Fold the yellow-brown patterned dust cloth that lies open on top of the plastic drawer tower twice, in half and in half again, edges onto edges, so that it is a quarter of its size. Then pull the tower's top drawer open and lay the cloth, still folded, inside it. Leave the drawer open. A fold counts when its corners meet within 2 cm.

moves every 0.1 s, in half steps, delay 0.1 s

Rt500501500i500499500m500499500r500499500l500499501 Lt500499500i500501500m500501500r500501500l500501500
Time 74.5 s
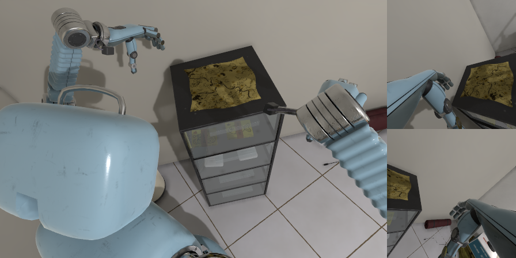C552 R561614339500600500559500581108t516523626i525655627m507655627r489656622l472656603e571604250 L447601410500600500441500419108t516477626i525345627m506345627r489344622l472344603e374611373

R497502503500498500500t500508502i500488500m500488500r500488500l501493503 L501502497500498500500t500492502i500512500m500512500r500512500l500507503
R493504511500496500500t500510502l500491503 L505506496500496500500t500490502l500511503e492492496
R487508524500492500500t500511500i500488500m500488500r500488500l500488501 L513514494500492500500t500489500i500512500m500512500r500512500l500514502e484480491
R483512536500488500500t500511499i500488500m500488500r500488500l500489500 L520520491500488500500t500489499i500512500m500512500r500512500l500512500e487480494
R476518546500484500500t500511499i500488500m500488500r500488500l500489499 L525526487500484500500t500489499i500512500m500512500r500512500l500511499
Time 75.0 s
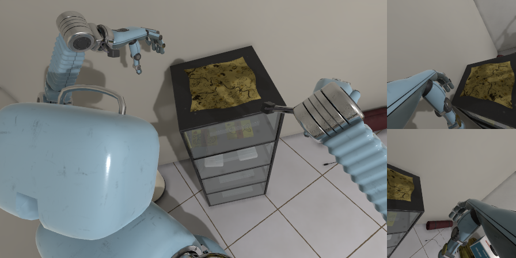C552 R559615344500600500554500584088t516535629i525639627m506640627r489640622l473641607e571606254 L450604409500600500446500416088t516465629i525361627m506360627r489360622l472361607e372607372

R470524555500482500500i500488500m500488500r500488500l500489500 L531532485500482500500i500512500m500512500r500512500l500511499e504484505
R470522559502480499500t500507499i500488500m500488500r500488500l500489500 L533534484499480498500t500493499i500512500m500512500r500512500l500511500e503470503
R467522558502478499500t500509500i500488500m500488500r500488500l500488500 L533536484499480498500t500491500i500512500m500512500r500512500l500511500e513472508
R467522558502478499500t500512500i500490500m500489500r500490500l500490500 L533536484500480500500t500488500i500510500m500511500r500510500l500505500
R468524560503480501500t500512500i500495500m500495500r500495500l500496500 L535536484500480500500t500488500i500505500m500505500r500505500l500504500e545502527
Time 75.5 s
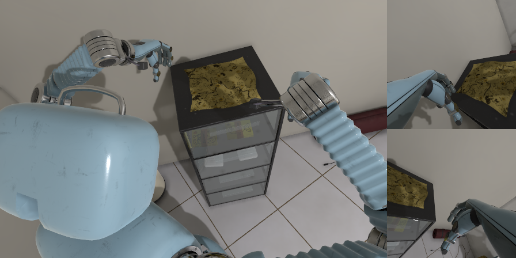C552 R549622362500600499535501594050t516552628i525619627m506619627r489620622l473622606e570611266 L459615404500600500465500406050t516448628i525381627m506381627r489380622l472377606e376602375

R468526562503480501500i500499500m500499500r500497500l500498500 L535536484500480500500i500501500m501500500r500503500e547498526
R468524560502478499500t500504500i500495500m500497500 L534536482500480500500t500496500i500505500m500503500e549498525
R468522560502478499500t500505500i500499500m500499500 L533536484499480498500t500495499i500501500m500501500e557500523
R468522560502480499500i500497500m500498500 L533534484500480500500t500496500i500503500m500502500e555502523
R468524560503480501500t500510499i499495499m500497499 L533534484500480500500t500490499i500505499m500503499e562504521
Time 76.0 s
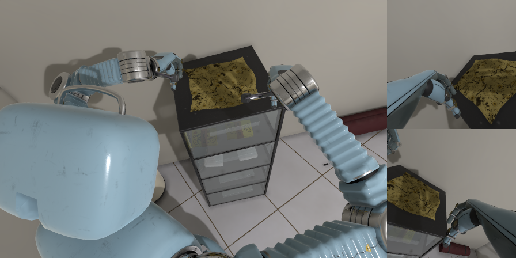C552 R540629378500600499516500599039t516560628i525616627m506617627r489618622l473621606e565616279 L469625400500600500484500401039t516439627i525384627m507383627r489382622l472379606e391602382

R468522560503480501500t500500499i500499500m500499500 L534536482500480500500t500499500i500499500m500499500e562496519
R467524558502480499500t500499499i500503500m500501500 L534536482500482500500m500499500e557472512
R468524560502480499500t500497500 L535534484500482500500e554456509
R470518555503480501500 L531532485500482500500e553458507
R476520546501482502500 L525530487500484500500e550468504
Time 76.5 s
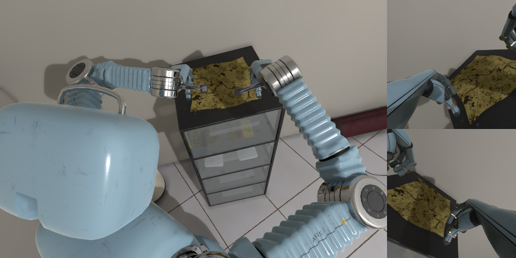C552 R532635393500600499499501600039t516562627i525617627m506617627r489618622l473621606e559619291 L477634396500600501501501400039t516439627i525383627m507383627r489382622l472379606e408595385

R481514536502488499500 L519522489498488501500e539478501
R485506524502492499500 L513512494499492498500e527482497
R492504513 L507506495500496500500
L501502497500498500500
hold
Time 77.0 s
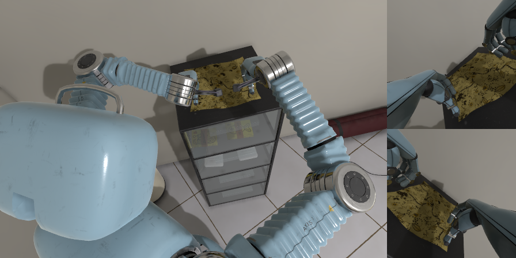C552 R529638399500600499492501600039t516561627i525617627m506617627r489618622l473621606e556619296 L480638395500600501509501400039t516439627i525383627m507383627r489382622l472379606e414591385

hold
hold
hold
R502504499 L502506499
R502512499 L504512499e503496501
R502522499500498500500 L504522499e504484499
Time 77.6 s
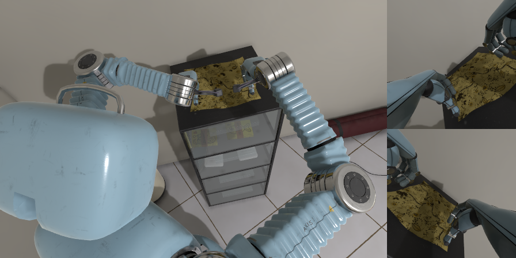C552 R529638399500600500492500600039t516561627i525617627m506617627r489618622l473621606e556620295 L480638395500600500509500400039t516439627i525383627m507383627r489382622l472379606e415591386

R504530499 L504528499498500501500e508484497
R504530499 L503532497e508492499
R504534499502500499500 L503532497e510492499
R504524499 L504524499e508494499
R501512497 L501514497e506492498
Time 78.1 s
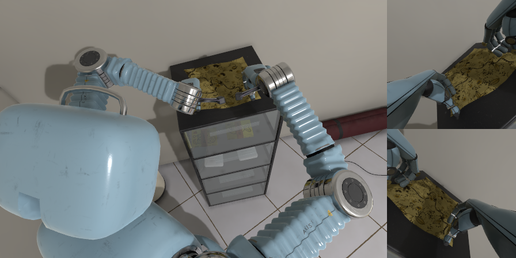C552 R530646399500600500491500600039t516561627i525617627m506617627r489618622l473621606e556625293 L482646395500600500509500400039t516439627i525383627m507383627r489382622l472379606e417588385

R500510500
R500502500 L502500499
hold
hold
hold
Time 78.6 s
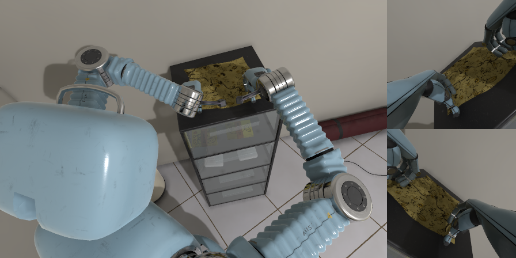C552 R531648399500600501491499600039t516561627i525617627m506617627r489618622l473621606e556625293 L482648394500600500509500400039t516439627i525383627m507383627r489382622l472379606e417588385

hold
hold
R499498498 L499498498
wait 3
R498502501 L498502501
R498508501 L498508501
R500512500 L499512498
R500514500 L501512497
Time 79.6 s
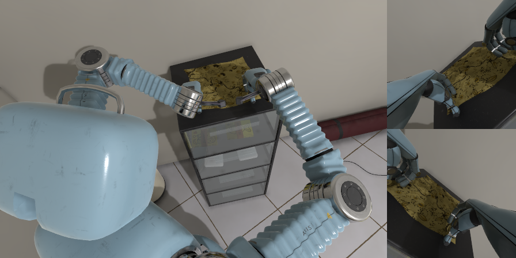C552 R530650399500600501491499600039t516561627i525617627m506617627r489618622l473621606e556626293 L482650394500600500509500400039t516439627i525383627m507383627r489382622l472379606e417589385

R499512498 L499510498
R499510498 L498508501
R499510498 L500508500
R500512500i500499501
hold
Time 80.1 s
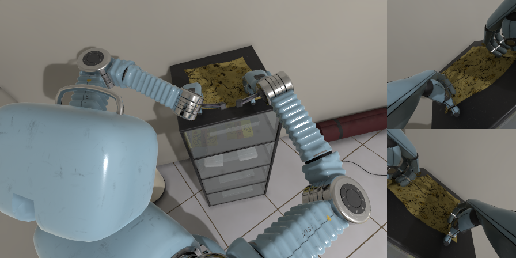C552 R530650399500600502491498600039t516561627i524617627m506617627r489618622l473621606e556627292 L482650394500600501509501400039t516439627i525383627m507383627r489382622l472379606e418589385

hold
Rt500505500i500495501m500495501r500495500l500495500 Lt500496499i500505501m500505500r500505500l500505500
Rt500505499 L500506500
Rm500495500r500495500l500495500 Lt500495499r500505500l500505500
Rt500504499i500495500m500495500r500495500l500495500 L499504498t500495501i500505500m500505500r500505500l500505500
R501510497t500505502i500495500m500495500r500495500l500495500 Lt500495500i500505500m500505500r500505500l500505500
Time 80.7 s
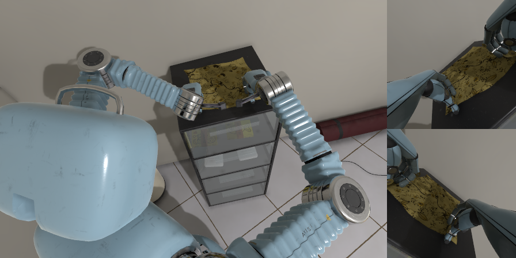C552 R530650399500600502491498600029t516567626i525613627m506611627r489612622l473615606e556627292 L482650394500600500509500400029t516433627i525387627m507388627r489388622l472385606e418589385

Rt500505500m500495500r500495500l500495500 Lt500495499i500505500m500505500r500505500l500505500
Rt500505499i500495500m500495500r500495500l500495500 Lt500495499i500505501m500505500r500505500l500505500
R501510497t500504498i500495500m500495500r500495500l500495500 L500504500i500505501m500505501r500505500l500505500
Rm500495500r500495500l500495500 L500506500m500505500r500505500l500505500
Ri500496501m500495500r500495500l500495500 Li500505500m500505500r500505500l500505500
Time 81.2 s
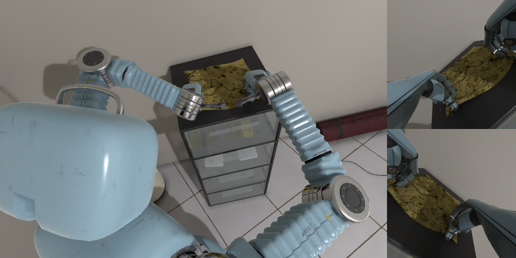C552 R530651399500600501491499600015t516573626i525606626m506603627r489604623l472607606e556627292 L482650394500600500509500400014t517426626i525395627m507396627r489396622l472393606e418589385

Ri500496501m500495500r500495500l500495500 Li500505500m500505500r500505500l500505500
R501510497i500496501m500496501r500495500l500495500 Lt499502501m500505500r500505500l500505500
R500512500498500501500t500501499i500495500m500496500r500495500l500495500 L499506503t499506501i500505500m500505500r500505500l501505500
Rt500505500i500495500m500495500r500495500l500495500 Lt500506502i500505501m500505500r500505500l501506500
R502510499i500495500m500495500r500495500l500495500 Lm500505500r500505500l500505500
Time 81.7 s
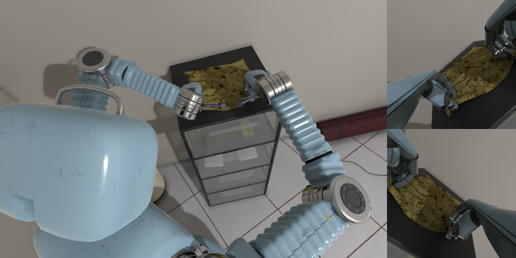C552 R530650399500600501491499600006t516575626i525599627m506596627r489596622l472599606e556626292 L482650394500600500509500400007t516427627i525402627m507404627r489404622l473401606e418589385

Rt500505500i500496500m500495500r500495500l500495500 L499506498i500505500m500505500r500505500l500505500
Rt500502500i500496500m500495500r500495500l500495500 Li500505500m500505500r500505500l500504500
Ri500496500 Li500505500
Rt500507498i500496500m500497500 Lt499500500i500501500m500501500
Rt500508497i500495500 Lt500497498i499501500
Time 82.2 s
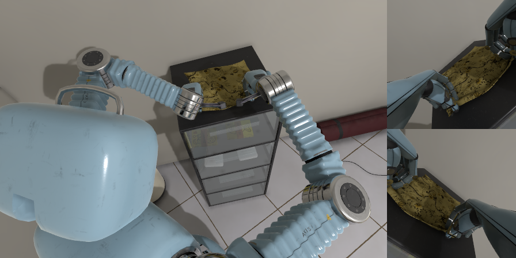C552 R530650399500600501491499600000t516577627i525593627m507592628r489590622l472593606e556626292 L482650394500600500509500400003t516429628i525409627m507410627r489410622l472407606e418589385

R502510499t500504499i500499500m500499500 Lt500495497i499502499m500501500
Rt501506498m500498499 Lt500490497i499506499m500503500
Rt501508498i499498499m500497499
Rt501509497i499497499m500496499
R501510502 Lm499502499
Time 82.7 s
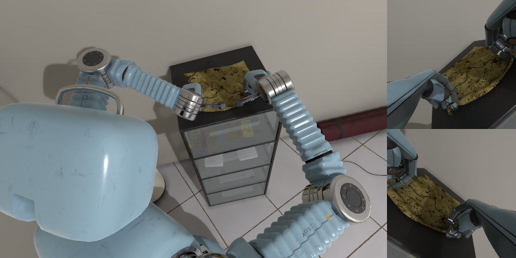C552 R530650399500600501491499600000t516579626i525593627m507593628r489590622l472592606e556626292 L482650394500600500509500400000t516425626i525410627m507411627r489410622l472407606e418589385

Ri499496499 L500506500
hold
hold
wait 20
R502508493 L501504496496500499500
R502504487 L501500489491500499500e496488499
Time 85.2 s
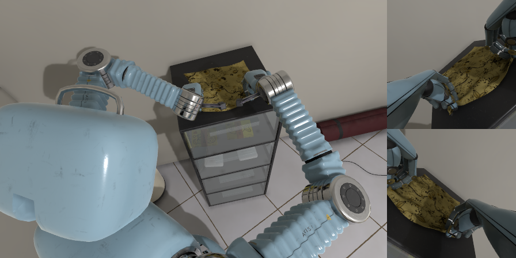C552 R530650399500600501491499600000t516579626i525593627m507593628r489590622l472592606e556626292 L482650394500600500509500400000t516425626i525410627m506411627r489410622l472407606e417589385

R503498478 L500494481483500500500e494474496
R504492469498500501500 L502488474478500499500e492472494
R503488465 L503484472476500498500
R502488468 L503486472476500498500
R502490476498500501500 L502490480482500498500
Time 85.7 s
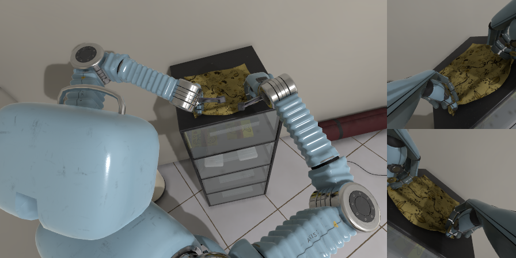C552 R531648392500600500491500600000t516579626i525593628m507593628r489590622l472592606e559627286 L482648387502598482509482402000t516424626i525410627m506411627r489410622l472407606e415584384

R501492485m499495498 L500494487489500499500
L500496494494500500500
R501500497
hold
hold
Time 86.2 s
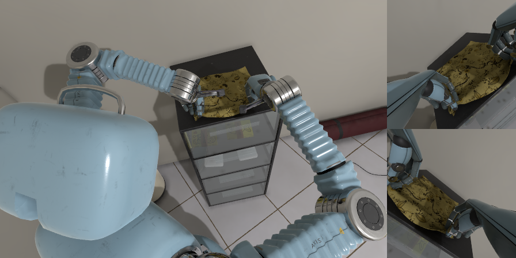C552 R531647389500600500491500600000t516579626i525593628m507593628r489590622l472592606e560626285 L483647385503597474509474404000t516424626i525410627m506411627r489410622l472407606e414583384

hold
hold
L497502499
hold
hold
L500500500
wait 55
R499490509502500499500 L498490507503500501500
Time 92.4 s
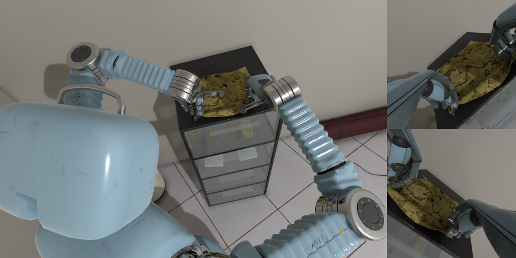C552 R531647389500600500491500600000t516580626i525593628m507592628r489590622l472592606e560626285 L483647385502597474509474404000t516424626i525410627m506411627r489410622l472407606e414584384

R496478520504502501500 L498480518507498502500
R493460536508502499500 L494464532513496502500
R493448547511504501500 L492450545518496502500
R490436556513504500500 L493440553522496501500
R491436560513504500500 L492440556522496503500
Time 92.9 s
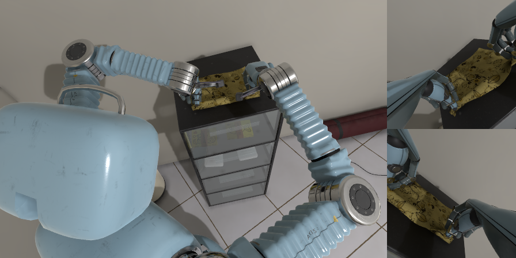C552 R529634402499600508493492599000t516580626i525593628m507593628r489590622l472592606e557621294 L481635397501599489512489401000t516424626i525410627m506411627r489410622l472407606e413580383

R491448565513504500500 L491452558520496502500
R489468567511504501500 L491472560517498500500
R489500567508502499500 L491500565511498501500e485502499
R489528567 L491526565506498500500e485508501
R491548565 L493544560e487520505
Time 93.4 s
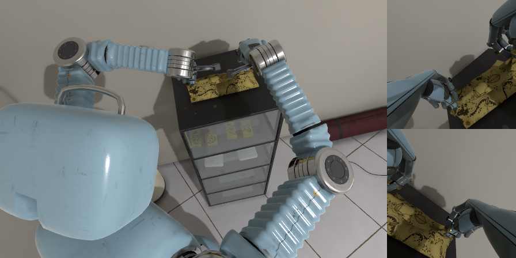C552 R527631419499599514495486599000t516580626i525593628m507593628r489590622l472592606e547617307 L478632413500600499515499401000t516424626i525410627m506411627r489410622l472407606e409579382

R491556560 L491552554
R492556551 L491552548
R494552544 L494548542
R495542535 L495540534
R497534527 L496532525
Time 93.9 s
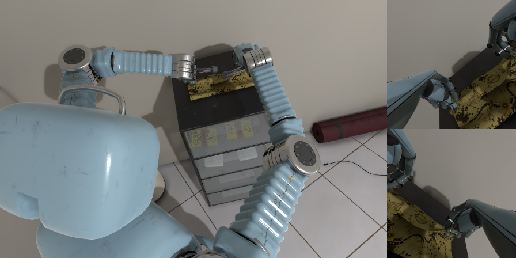C552 R525645432499599514495486599000t516580626i525593628m507592628r489590622l472592606e536619316 L476645426500600500515500401000t516424626i525410627m506411627r489410622l472407606e407585384

R498522518 L497524516
R499514511 L499514511
R501506504
R500502500 L500502500
hold
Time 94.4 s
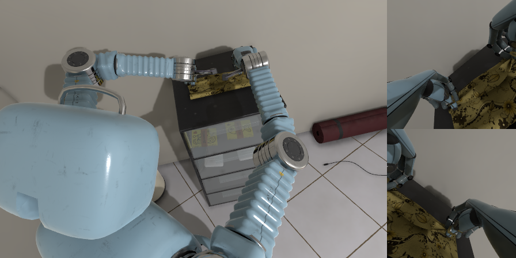C552 R525649435500599515495485599000t516580626i525593628m507592628r489590622l472592606e533620318 L476649429500600500514500401000t516424626i525410627m506411627r489410622l472407606e407587384

hold
R500500500
hold
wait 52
Rt500507498i499497499m500497499r500502500l500502500 Lt500498500i499502499m501500500r500498500l500499500
Rt500498500i500507500m500507500r500511501l499510501 Lt501502501i501492501m501490501r500489501l499490501
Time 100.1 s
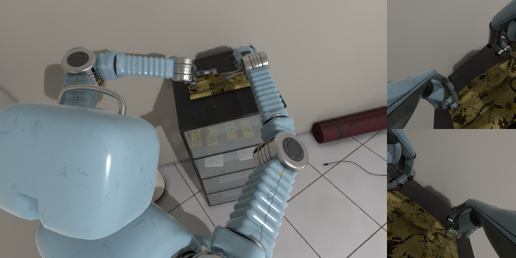C552 R524649435500599515495485599000t516580626i525593628m507593628r489591623l472593606e533620318 L476649429500600500515500401000t516425627i525410627m507410627r489409622l472406606e407587384

Rt500487502i501519501m500518500r500518501l500520500 Lt500511501i502481501m500483501r500482501l499484502
Rt500481502i501524500m500524499r500521500l501520501 Lt500515501i501477501m500478501r500479500l500478499
Rt500484501i500518499l501516500 Lt500513500i500480499l501482499
Ri499509499m500510499r500512499l501511499 Li498488499m500487499r500488499l501488498
Rt500496499 Ll501494499
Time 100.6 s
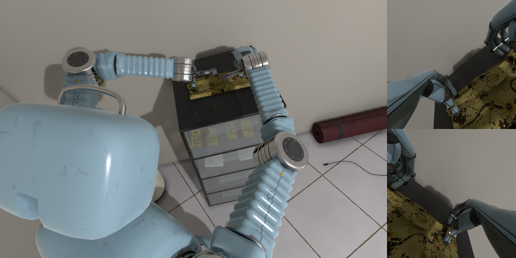C552 R525649435500599515495485599039t516562628i525617627m507617627r489614623l473618607e533620318 L476649429500600500514500401036t516438629i526384628m507386628r489386623l472381607e407587384

Rl500504499
Rr500502500 Lt500502498
Lr500499500l500499500
hold
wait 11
R499496503 L501496502
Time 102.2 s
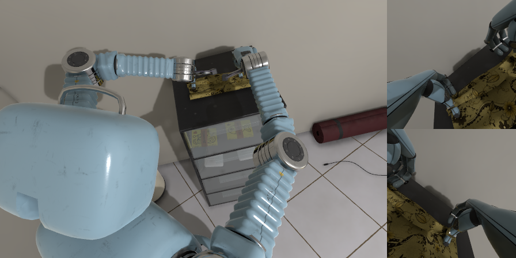C552 R525649435500599515495485599041t516560627i525618627m507618627r489619623l473622606e533620318 L476649429500600500515500401042t516440627i525382627m507382627r489381622l473378606e407587384

R499490509 L499490509
R498482518 L497482516
R496472525 L496474525
R495466527 L497466527
R497460522 L495460523
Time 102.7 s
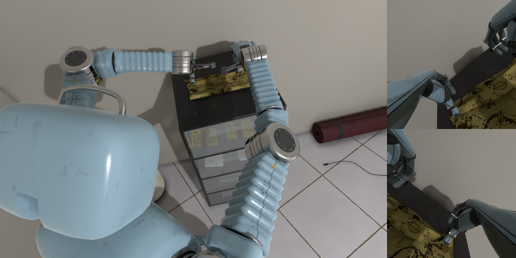C552 R524643441499599514495486599041t516560627i525618627m507618627r489619623l473622606e526613323 L475643434500600500514500401042t516440627i525382627m507382627r489381622l473378606e406586384

R498460513 L497458516
R500468506 L500466506
R501480502 L500480500
R500490500 L502490499
hold
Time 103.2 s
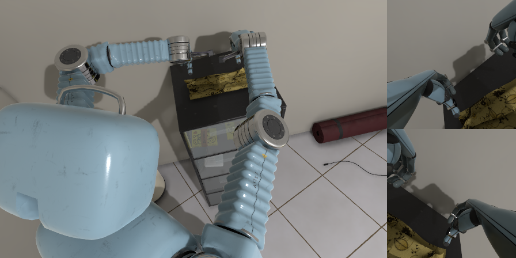C552 R523636443500599515495485599041t516560627i525618627m507618627r489619623l473622606e523607325 L475636436500600500515500401042t516440627i525382627m507382627r489381622l473378606e406583383

hold
L499500498
R506498498 L502500495e504494499
R514498493498502501500 L511500490496500501500e510492499
R531494485496506501500 L523502481491500499500
R553492475496508501500 L538504470485500499500
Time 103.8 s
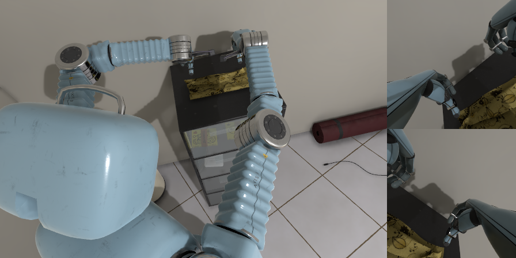C552 R527636441500599513498487599041t516560627i525618627m507618627r489619623l473622606e524606324 L478637434500600497514497401042t516440627i525382627m507382627r489381622l473378606e408582383

R569492468494510500500 L548504462480500498500
R581490464492512501500 L556504455480502496500
R584488462490512501500 L558504453478502497500
R586486460490512501500 L558504453478500497500e557498499
R584488460492512501500 L557508457480500496500e552498497
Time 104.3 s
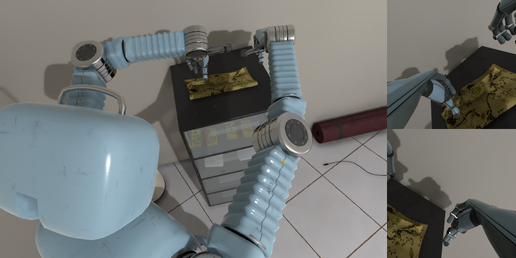C552 R549633432500600506508494599041t516560627i525618627m507618627r489619622l473622606e534604319 L493638421503597477514477404042t516440627i525382627m507382627r489381622l473378606e421583384

R579490464492510501500 L551512463482500498500
R564490471494508500500 L539518472487500498500
R546494480494508500500 L526528485491500499500
R528496488 L516528497
R509496495 L507524508
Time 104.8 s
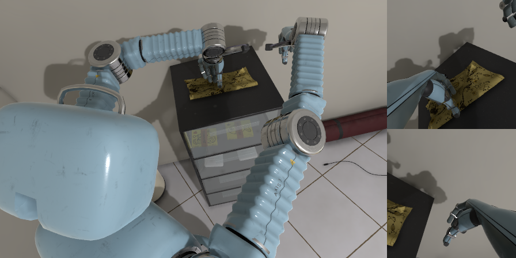C552 R564631425499600500516500599041t516560627i525618627m507618627r489619622l473622606e536599318 L503644415504594466513466407042t516440627i525382627m507382627r489381622l473378606e430586384

L504518518
L500512525
L495504534
L493500536
L494498538
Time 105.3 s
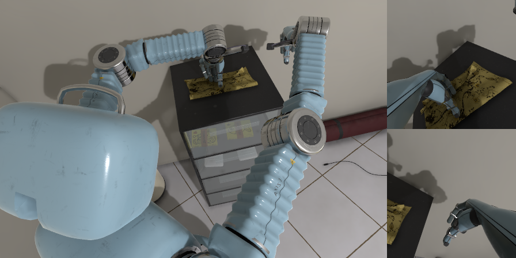C552 R564631425500600500516500599041t516560627i525618627m507618627r489619622l473622606e536599318 L502647422504594466513466407042t516440627i525382627m507382627r489381622l473378606e431588384

L494500538
L494500538
L494498538
L493496536
L492490532
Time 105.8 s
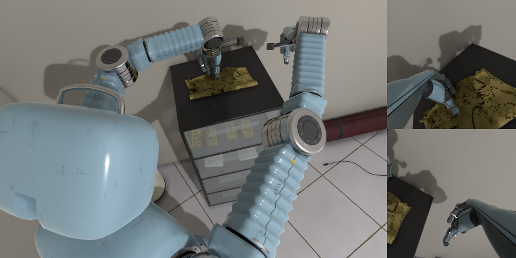C552 R565631425500600500516500599041t516560627i525618627m507618627r489619623l473622606e536599318 L501646433504594466513466407042t516440627i525382627m507382627r489381622l473378606e433590384

L488480525
L481466517504502499500
L471458508508506499500
L456460496515514501500e434470504
L441466489522520501500
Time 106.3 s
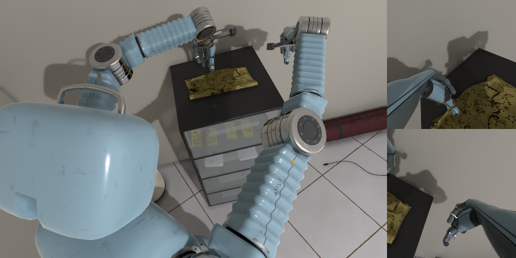C552 R565631425499600500516500599041t516560627i525618627m507618627r489619622l473622606e536599318 L494638437502596472508472404042t516440627i525382627m507382627r489381622l473378606e425585384

L432474481523526500500
L436482480523526500500
L452488485517518500500
L471494491508510499500
hold
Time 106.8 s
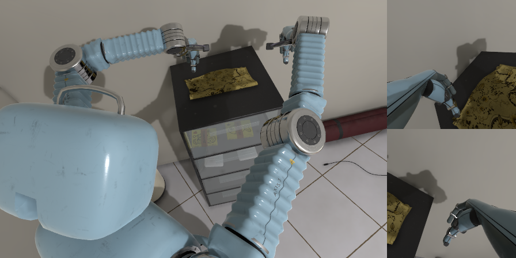C552 R564631425500600500516500599041t516560627i525618627m507618627r489619622l473622606e536599318 L479634434499600491489491401042t516440627i525382627m507382627r489381622l473378606e402582382

R500500500 L497500499
hold
L499498498501500502500
R499498498
hold
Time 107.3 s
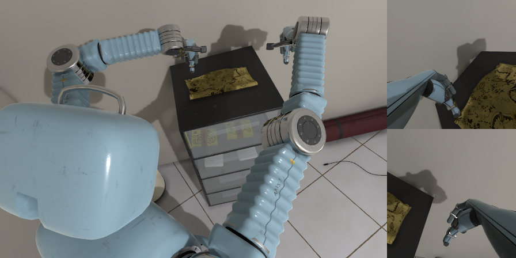C552 R564631425500600500516500599041t516560627i525618627m507618627r489619622l473622606e537599318 L479634434498600491489490401042t516440627i525382627m507382627r489381622l473378606e401582382

hold
hold
R485502501t500504500i500497500m500496500r500496500l500497500 L498502494497500499500
R468508505t500505499i500495500m500495500r500495500l500495500 L496504489496498499500
R446514508m500495500r500495500e510524492 L493508479494494500500
R425518511t500504499i500495500m500495500r500495500l500495500e506526494 L492510471489492499500
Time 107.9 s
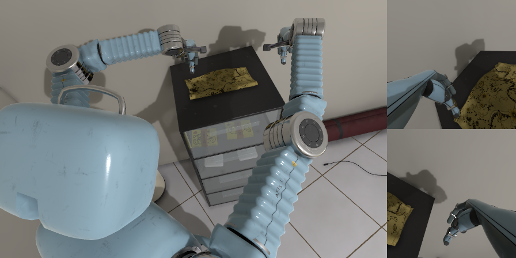C552 R560632425500600500516500599034t516564627i525615627m507615627r489615623l472618606e538603317 L479634432499599488491488401042t516440627i525382627m507382627r489381622l473378606e401582382

R411522512t500502500i500498500m500499500e498528501 L489512468487492500500
R405522514500500500500t500506499i500496499m499497499 L488512466487492500500
R405524514t500502500i500499500m500499500 L488514464487490500500
R405522514t500505500i500497500m500498500 L488514466487490500500
R413524511t500498500i500500501 L489516468488492502500
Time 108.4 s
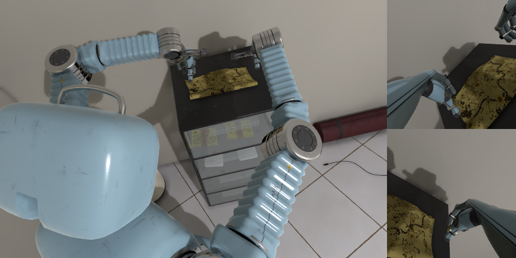C552 R532639429500600500516500599024t516570626i525610627m507611627r489611623l472614606e535609319 L476638422501597476500476403042t516440627i525382627m507382627r489381622l473378606e400582382

R422528512 L491518474490494501500
R444530509i500501500 L494524483492496501500
R468530507t500499500 L495530491496498499500
R493528505 L497528503498498501500
R506524506 L496522512
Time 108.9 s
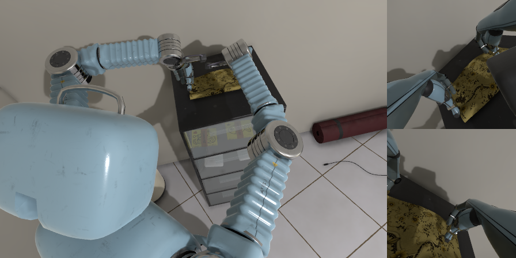C552 R520647432500600500516500599025t516568626i525610627m507610627r489611623l472614606e529614321 L474645418502596470503470405042t516440627i525382627m507382627r489381622l473378606e399584382

R518514509 L495514521500500500500e500502500
R525504510 L492506526e500498500
R527500510 L491500529
R527500512 L491500529
R527500512499500498500 L491500529
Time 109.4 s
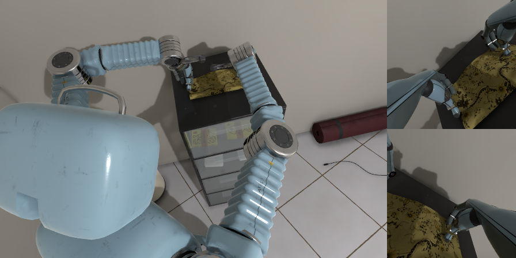C552 R525649434500600500516500599026t516568626i525610627m507610627r489611623l472614606e526612323 L472647424501595470504470405042t516440627i525382627m507382627r489381622l473378606e399585382

R527498512 L493498530
R527496512 L493496528
R527492510 L492494526
R525480504 L494482519
R522468497t500493501i500506500m500507500r500506500l500506500 L498470511502504499500
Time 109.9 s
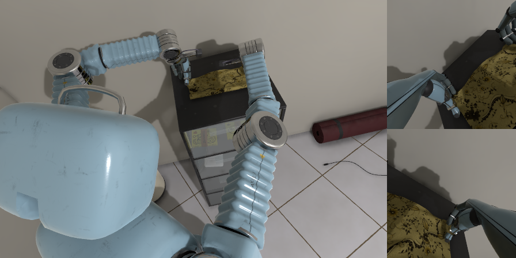C552 R533648438500600500516500599026t516568626i525610627m507610627r489611623l472614606e521606326 L470646432501595470504470405042t516440627i525382627m507382627r489381622l473378606e399585382

R531460485t500492501i500508500m500508500r500508500l500508500 L504462501506510498500
R537462472m500507500 L510462492509516497500
R544466463 L516470486514524497500
R549470458 L519476481516530497500
R550472455e561500462 L520480478516534497500
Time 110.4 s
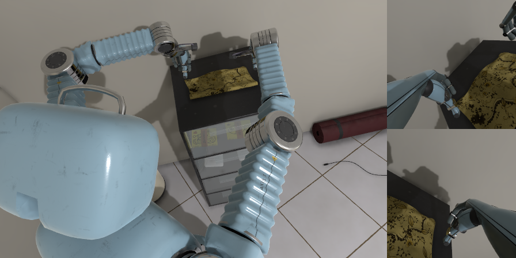C552 R542639432501600500516500599040t516561627i525618627m507618627r489619623l472622606e534607320 L472638431499598478488478403042t516440627i525382627m507382627r489381622l473378606e394583380

R552472454 L518480479514534497500
R550474455 L518480479514532497500
R545476459 L517484481513528495500e477492489
R534482469 L512488485509520497500
R521490480 L509490490506514498500
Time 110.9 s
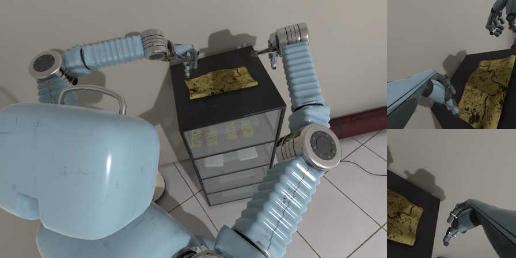C552 R556632420501600500516500599041t516561627i525618627m507618627r489619623l472622606e546606310 L477633427497600492460492409042t516440627i525382627m507382627r489381622l473378606e388581378

R509494490
hold
L499500498500500500500
hold
R499500498501500502500 L499500498500502500500
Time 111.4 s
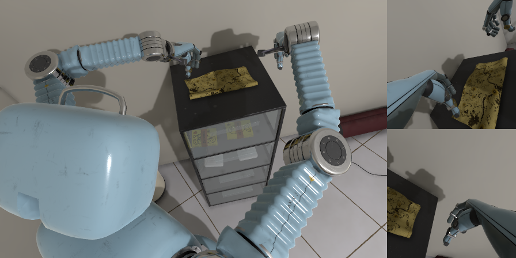C552 R558631419501600500516500599041t516561627i525618627m507618627r489619623l472622606e547606310 L478632426497600494456494411042t516440627i525382627m507382627r489381622l473378606e388581377

R499500490500504506500 L497500499500508500500
R498502477502512512500 L494502496500518500500
R499506460503520520500 L490506491500532500500
R497510444502526529500 L488510489500546500500
R496512434502532537500 L487510488499554498500
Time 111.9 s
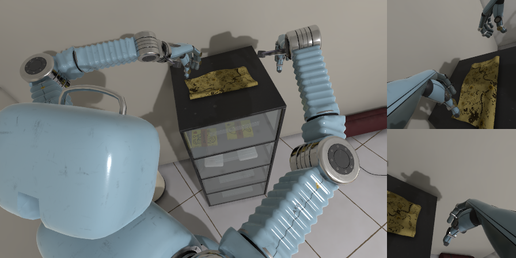C552 R556632411486599503529502596041t516561627i525618627m507618627r489619623l472622606e553612302 L476634425495600495436493424042t516440627i524382627m507382627r489381622l473378606e381582375

R496514427503534539500 L485510486499556498500
R495516425503534539500 L485510486500556500500
R495516425504534541500 L485510488500556500500
R495516425502534542500e522534435 L486510490499554498500
R493516426502534542500 L488510489499550498500
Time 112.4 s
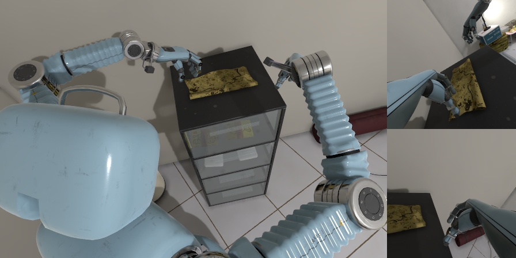C552 R554635393457589516554512583041t516561627i525618627m507618627r489619623l472622606e562624284 L473637422494600498408493462042t516440627i524382627m507382627r489381622l473378606e376584372

R493516424501534540500 L492506490499538498500
R493518424501534540500 L495504493500524500500
R491518425504534541500 L499502496500512500500
R491518425504534541500
R490516429502532537500
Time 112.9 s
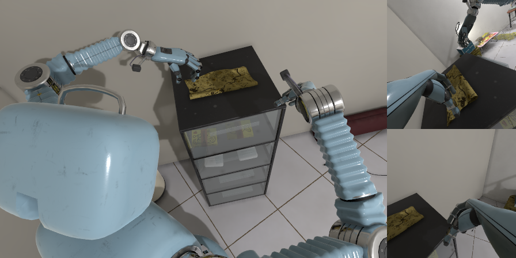C552 R551639374436567537571533562041t516561627i525618627m507618627r489619623l472622606e563635265 L471638420495600499401494487042t516440627i524382627m507382627r489381622l473378606e378587374

R490514436501528534500
R492512452500522525500
R496508470500514517500
R499504485
R498502494499500504500
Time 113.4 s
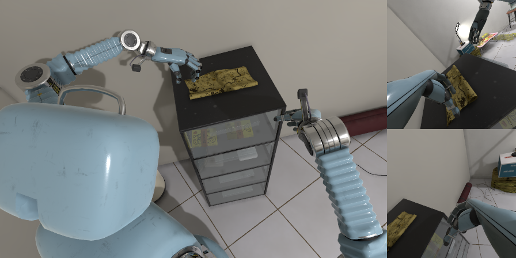C552 R549641361431550552573550548041t516561627i525618627m507618627r489619623l472622606e562640255 L471638420494600499401494487042t516440627i524382627m507382627r489381622l473378606e378587374

hold
R500500500500500500500
hold
hold
L499508498
L500520500
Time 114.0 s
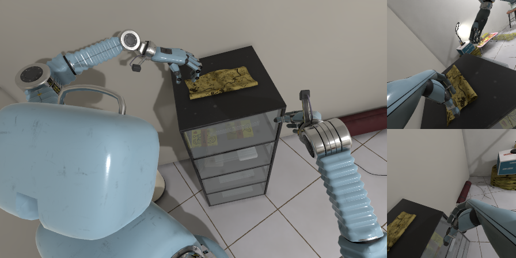C552 R549641361431550552572550548041t516561627i525618627m507618627r489619623l472622606e562640255 L471638420494600499401494487042t516440627i524382627m507382627r489381622l473378606e378587374

L503534501
L503542501501500502500
L502538499
L499528498
L495518498
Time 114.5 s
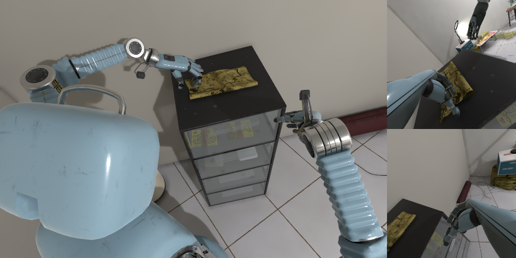C552 R549641361431550552572550548041t516561627i525618627m507618627r489619623l472622606e562640255 L472648421494600499401494487042t516440627i524382627m507382627r489381622l473378606e378590375

L490510497
L478504497
L467502497
L458502495501500496500
L458504494501500489500
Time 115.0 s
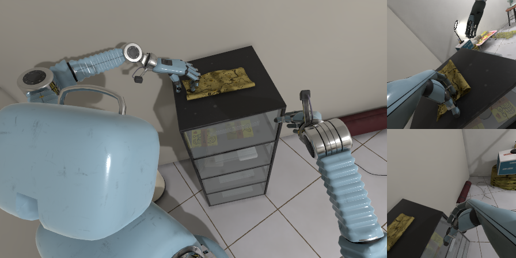C552 R549641361431550552572550548041t516561627i525618627m507618627r489619623l472622606e562640255 L466650420494600500401494487042t516440627i525382627m507382627r489381622l473378606e374589371

L462506494502500480500
L469508496502500474500i501500500
L478508499503500478500
L487506500502500482500
L491506499501500485500i500501500
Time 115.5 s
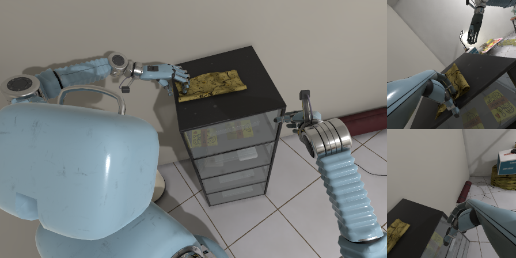C552 R549641361431550552572550548041t516561627i525618627m507618627r489619623l472622606e562640255 L459651419513599502402513487042t516440627i525381627m507382627r489381622l473378606e366589366

L493506498502502487500e485528493
L493506498502500487500e477548489
L489508498500500483500
L482508498502500476500
L480510498503500472500
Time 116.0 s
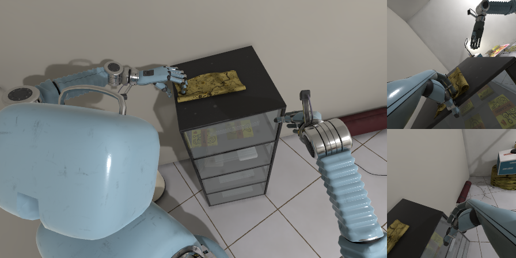C552 R550641361431550552572550548041t516561627i525618627m507618627r489619623l472622606e562640255 L458652418531595504406531488042t516440627i525382627m507382627r489381622l473378606e360601362

L478512497504500469500e471606466
L478512499505500466500e483620464
L478512499503500465500e495618461
L480512498502500468500e507604466
L487510498502500476500e510576473
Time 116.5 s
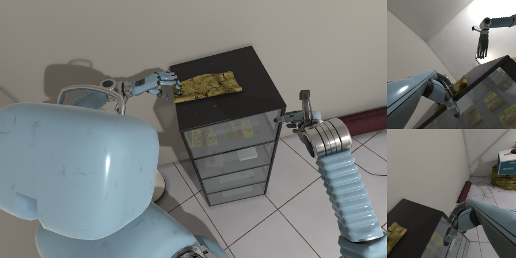C552 R549641361431550552572550548041t516561627i525618627m507618627r489619623l472622606e562640255 L453654418556583508418556489042t516440627i525382627m507382627r489381622l473378606e357630353

L493506498501500485500e512550485
R500498500 L497504499
hold
L500500500500500500500
Li499500500
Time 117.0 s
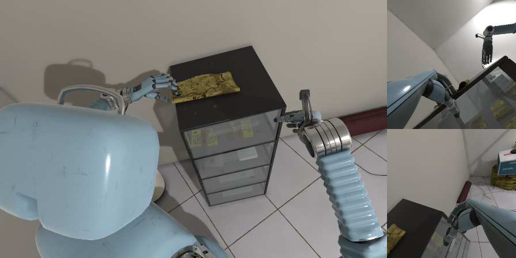C552 R549641361431550552572550548041t516561627i525618627m507618627r489619623l472622606e562640255 L452655418564577508424564490042t516440627i525382627m507381627r489381622l473378606e358637350

hold
Lm500501501
L502500499
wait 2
Li500501500m500502500r500501500l500501500
L502498499t500496499i501505500m500505500r500505500l500505500
L504496499e501506497
L504496499t500496499i500505500m500505499r500505500l500505500e503512497
L502496499t500495499i500505500m500505499r500505500l500505500e503510497
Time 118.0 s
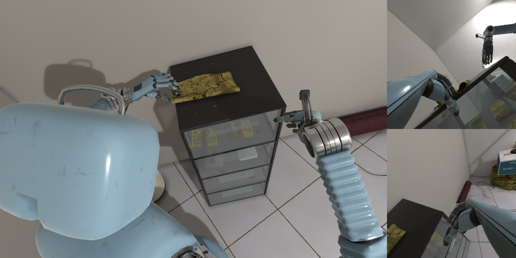C552 R549641361431550552572550548041t516561627i525618627m507618627r489619623l472622606e562640256 L453654418564577508424564490033t516436627i525386627m507386627r489386622l473383606e359638350

L502494499t500495501i500505500m500505500r500505500l500505500e504508499
L502494499t500495501i500505500m500505500r500505500l500505500e504508499
L503494501t500495500i500505500m500505500r500505500l500505500e504508499
L504494501t500495499i500505500m500505500r500505500l500505500e506508498
L504494499i500505500m500505500r500505500l500505500e506508498
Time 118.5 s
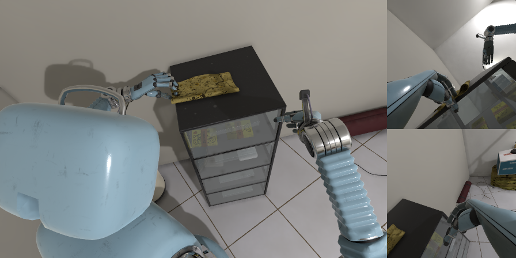C552 R549641361431550552572550548041t516561627i525618627m507618627r489619623l472622606e562640255 L453653418564577508424564490018t516428627i525394627m507393627r489394622l472391606e360640350

L502494499i500505500m500505500r500505500l500505500e504508499
L503494501i500505500m500505500r500505500l500505500e504510499
L504494501i500505500m500505500r500505500l500505500e506510498
L504492499t500495499i500505500m500505500r500505500l500505500e506508498
L502494499t500495500i500506500m500505500r500505500l500505500e504506499
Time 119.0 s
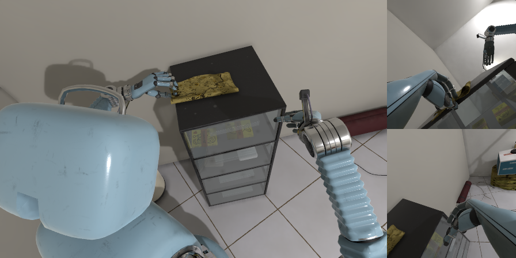C552 R549641361431550552572550548041t516561627i525618627m507618627r489619623l472622606e562640255 L454651418564577508424564490005t516423626i525402627m507401627r489402622l472400606e361643350

Li500506500m500505500r500505500l500505500e502504499
L500498500t500502500i500506500m500505500r500505500l500505500
Lt500501500i499506500m500505500r500505500l500505500
Lm500505500r500504500
Lt500495499i499502499m499500500
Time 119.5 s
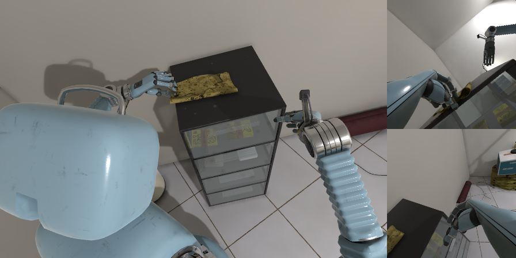C552 R549641361431550552572550548041t516561627i525618627m507618627r489619623l472622606e562640255 L454651418564576508424564490000t516424627i525408628m507408628r489409622l472407606e362643350

Lt500492498i499503498m500500499
Lt501488497i499506498m500502499
hold
Lt501493498i499506499m500503500
Lt500494498i498505499
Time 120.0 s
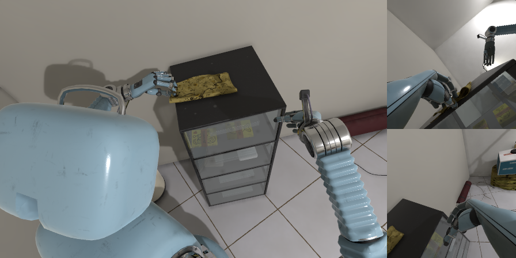C552 R549641361431550552572550548041t516561627i525618627m507618627r489619623l472622606e562640255 L454651418564577508424564490000t516422627i525408628m507406628r489410622l472407606e361643350

hold
Lt501493498i498506499
Lt501492498m499503499
Lt501492497
L504496501499500504500t501491497m500504499
L511486501499502511500i498507498m500504499e498482511
L522470501498504520500i499506498e498462526
L530454502499504528500
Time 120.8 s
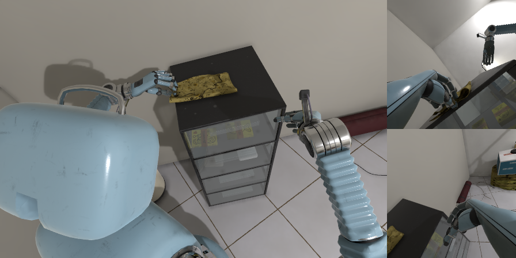C552 R549641361431550552572550548041t516561627i525618627m507618627r489619623l472622606e562640256 L456649418559580507420560490000t516421627i525408628m507407628r489410622l472407606e361638353

L537448502498504532500t501490497i498507498
L540446501497504535500
L546448503497502535500t501489496
L550450504497502535500m500505498
L552454503497500535500i498508497
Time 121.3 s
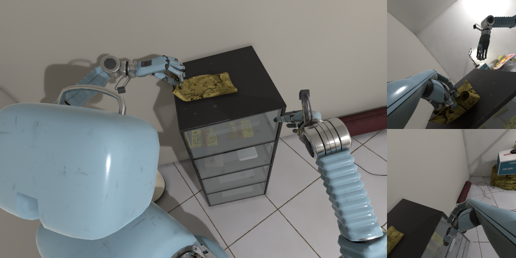C552 R549641361431550552572550548041t516561627i525618627m507618627r489619623l472622606e562640256 L466637419531595502405532492000t515421626i525408628m507407628r489410622l472407606e366612367

L554454504500498536500t502488496
L556456504500500536500
L557458506499500534500
L559474505498498532500
L558494503498498530500
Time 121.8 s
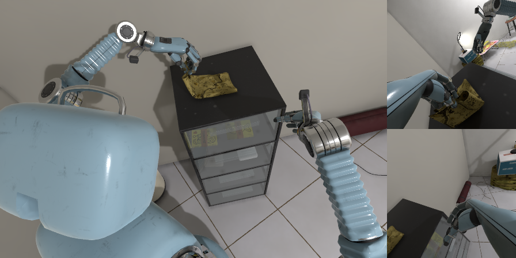C552 R549641361431550552572550548041t516561627i525618627m507618627r489619623l472622606e562640256 L479626421498600500400498492000t516421626i526409628m507407628r489410622l472407606e388601381

L559518501500500530500
L559540501501500527500
L559552501500500525500
L558556501500500523500
L555554500500500523500
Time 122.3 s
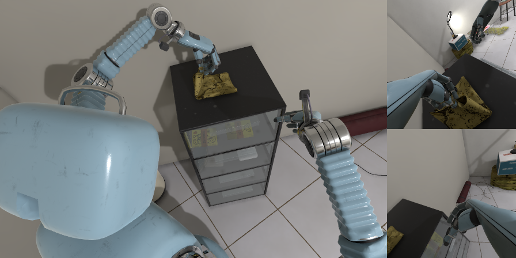C552 R549641361431550552572550547041t516561627i525618627m507618627r489619623l472622606e562640256 L495636421469595497405469492000t516420626i526409628m507407628r489410622l472407606e413601386

L551548499499500522500
L542540500500502519500
L532534502501502515500
L523524500501500510500
L515514501500500506500
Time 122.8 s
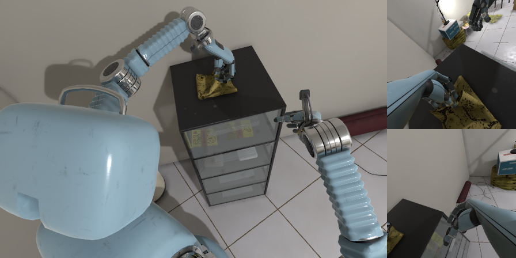C552 R549641361431550552572550548041t516561627i525618627m507618627r489619623l472622606e562640256 L505646422454589496412454493000t516420626i526409628m507407628r489410622l472407606e432601385

L506506500
L502500499502500499500
hold
hold
Li498507498
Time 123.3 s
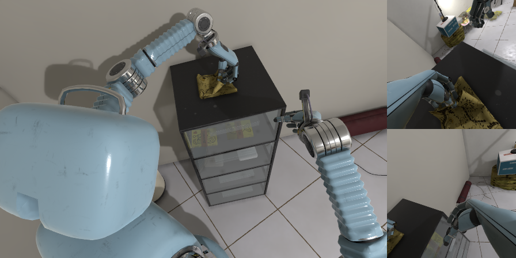C552 R549641361431550552572550548041t516561627i525618627m507618627r489619623l472622606e562640256 L506647422452588496413452492000t516420626i526409628m507407628r489410622l472407606e434602385

Lt501495498i499500499m500499499r500494501l500494501
Lt500507501i500486500m500486500r500484501l499487502
Lt500518501i500477500m499478500r500478501l500477499
Lt501517501i500477499m499482500r500483500l500479499
Lt500514500i499485499m499487499r500488499l501484499
Lt499511501r500492499
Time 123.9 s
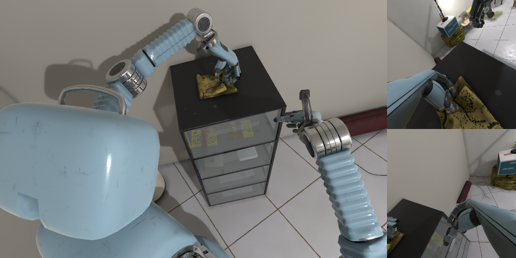C552 R549641361431550552572550548041t516561627i525618627m507618627r489619623l472622606e562640256 L506647422452588496413452492033t516435627i526385627m506386628r489388623l472383606e434602385

Lt500503501m500497500r500494499
hold
Lt501496497
hold
Lm500499500
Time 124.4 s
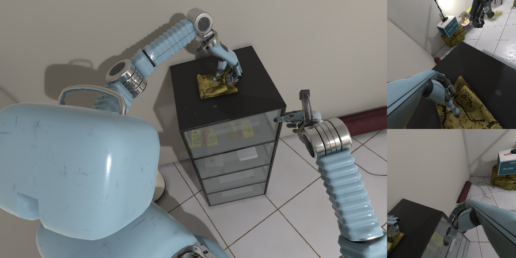C552 R549641361431550552572550548041t516561627i525618627m507618627r489619623l472622606e562640256 L506647422452588496412452492042t516440627i525382627m506382627r489381622l472378607e434602385

hold
L500498500t500501500
hold
L502496499
L502496499
L502496499
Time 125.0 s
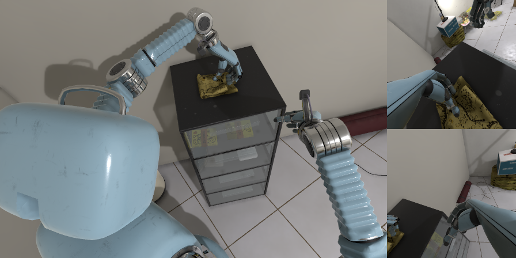C552 R549641361431550552572550548041t516561627i525618627m507618627r489619623l472622606e562640256 L507646422452588496412452492042t516440627i525382627m506381627r489381622l472378607e434601385

L502496499
L500496500
L500496500
L502494499
L502490499
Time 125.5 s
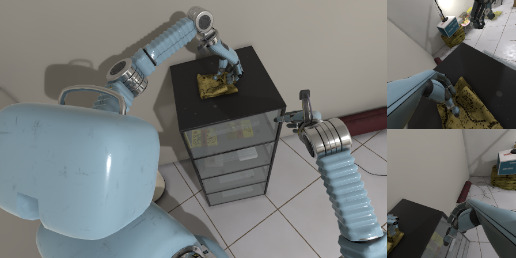C552 R549641361431550552572550548041t516561627i525618627m507618627r489619623l472622606e562640255 L507645422452588496412452492042t516440627i525382627m506381627r489381622l472378607e435601384

L502480499
L504472499
L504464499
L504460499
L504466499
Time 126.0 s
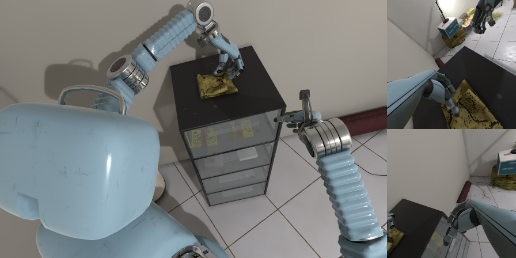C552 R549641361431550552572550548041t516561627i525618627m507618627r489619623l472622606e562640256 L508637422452588496412452492042t516440627i525382627m506381627r489381622l472378607e438596384

L503478501
L500490500
hold
hold
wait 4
L498498501
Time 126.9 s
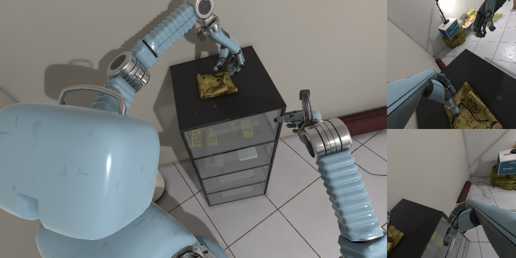C552 R549641361431550552572550548041t516561627i525618627m507618627r489619623l472622606e562640256 L508634422452588496413452492042t516440627i525382627m506381627r489381622l472378607e439595383

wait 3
R499496498 L499496498
R499488498e499488496 L499488498e503490497
R499476498e495480498 L499476498e507482491
R499466498e491472499 L499464498e511474488
R497458499e492466501 L499458498e514466485
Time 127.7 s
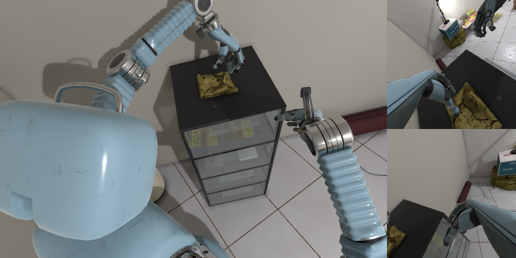C552 R549637361431550552572550548041t516561627i525618627m507618627r489619623l472622606e561636255 L508630422452588496412452492042t516440627i525382627m506381627r489381622l472378607e440591381

R498450501502500499500e492460503 L499450498e515458482
R500452500e492460503 L499450498e515458482
R499458498e492462501 L500456500e513460483
R499464498e491464499 L500464500e511462483
R500462500e492464501 L500464500e511458483
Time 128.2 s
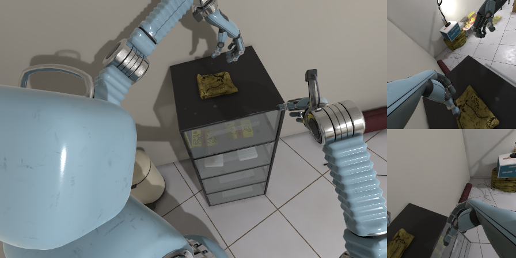C552 R549625361431549553572550548041t516561627i525618627m507618627r489619623l472622606e559626256 L508618422453588496412452492042t516440627i525382627m506381627r489381622l472378607e444579377

R500462500e492464501 L500462500e511458483
R500462500e492464501 L500462500502500499500e511458483
R499464498e491464499 L500464500e511456483
R499462498e492462501 L500462500e516450480
R500462500e492462501 L500460500e520446478
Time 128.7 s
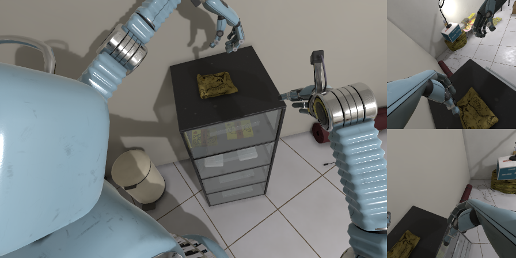C552 R549615361431549553572550548041t516561627i525618627m507618627r489619623l472622606e557615256 L508608422453588496412452492042t516440627i525382627m506381627r489381622l472378607e448567372

R500462500e492460501 L501460502e525440474
R498460501e494460500 L500458500e531432468
R497460499e494460502 L499456496e524434471
R499462498e494462500 L498452494e511444482
R500462500e492462503 L497446497504500499500e501448489
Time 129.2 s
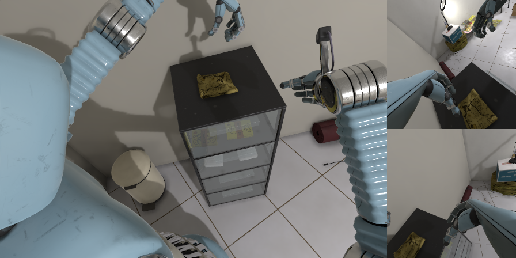C552 R549604361431549553572550548041t516561627i525618627m507618627r489619623l472622606e555605256 L508596421453588496412453492042t516440627i525382627m506381627r489381622l472378607e454550365

R500462500e492462503 L497444499e497450491
R500460500e492462503 L497444497e497452492
R500460500498500501500e493462505 L496446495502500499500e495454493
R500466500e492466503 L497454497e496458495
R500476500e489472498 L497468499e497464497
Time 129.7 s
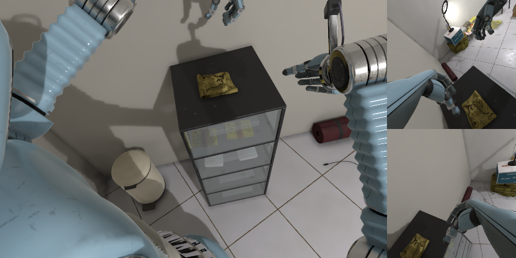C552 R549593361431550552572550548041t516561627i525618627m507618627r489619623l472622606e553595256 L507581421454589498412454491042t516440627i525382627m506381627r489381622l472378607e453537363

R500488500e491486499 L499482498
Re496500501
L500500500500500500500
hold
R497496499
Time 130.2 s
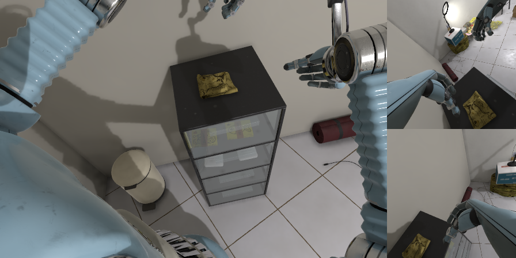C552 R550592361431550552572551548041t516561627i525618627m507618627r489619623l472622606e552593256 L507579421454589499412454491042t516440627i525382627m506381627r489381622l472378607e453534362

hold
R497504499 L498504501499500498500t500507500i500494500m500494500r500494500l500494499e479524520
R495518498 L494516500501500496500e449558543
R487536500e489522487 L482534504499502492500e430576548
R478558499 L473556503500502487500t500503500
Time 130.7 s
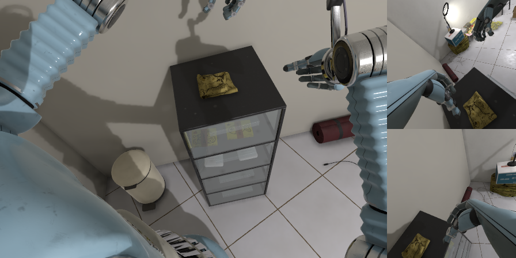C552 R548595361431550552572550548041t516561627i525618627m507618627r489619623l472622606e550595255 L506582421457590500410457491052t516444628i525376627m506376627r489375622l472373606e444544369

R473582495 L466580501499502484500
R473586495 L465584502497504480500
R470594493 L460590501497504480500
R470596493 L460594501499504479500
R471594495502504506500 L461594503499504479500
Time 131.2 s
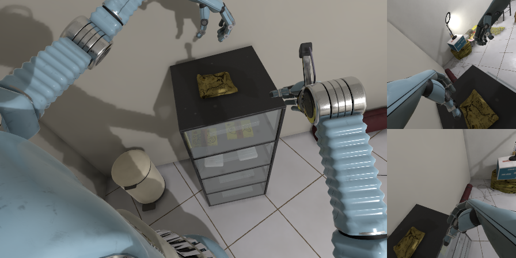C552 R542617360430550552572550548041t516561627i525618627m507618627r489619623l472622606e542608247 L498603421471596500404471494053t516445628i525376627m506376627r489375622l472372606e421570374

R471584495501510515500 L461594503499504479500
R471574495501516527500 L463592502497504480500
R472566497502524542500 L465586504498502482500
R472560499501528551500 L471574502499502484500
R470556500500530555500e450532496 L477552502501502489500
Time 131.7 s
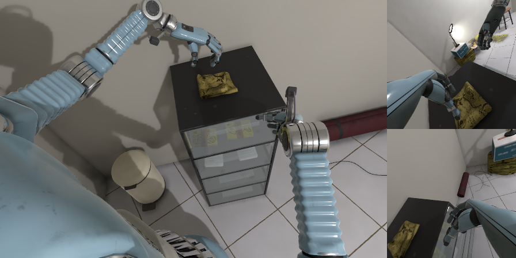C552 R534638360428531563563567539041t516561627i525618627m507618627r489619623l472622606e528620244 L489628422490599500401490497053t516445628i525376627m506376627r489375622l472372606e408588368

R470554500502532554500 L487530500500502494500
R470556498502532554500 L496512499
R468556498500530555500
R466554499500530555500 L500500500
R466552501502530554500
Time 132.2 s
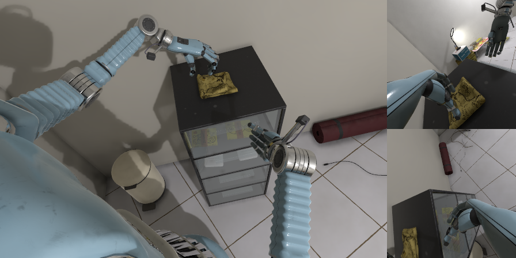C552 R525653361446492584524594525041t516561627i525618627m507618627r489619623l472622606e512628243 L487634423494600500400494498053t516445628i525376627m506376627r489375622l472372606e407590367

R465550504501530551500e451516500
R469544509501526544500e480506496
R475532519501518534500e499500504
R483520529501512521500e507498519
R490508537e510494530
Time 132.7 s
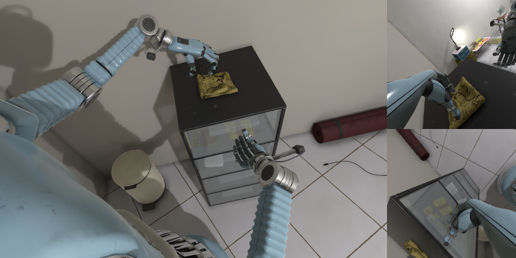C552 R519662364470475592495597524041t516561627i525618627m507618627r489619623l472622606e506630244 L487634422494600500400494498053t516445628i525376627m506376627r489375622l472372606e407590367

R493500536e519492530
R497498528e521492523
R499500515498500501500e515494514
hold
R500498500
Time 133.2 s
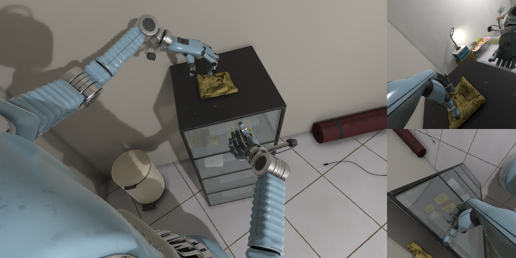C552 R517663372471475592492597524041t516561627i525618627m507618627r489619623l472622606e509628249 L487634423494600500400494498053t516445628i525376627m506376627r489375622l472372606e407590367

hold
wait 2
Rt500504500i500497500m500496500r500496500l500497500
Rt500510501i500488500m500488500r500488500l500488500
R501498502t500512499m500488500r500488500
Rt500509499i500490500m500495500r500495500l500490500
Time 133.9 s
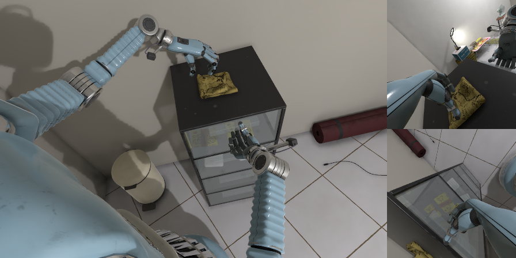C552 R517663372471475593493597524027t516567628i525611627m507611627r489612623l472615606e510628250 L487634423494600500400494498053t516445628i525376627m506376627r489375622l472372606e407590367

Rt500502500m500496500r500496500
Rt500505500i500499500m500499500r500499500l500496500
Rt501511498i499497499m500497499l500497500
Rt501515496i499494498m500497499r500498499
Rt501513496i499495498
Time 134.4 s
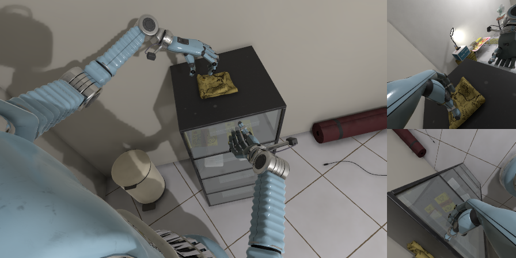C552 R517662372471475592493597524015t516573628i524603627m507606627r489609623l472606606e510628250 L487634422494600500400494498053t516445628i525376627m506376627r489375622l472372606e407590367

R499504498i500496499m499495499l500498500
R500502500t501509494m499496499r500498500
Rt501508495i500498500m500497499
R498502501t501506495i500499500m500499499r500499500
R500500500t501505498i500501501
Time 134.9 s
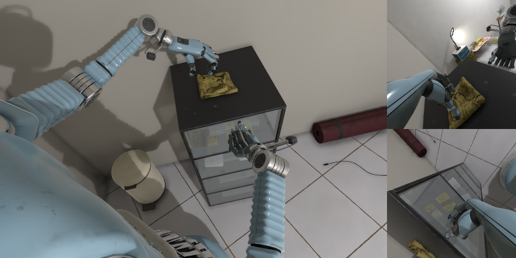C552 R517661373471475592493597524010t516575625i524600626m506603626r489610622l472604606e510628250 L487634423494600500400494498053t516445628i525376627m506376627r489375622l472372606e407590367

R500500500t501502499i500503500m500501500r500499500
R501500497t501500500i500504501m500502501r500499500
R502498493t500499500
R504498482i501503501r500499500
R506498468t500501500i501500500m500499500r500499500l500497500
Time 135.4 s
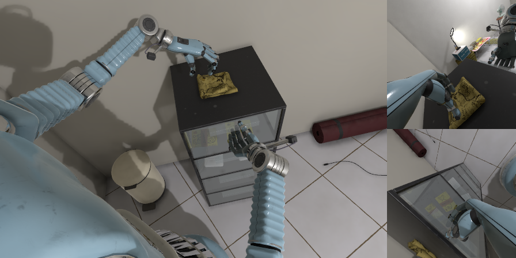C552 R518661372471475593493597524014t516574625i524604627m506605628r489612623l472604606e510628249 L487634423494600500400494498053t516445628i525376627m506376627r489375622l472372606e407590367

R508498449r500499500
R509498433t500502500i500498499
R511498422t500503500m500498499r500499499
R512498413t500502500
R513500409t500501500i500499500r500499499
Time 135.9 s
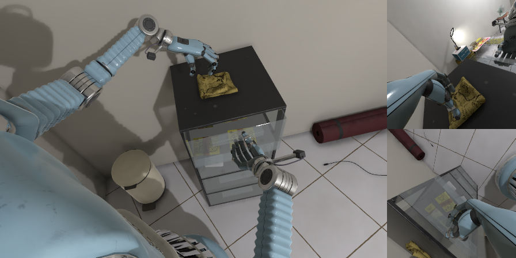C552 R520661356472476593493597523013t516575626i525604627m506605628r489613623l472601606e509629232 L487634423494600500400494498053t516445628i525376627m506376627r489375622l472372606e407590367

R515500408
R513500409r500499500
R513500409t500499500i500500501
R513500409r500499500
R513500409r500499500
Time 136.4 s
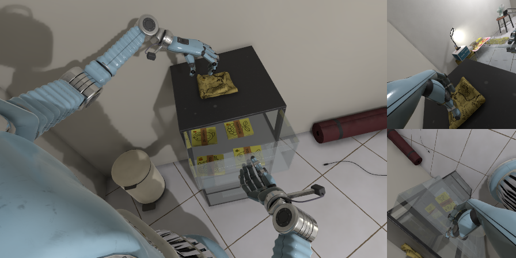C552 R524661332472475593493597523013t516574626i525604628m506605628r489613623l472601606e507624210 L487634423494600500400494498053t516445628i525376627m506376627r489375622l472372606e407590367

R513498411
R513498415m500499499l500504500
R511500428r500500499l500506500
R509500442r500500499
R507500459t500498502i500503500m500502500r500501500l500506500
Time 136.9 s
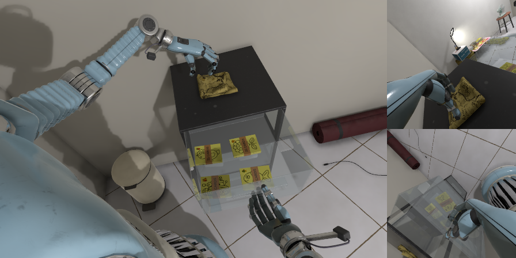C552 R527661310471475593493597524014t516574626i525604628m506605627r489613622l472606606e504617195 L487634423494600500400494498053t516445628i525376627m506376627r489375622l472372606e407590367

R503502473t500492503i500508500m500507500r500503500l500509500
R502504487t500487502i500513500m500512500r500505500l500512500
R501506496t500490500i500511500l500511500
R500506500t500491499i500507499m500508499
R499506503t500496499m500503500
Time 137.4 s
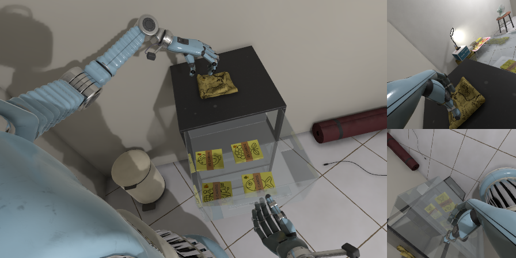C552 R528662305471475593493597524040t516560630i525617628m507617628r489618622l472620607e503616193 L487634423494600500400494498053t516445628i525376627m506376627r489375622l472372606e407590367

R499504504t501501498m500501500
R499504503
R502504493t500501499
R506504481
R512502468
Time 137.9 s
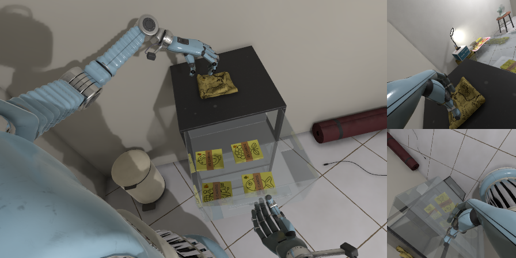C552 R528663305471475592493597524042t516560627i525618627m507619627r489619622l472621607e503615192 L487634423494600500400494498053t516445628i525376627m506376627r489375622l472372606e407590367

R517500458
R529498454
R544496455
R567492460
R586488466
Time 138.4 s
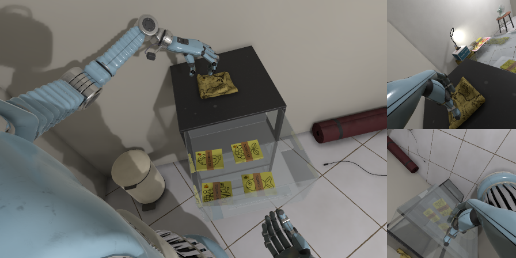C552 R539662293471475593493597524042t516560627i525618627m507619627r489619622l472621607e506611188 L487634423494600500400494498053t516445628i525376627m506376627r489375622l472372606e407590367

R594488472
R591488475
R571490480
R548492486
R525496493
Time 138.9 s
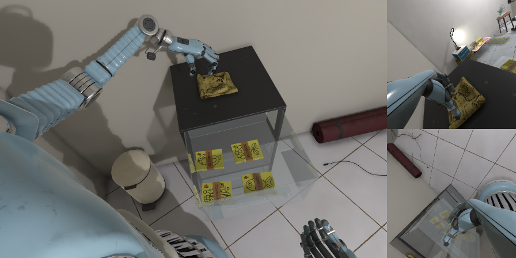C552 R559660287471475592492597524042t516560627i525618627m507619627r489619622l472621607e517609193 L487634423494600500400494498053t516445628i525376627m506376627r489375622l472372606e407590367

hold
hold
hold
L499508498500494500500
L501520496500488500500
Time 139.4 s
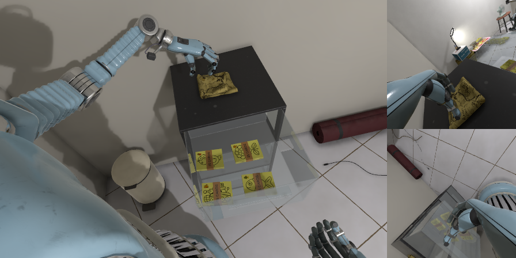C552 R561660286471475592493597524042t516560627i525618627m507619627r489619622l472621607e518609193 L487635422494600500400494497053t516445628i525376627m506376627r489375622l472372606e407591367

L500536494500482500500
L499546492500480500500
L499548492502482499500
L498542494502486499500e487520486
L499530496e494510494
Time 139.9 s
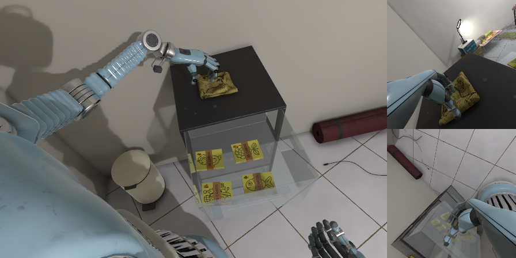C552 R561660286471475593493597524042t516560627i525618627m507619627r489619622l472621607e518609193 L487645421494600499402494482053t516445628i525376627m506376627r489375622l472372606e403598362

L497520499
L491512499
L482504498
L468500494
L457502492
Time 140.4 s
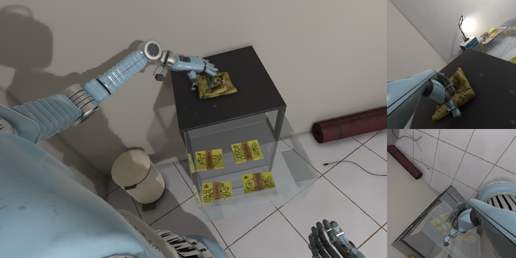C552 R561660286471475593493597524042t516560627i525618627m507619627r489619622l472621607e518609193 L483649420494600499402494480053t516445628i525376627m506376627r489375622l472372606e399599361

L452500489
L450500490
L450500490
L450502490499500498500
L452502491500500494500
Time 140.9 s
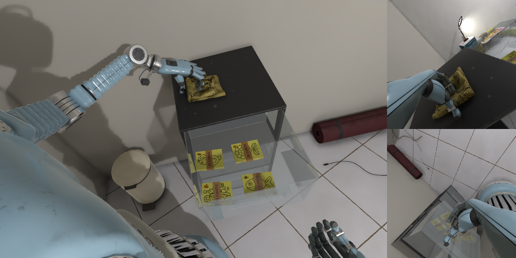C552 R561660286471475592493597524042t516560627i525618627m507619627r489619622l472621607e518609193 L469649417495600500402495480053t516445628i525376627m506376627r489375622l472372606e386600356

L455504492501500489500
L463508492502500480500
L470510493505500471500
L473512495506500468500
L473514495505500466500
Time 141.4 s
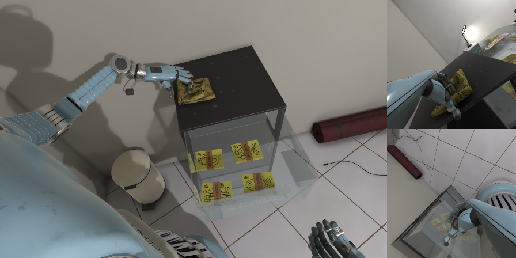C552 R561660286471475592493597524042t516560627i525618627m507619627r489619622l472621607e518609193 L460651415516599504403516480053t516445628i525376627m506376627r489375622l472372606e378607347

L475514494507500464500
L475516496507500464500
L473516497507500466500
L475516496505500466500
L477516495505500466500
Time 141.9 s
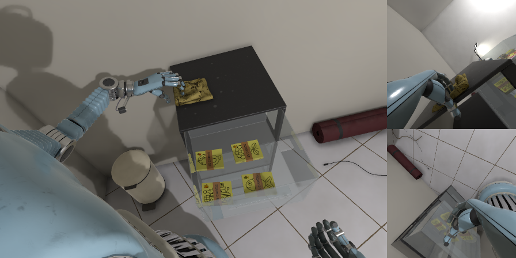C552 R561660286471475593493597524042t516560627i525618627m507619627r489619622l472621607e518609193 L455654414545589510413546482053t516445628i525376627m506376627r489375622l472372606e382616338

L482514496507500470500
L486510496503500478500
L493506498502500487500
L497502499
L500500500499502498500
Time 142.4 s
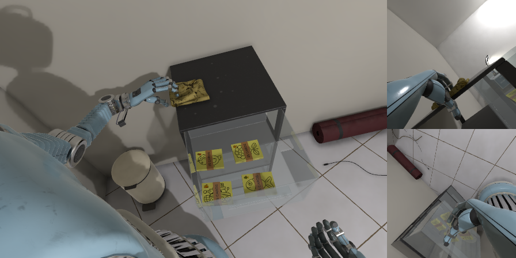C552 R561660286471475593493597524042t516560627i525618627m507619627r489619622l472621607e518609193 L452656413563576514425564485053t516445628i525376627m506375627r489375622l472372606e388618339

hold
hold
hold
hold
L502500499t500495499i500505500m500505500r500505500l500506500
L503498501501500502500
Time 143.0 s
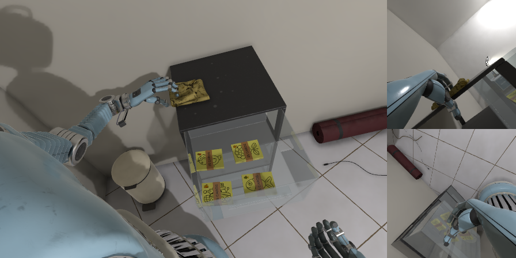C552 R561660286471475593493597524042t516560627i525618627m507619627r489619622l472621607e518609193 L452656414563576513425565485048t517442627i525378627m506377627r489377622l472376606e388617340

L503496501t500495499i500505500m500505500r500505500l500506500
L502496499t500495499i500505500m500505500r500505500l500506500
L504494499t499495499i500505500m500505500r500505500l500506500
L504494501t499495499i500505500m500505500r500505500l500506500
L503496501t499495501i500505500m500505500r500505500l500506500
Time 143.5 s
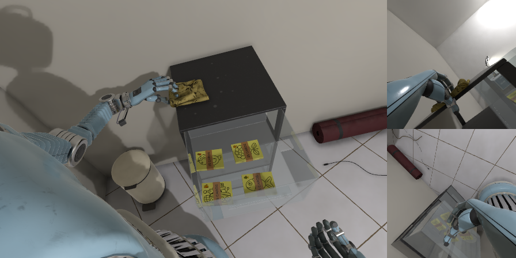C552 R561660286471475592493597524042t516560627i525618627m507619627r489619622l472621607e518609193 L453654414563577513425564485033t516434626i525384627m506384627r489384622l472384606e388617339

L503494501t500495500i500505500m500505500r500505500l500506500
L503494501t500495500i500505500m500505500r500505500l500506500
L504494499t500496499i500505500m500505500r500505500l500506501
L504494499i500505500m500505500r500505500l500506501
L504496501i500505500m500505500r500505500l500505500
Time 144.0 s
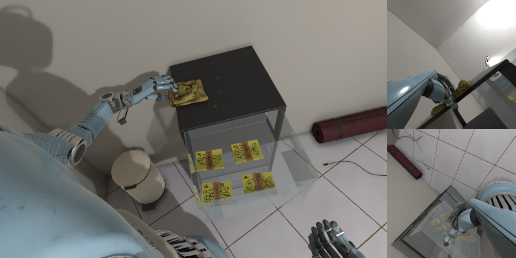C552 R561660286471475592493597524042t516560627i525618627m507619627r489619622l472621607e518609193 L454653414563577513425564485019t516427626i525392627m506391627r489392622l472394606e388618338

L503494501i500505500m500505500r500505500l501505500
L503494501i500505500m500505500r500505500l501506500
L503494501t500502501i500505500m500505500r500505500l500505500
L504494501t500506501i500505500m500505500r500505500l500505500
L504494501i500505500m500505500r500505500l500505500
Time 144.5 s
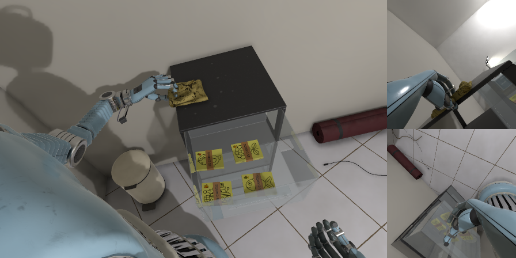C552 R561660286471475593493597524042t516560627i525618627m507619627r489619622l472621607e518609193 L455652414563577513425564485012t516428627i525400627m506399627r489400622l472401606e388618338

Li500505500m500505500r500505500l500505500
Li500505500m500505500r500505500l500504500
L500498500i500505500m500505500r500505500
Li500505500m500505500r500505500
Li500505500m500505500r500504500
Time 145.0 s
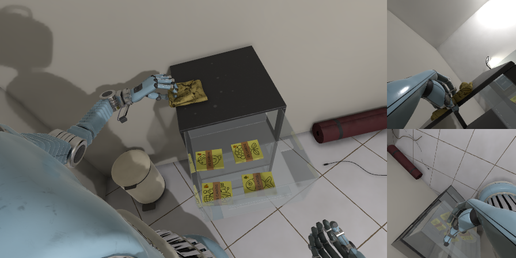C552 R561660286471475593493597524042t516560627i525618627m507619627r489619622l472621607e518609193 L455651414563577513425564485008t516431628i525407627m506406627r489408622l472407606e388618338

Lt500497500i500502500m500501500
Lt500488497i499502499
Lt501486496i498503499m500500499
Lt501486496i498505499m500502499
Li499505498
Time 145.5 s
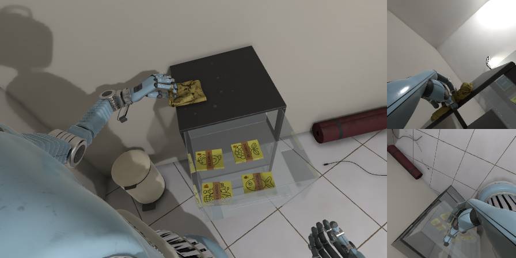C552 R561660286471475592493597524042t516560627i525618627m507619627r489619622l472621607e518609193 L455650414563577513425564485000t516422626i525407628m506406627r489410622l472407606e388618338

Li499506498
L503498501498500505500
L509488501497500510500
L516472503497500516500
L523454505495500523500
L532442506495500527500e455468518
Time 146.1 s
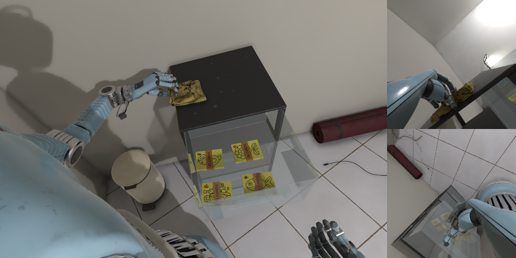C552 R561660286471475592493597524042t516560627i525618627m507619627r489619622l472621607e518609193 L457647415555583511419556484000t516422626i525408627m506406627r489410622l472407606e383616338

L538436506495498529500
L545432508494500532500
L555428511494500532500
L559428511495500529500
L561432511494500525500
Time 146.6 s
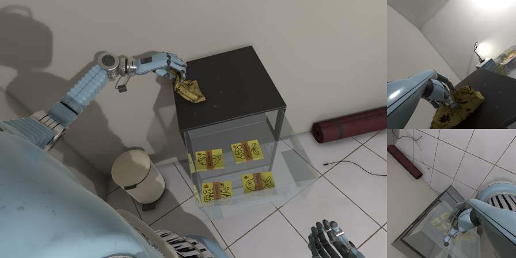C552 R561659286471475592493597524042t516560627i525618627m507619627r489619622l472621607e518609193 L469630417528596505406529481000t516422626i525408627m506406627r489410622l472407606e378600353

L548446511496500520500
L532462508498500513500
L516480503500500506500
L504492501501500502500
hold
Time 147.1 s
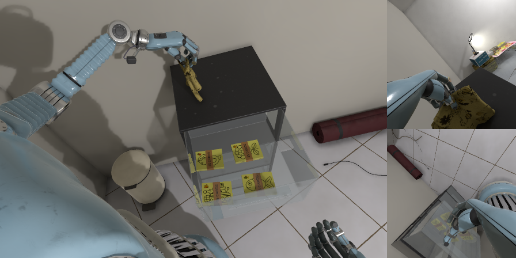C552 R561660286471475593493597524042t516560627i525618627m507619627r489619622l472621607e518609193 L478619419514599503403514480000t516422626i525408627m506406627r489410622l472407606e383592361

hold
hold
hold
hold
hold
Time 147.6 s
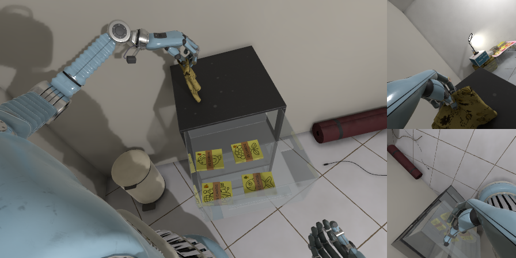C552 R561660286471475592493597524042t516560627i525618627m507619627r489619622l472621607e518609193 L477619419514599503403515480000t516422626i525408627m506406627r489410622l472407606e383592361

hold
hold
hold
hold
hold
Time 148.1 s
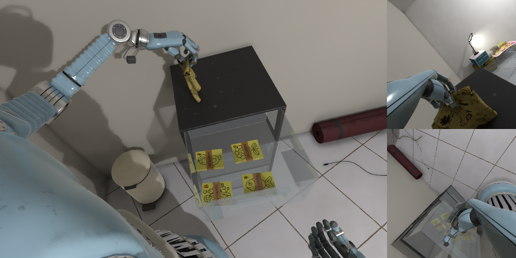C552 R561660286471475592493597524042t516560627i525618627m507619627r489619622l472621607e518609193 L477619419514599503403515480000t516422626i525408627m506406627r489410622l472407606e383592361

L500498500
hold
hold
hold
hold
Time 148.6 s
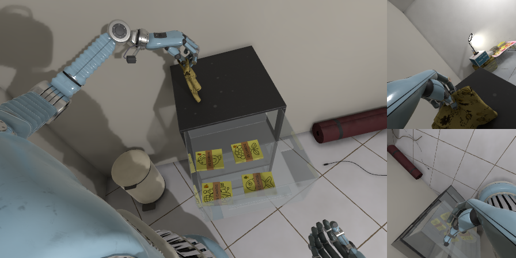C552 R561660286471475593493597524042t516560627i525618627m507619627r489619622l472621607e518609193 L478619419514599503403515480000t516422626i525408627m506406627r489410622l472407606e383592361

hold
hold
hold
L508494487
L518488473
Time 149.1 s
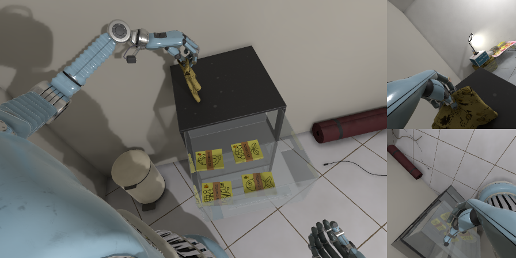C552 R561660286471475593493597524042t516560627i525618627m507619627r489619622l472621607e518609193 L478619418515599503403515480000t516422626i525408627m506406627r489410622l472407606e383592361

L532482453
L545478434
L553484420500502500500
L557490415499504498500
L560494411
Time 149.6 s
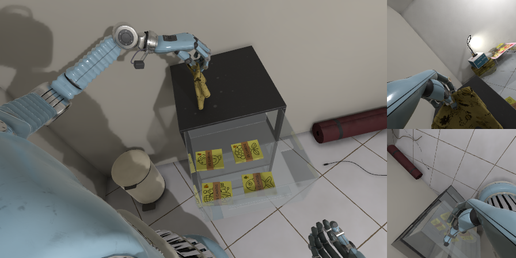C552 R561660286471475593493597524042t516560627i525618627m507619627r489619622l472621607e518609193 L492614398515599503403515481000t516422626i525408627m506406627r489410622l472407606e384594360

L560496411500504500500
L560498411500504500500
L561496413499504498500
L559498414499504498500
L559500414
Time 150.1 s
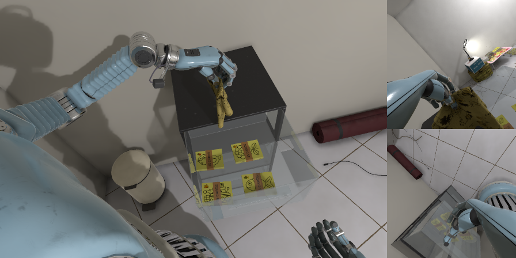C552 R561660286471475593493597524042t516560627i525618627m507619627r489619622l472621607e518609193 L508614376515599502402515484000t516422626i525408627m506406627r489410622l472407606e395600359

L556512417501502497500
L554528424500502494500
L549550432499502492500
L547566439501502489500
L545572442502502489500
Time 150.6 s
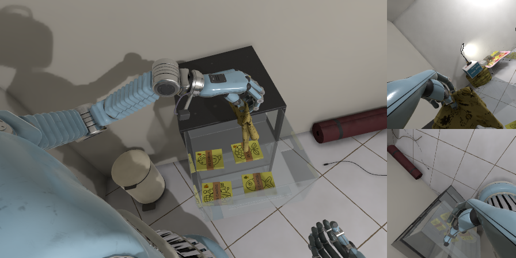C552 R561660286471475593493597524042t516560627i525618627m507619627r489619622l472621607e518609193 L524626355521598503403521485000t516422626i525408627m506406627r489410622l472407606e406612350

L544576443502500489500
L539578448502500489500
L536578456501500491500
L525580468502500493500
L516582480501500496500
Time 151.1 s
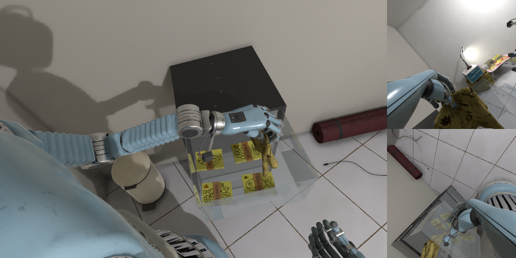C552 R561660286471475593493597524042t516560627i525618627m507619627r489619622l472621607e518609193 L534645343529596504405529486000t516422626i525408627m506406627r489410622l472407606e411623334

L508580493
L502580499
L499580503
L496578501501500502500
L489568499499500509500
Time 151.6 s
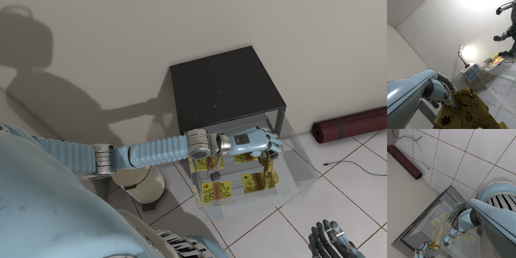C552 R561660286471475593493597524042t516560627i525618627m507619627r489619622l472621607e518609193 L535667342529596504405529486000t516422626i525408627m506406627r489410622l472407606e412626329

L480556496496500514500
L473546497498500520500
L467544497498500524500
L465542497496500525500
L465540497497500527500
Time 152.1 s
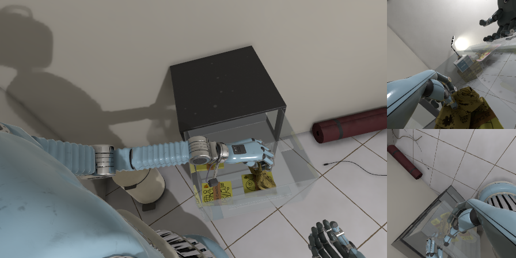C552 R561660286471475593493597524042t516560627i525618627m507619627r489619622l472621607e518609193 L526682341508600501401508485000t516422626i525408627m506406627r489410622l472407606e412625329

L465540497497500527500
L467540497497500527500
L470540498497500527500
L473536497498500524500
L478528497498500518500
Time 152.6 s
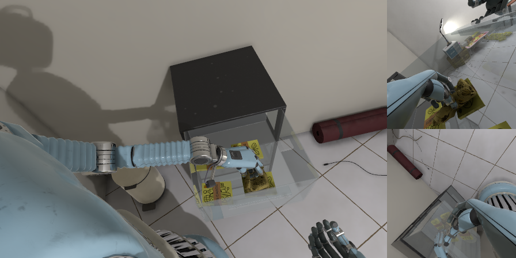C552 R561660286471475593493597524042t516560627i525618627m507619627r489619622l472621607e518609193 L517692340485599498402485485000t516422626i525408627m506406627r489410622l472407606e414624331

L485518499498500511500
hold
L498502501501500502500
hold
hold
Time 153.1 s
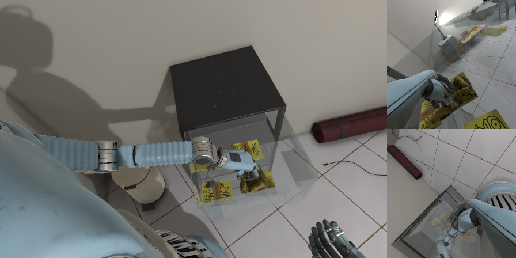C552 R561660286471475592493597524042t516560627i525618627m507619627r489619622l472621607e518609193 L515694340481598497403481485000t516422626i525408627m506406627r489410622l472407606e414624332

hold
Lt500497499i499503499m500501499r500498500l500498500
Lt501503501i500492500m500491500r500488501l499489501
Lt501512501i501481500m500482500r500478501l500477501
L499500498t501515502i501480501l500482501
Lt500513501i499483500m500485500r500488500l501487500
Lt500507500r500491499l501492498
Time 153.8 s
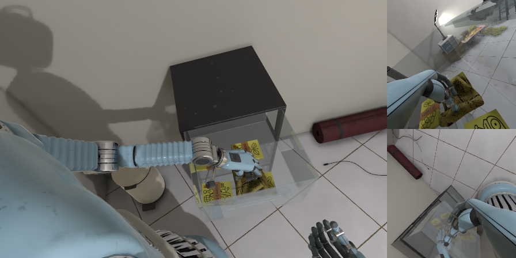C552 R561660286471475592493597524042t516560627i525618627m507619627r489619622l472621607e518609193 L515694340481598497403481485033t517435629i525385628m507386628r489388623l472384608e414624332

hold
hold
Lt500500499
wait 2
L498498501
hold
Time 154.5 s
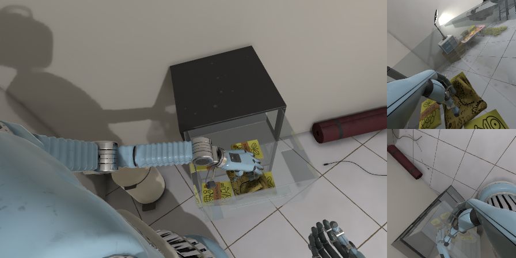C552 R561660286471475592493597524042t516560627i525618627m507619627r489619622l472621607e518609193 L515694340481598497403481485039t516439627i524383627m507383627r489382623l473380606e414624332

L497500499
L496502499
hold
L497500499
L497500499
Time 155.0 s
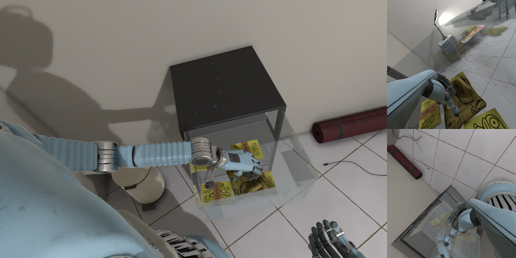C552 R561660286471475592493597524042t516560627i525618627m507619627r489619622l472621607e518609193 L514694339481598497403481485039t516439627i524383627m507383627r489382623l473380606e414624331

L496498499
L496496499
L496488499
L492476501
L488460502
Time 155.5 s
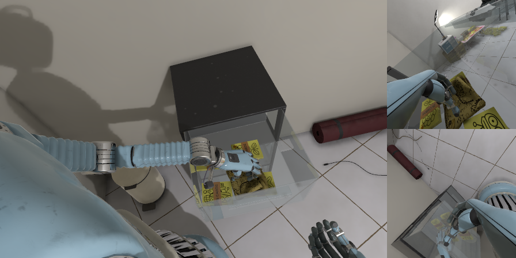C552 R561660286471475592493597524042t516560627i525618627m507619627r489619622l472621607e518609193 L513692339481598497403481485039t516439627i524383627m507383627r489382623l473380606e411624332

L489444504
L489426506
L490410508
L488400508
L485396512499500503500
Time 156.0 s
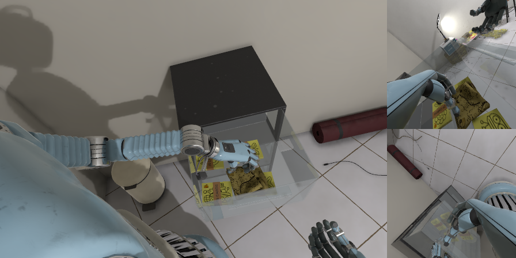C552 R561660286471475592493597524042t516560627i525618627m507619627r489619622l472621607e518609193 L510670341482598497403481485040t516439627i524383627m507383627r489382623l473380606e406621338

L478396516
L473398520
L468398524
L467398526
L467400526
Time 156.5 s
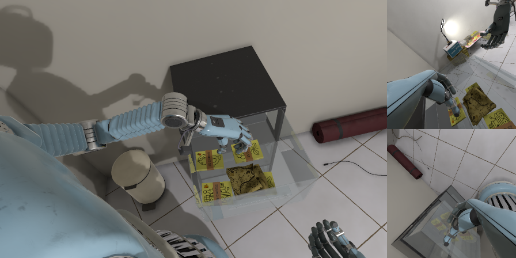C552 R561660286471475592493597524042t516560627i525618627m507619627r489619622l472621607e518609193 L503645346481598497403481485040t516439627i524383627m507383627r489382623l473380606e403613348

L468406524
L472420518
L481442513
L490468508
L495486504
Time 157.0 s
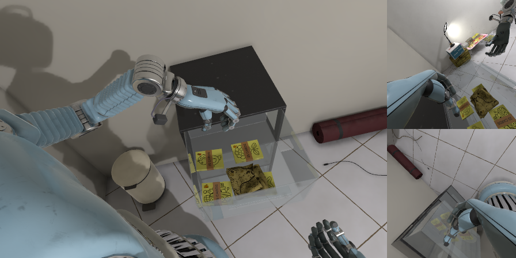C552 R561660286471475592493597524042t516560627i525618627m507619627r489619622l472621607e518609193 L496624350481598497403481485040t516439627i524383627m507383627r489382623l473380606e402606356

L499496503
hold
hold
hold
L501514496500496500500
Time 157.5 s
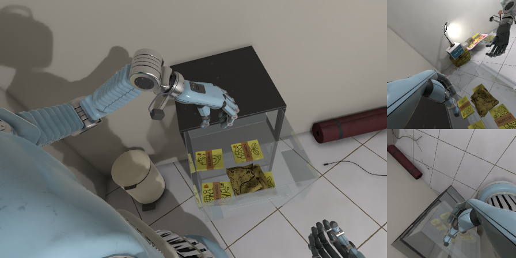C552 R561660286471475593493597524042t516560627i525618627m507619627r489619622l472621607e518609193 L496624351481598497403480485040t516439627i524383627m507383627r489382623l473380606e402605356

L503530490499490503500
L507552485498482505500
L511572482498476507500
L511588477498472507500
L512592475498472507500
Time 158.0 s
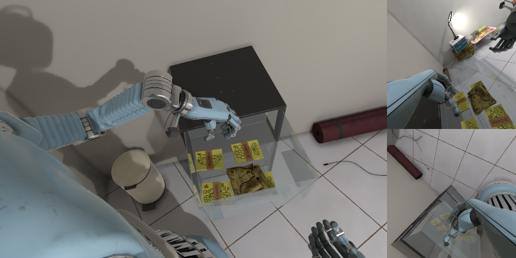C552 R561660286471475593493597524042t516560627i525618627m507619627r489619622l472621607e518609193 L498642346476597490410474466040t516439627i524383627m507383627r489382623l473380606e404613348

L510594475498474507500
L508592480499478504500
L505590490501486502500
L501588497501494502500
L500586500500498500500
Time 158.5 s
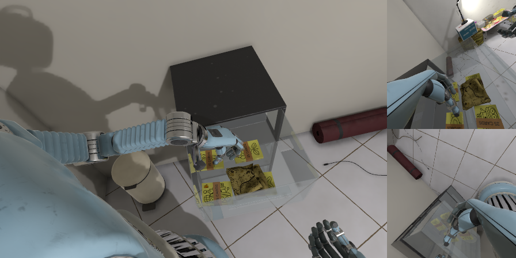C552 R561660286471475593493597524042t516560627i525618627m507619627r489619622l472621607e518609193 L500667342473595486416470454040t516439627i524383627m507383627r489382623l473380606e405622337

L499582503
L499578503
L499572503
L499552503
L499534503
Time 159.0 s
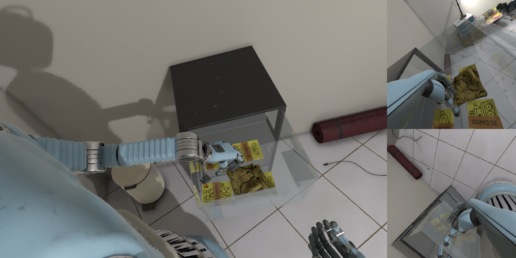C552 R561660286471475593493597524042t516560627i525618627m507619627r489619622l472621607e518609193 L500684343474595486416470454040t516439627i524383627m507383627r489382623l473380606e404624332

L498516501
L498504501
hold
hold
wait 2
L506504506
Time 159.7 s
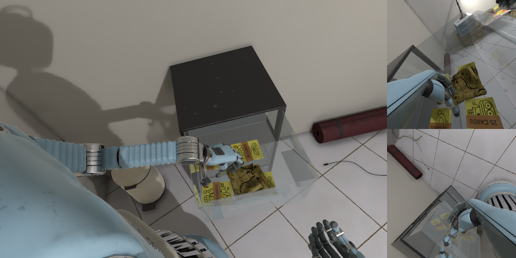C552 R561660286471475592493597524042t516560627i525618627m507619627r489619622l472621607e518609193 L500686343474596486416471454040t516439627i524383627m507383627r489382623l473380606e404625331

L517510511
L529516517
L538522525
L543526527
L541528528
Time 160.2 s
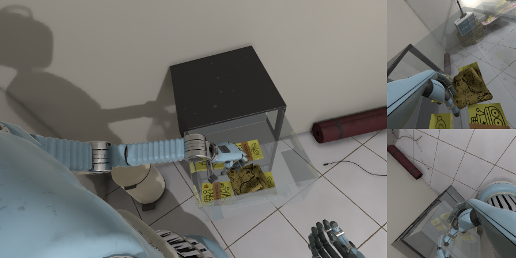C552 R561660286471475593493597524042t516560627i525618627m507619627r489619622l472621607e518609193 L507691348474595486416470454040t516439627i524383627m507383627r489382623l473380606e413624333

L531526521
L519526512
L508524506
L503520501
L502514499
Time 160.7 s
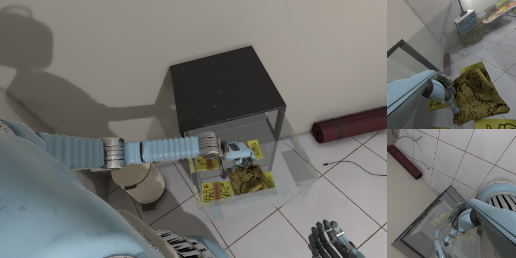C552 R561660286471475593493597524042t516560627i525618627m507619627r489619622l472621607e518609193 L513698352474595486416470454040t516439627i524383627m507383627r489382623l473380606e420623332

L504510499
L508504499
L512500498
L514500497
L513498495
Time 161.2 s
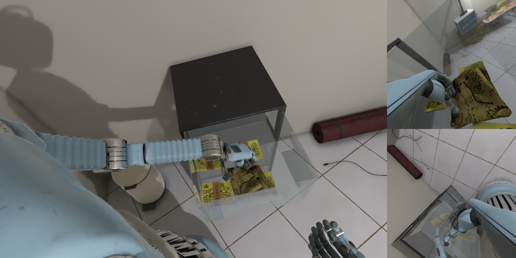C552 R561660286471475593493597524042t516560627i525618627m507619627r489619622l472621607e518609193 L515700351474596486416471454040t516439627i524383627m507383627r489382622l473380606e423623331

L509496497
L504492499
L500482500
L495472498
L478466493
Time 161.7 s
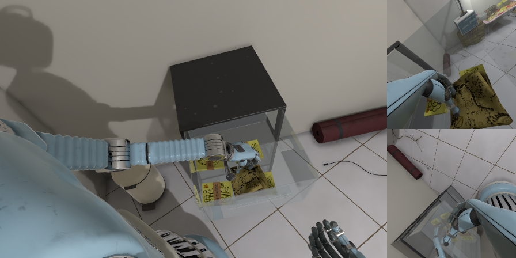C552 R561660286471475592493597524042t516560627i525618627m507619627r489619622l472621607e518609193 L517697351474596486416471454040t516439627i524383627m507383627r489382623l473380606e423623332

L464464487
L447464480e439504506
L435466476
L432470475
L436474475
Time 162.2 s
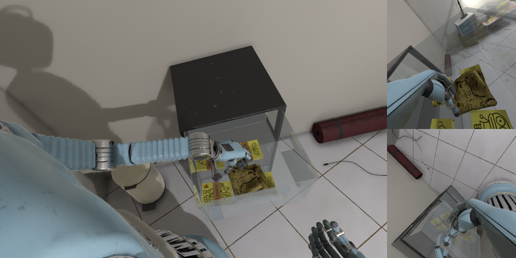C552 R561660286471475592493597524042t516560627i525618627m507619627r489619622l472621607e518609193 L504687346475596486416471454040t516439627i524383627m507383627r489382623l473380606e406624332

L452480483
L469486490
L485494494
L495498498
hold
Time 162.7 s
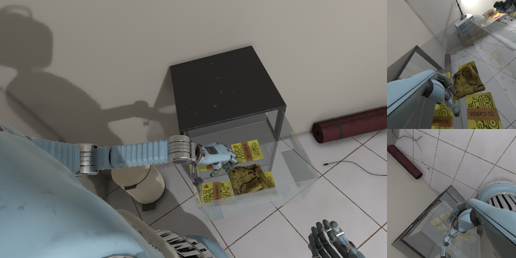C552 R561660286471475592493597524042t516560627i525618627m507619627r489619622l472621607e518609193 L495683342474596486416471454040t516439627i524383627m507383627r489382623l473380606e398624331

hold
L510506505
L522512509
L538520517
L550528523
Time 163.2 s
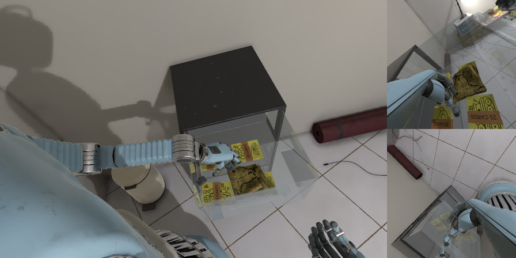C552 R561660286471475593493597524042t516560627i525618627m507619627r489619622l472621607e518609193 L501687345474595486416470454040t516439627i524383627m507383627r489382623l473380606e404624332

L558532527
L560532526
L552532522
L538530519
L521528512
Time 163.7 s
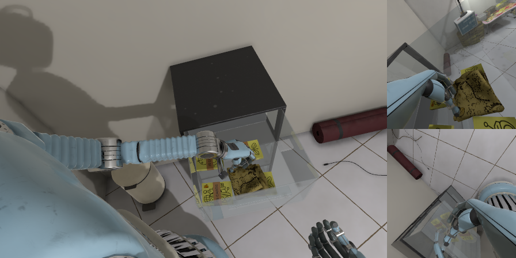C552 R561660286471475593493597524042t516560627i525618627m507619627r489619622l472621607e518609193 L514695351473595485416470454040t516439627i524383627m507383627r489382623l473380606e420623333

L508526504
L502520499
L502514499
L506508498
L510504499
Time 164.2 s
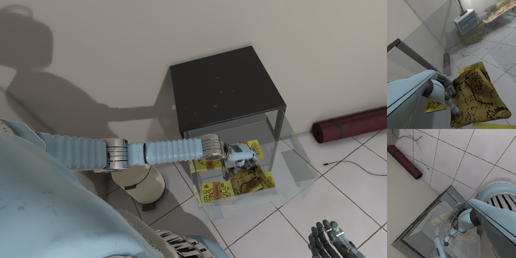C552 R561660286471475593493597524042t516560627i525618627m507619627r489619622l472621607e518609193 L515700351474596486416470454040t516439627i524383627m507383627r489382623l473380606e423623331

L512500498
L511498496
L509494497
L506488498
L504480499
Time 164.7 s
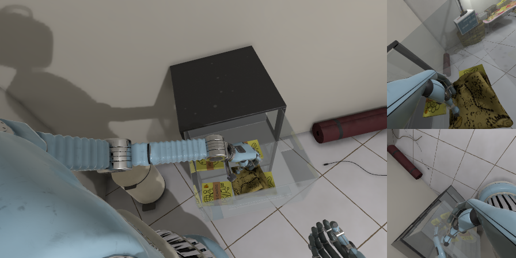C552 R561660286471475592493597524042t516560627i525618627m507619627r489619622l472621607e518609193 L518698350474596486416471454040t516439627i524383627m507383627r489382623l473380606e425623331

L500474500
L498476501
L498484501
L501492502
hold
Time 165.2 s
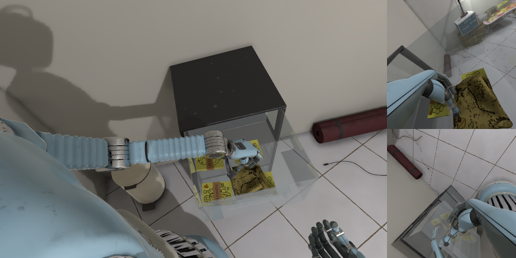C552 R561660286471475592493597524042t516560627i525618627m507619627r489619622l472621607e518609193 L518694351474596486416471454040t516439627i524383627m507383627r489382623l473380606e424622332

hold
hold
L492488496
L485474493e478500510
L475456488
L466440482
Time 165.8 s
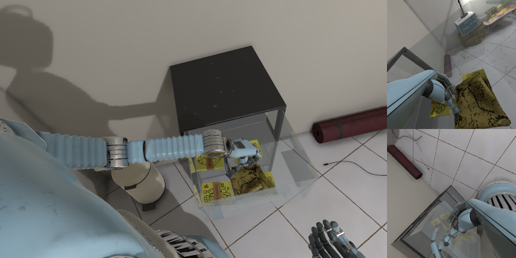C552 R561660286471475592493597524042t516560627i525618627m507619627r489619622l472621607e518609193 L516689350474596486416471454040t516439627i524383627m507383627r489382623l473380606e420622334

L461428480
L459422480
L459418487
L460414495
L466410505
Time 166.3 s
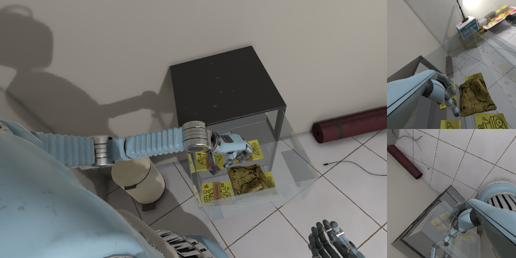C552 R561660286471475592493597524042t516560627i525618627m507619627r489619622l472621607e518609193 L504666345475596486416472454040t516439627i524383627m507383627r489382623l473380606e409622337

L469406513
L470404517e495472540
L470404517e500470542
L472408516
L474418515
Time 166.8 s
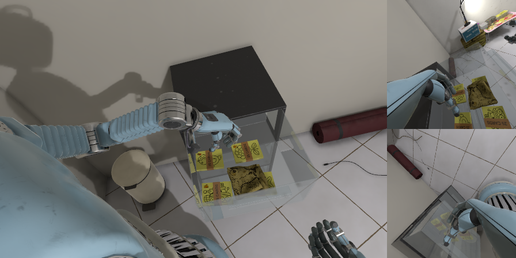C552 R561660286471475592493597524042t516560627i525618627m507619627r489619622l472621607e518609193 L496641349475596486416472454040t516439627i524383627m507383627r489382623l473380606e406615346

L481438511
L488460508
L495482504
hold
L500498500
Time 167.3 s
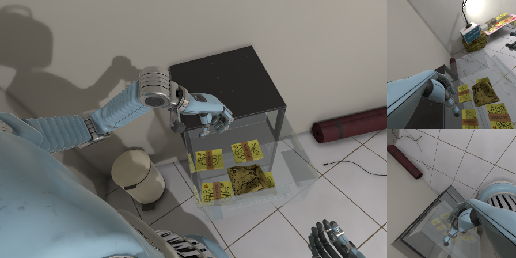C552 R561660286471475592493597524042t516560627i525618627m507619627r489619622l472621607e518609193 L493631350474596486416471454040t516439627i524383627m507383627r489382623l473380606e407612350

hold
hold
hold
hold
hold
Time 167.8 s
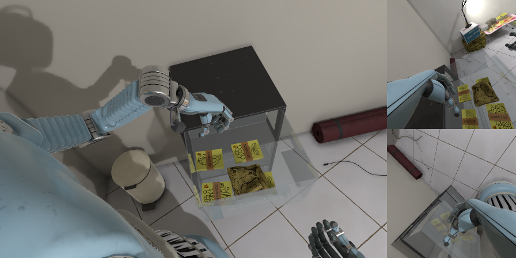C552 R561660286471475593493597524042t516560627i525618627m507619627r489619622l472621607e518609193 L493631350474596486416471454040t516439627i524383627m507383627r489382623l473380606e407612350

hold
hold
hold
hold
hold
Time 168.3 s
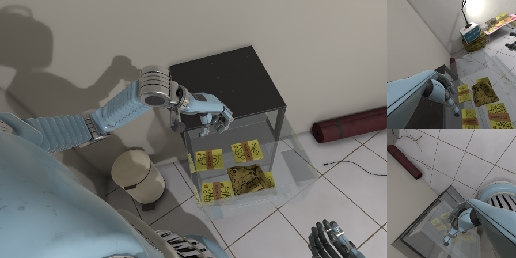C552 R561660286471475593493597524042t516560627i525618627m507619627r489619622l472621607e518609193 L493631350474596486416471454040t516439627i524383627m507383627r489382623l473380606e407612350

done
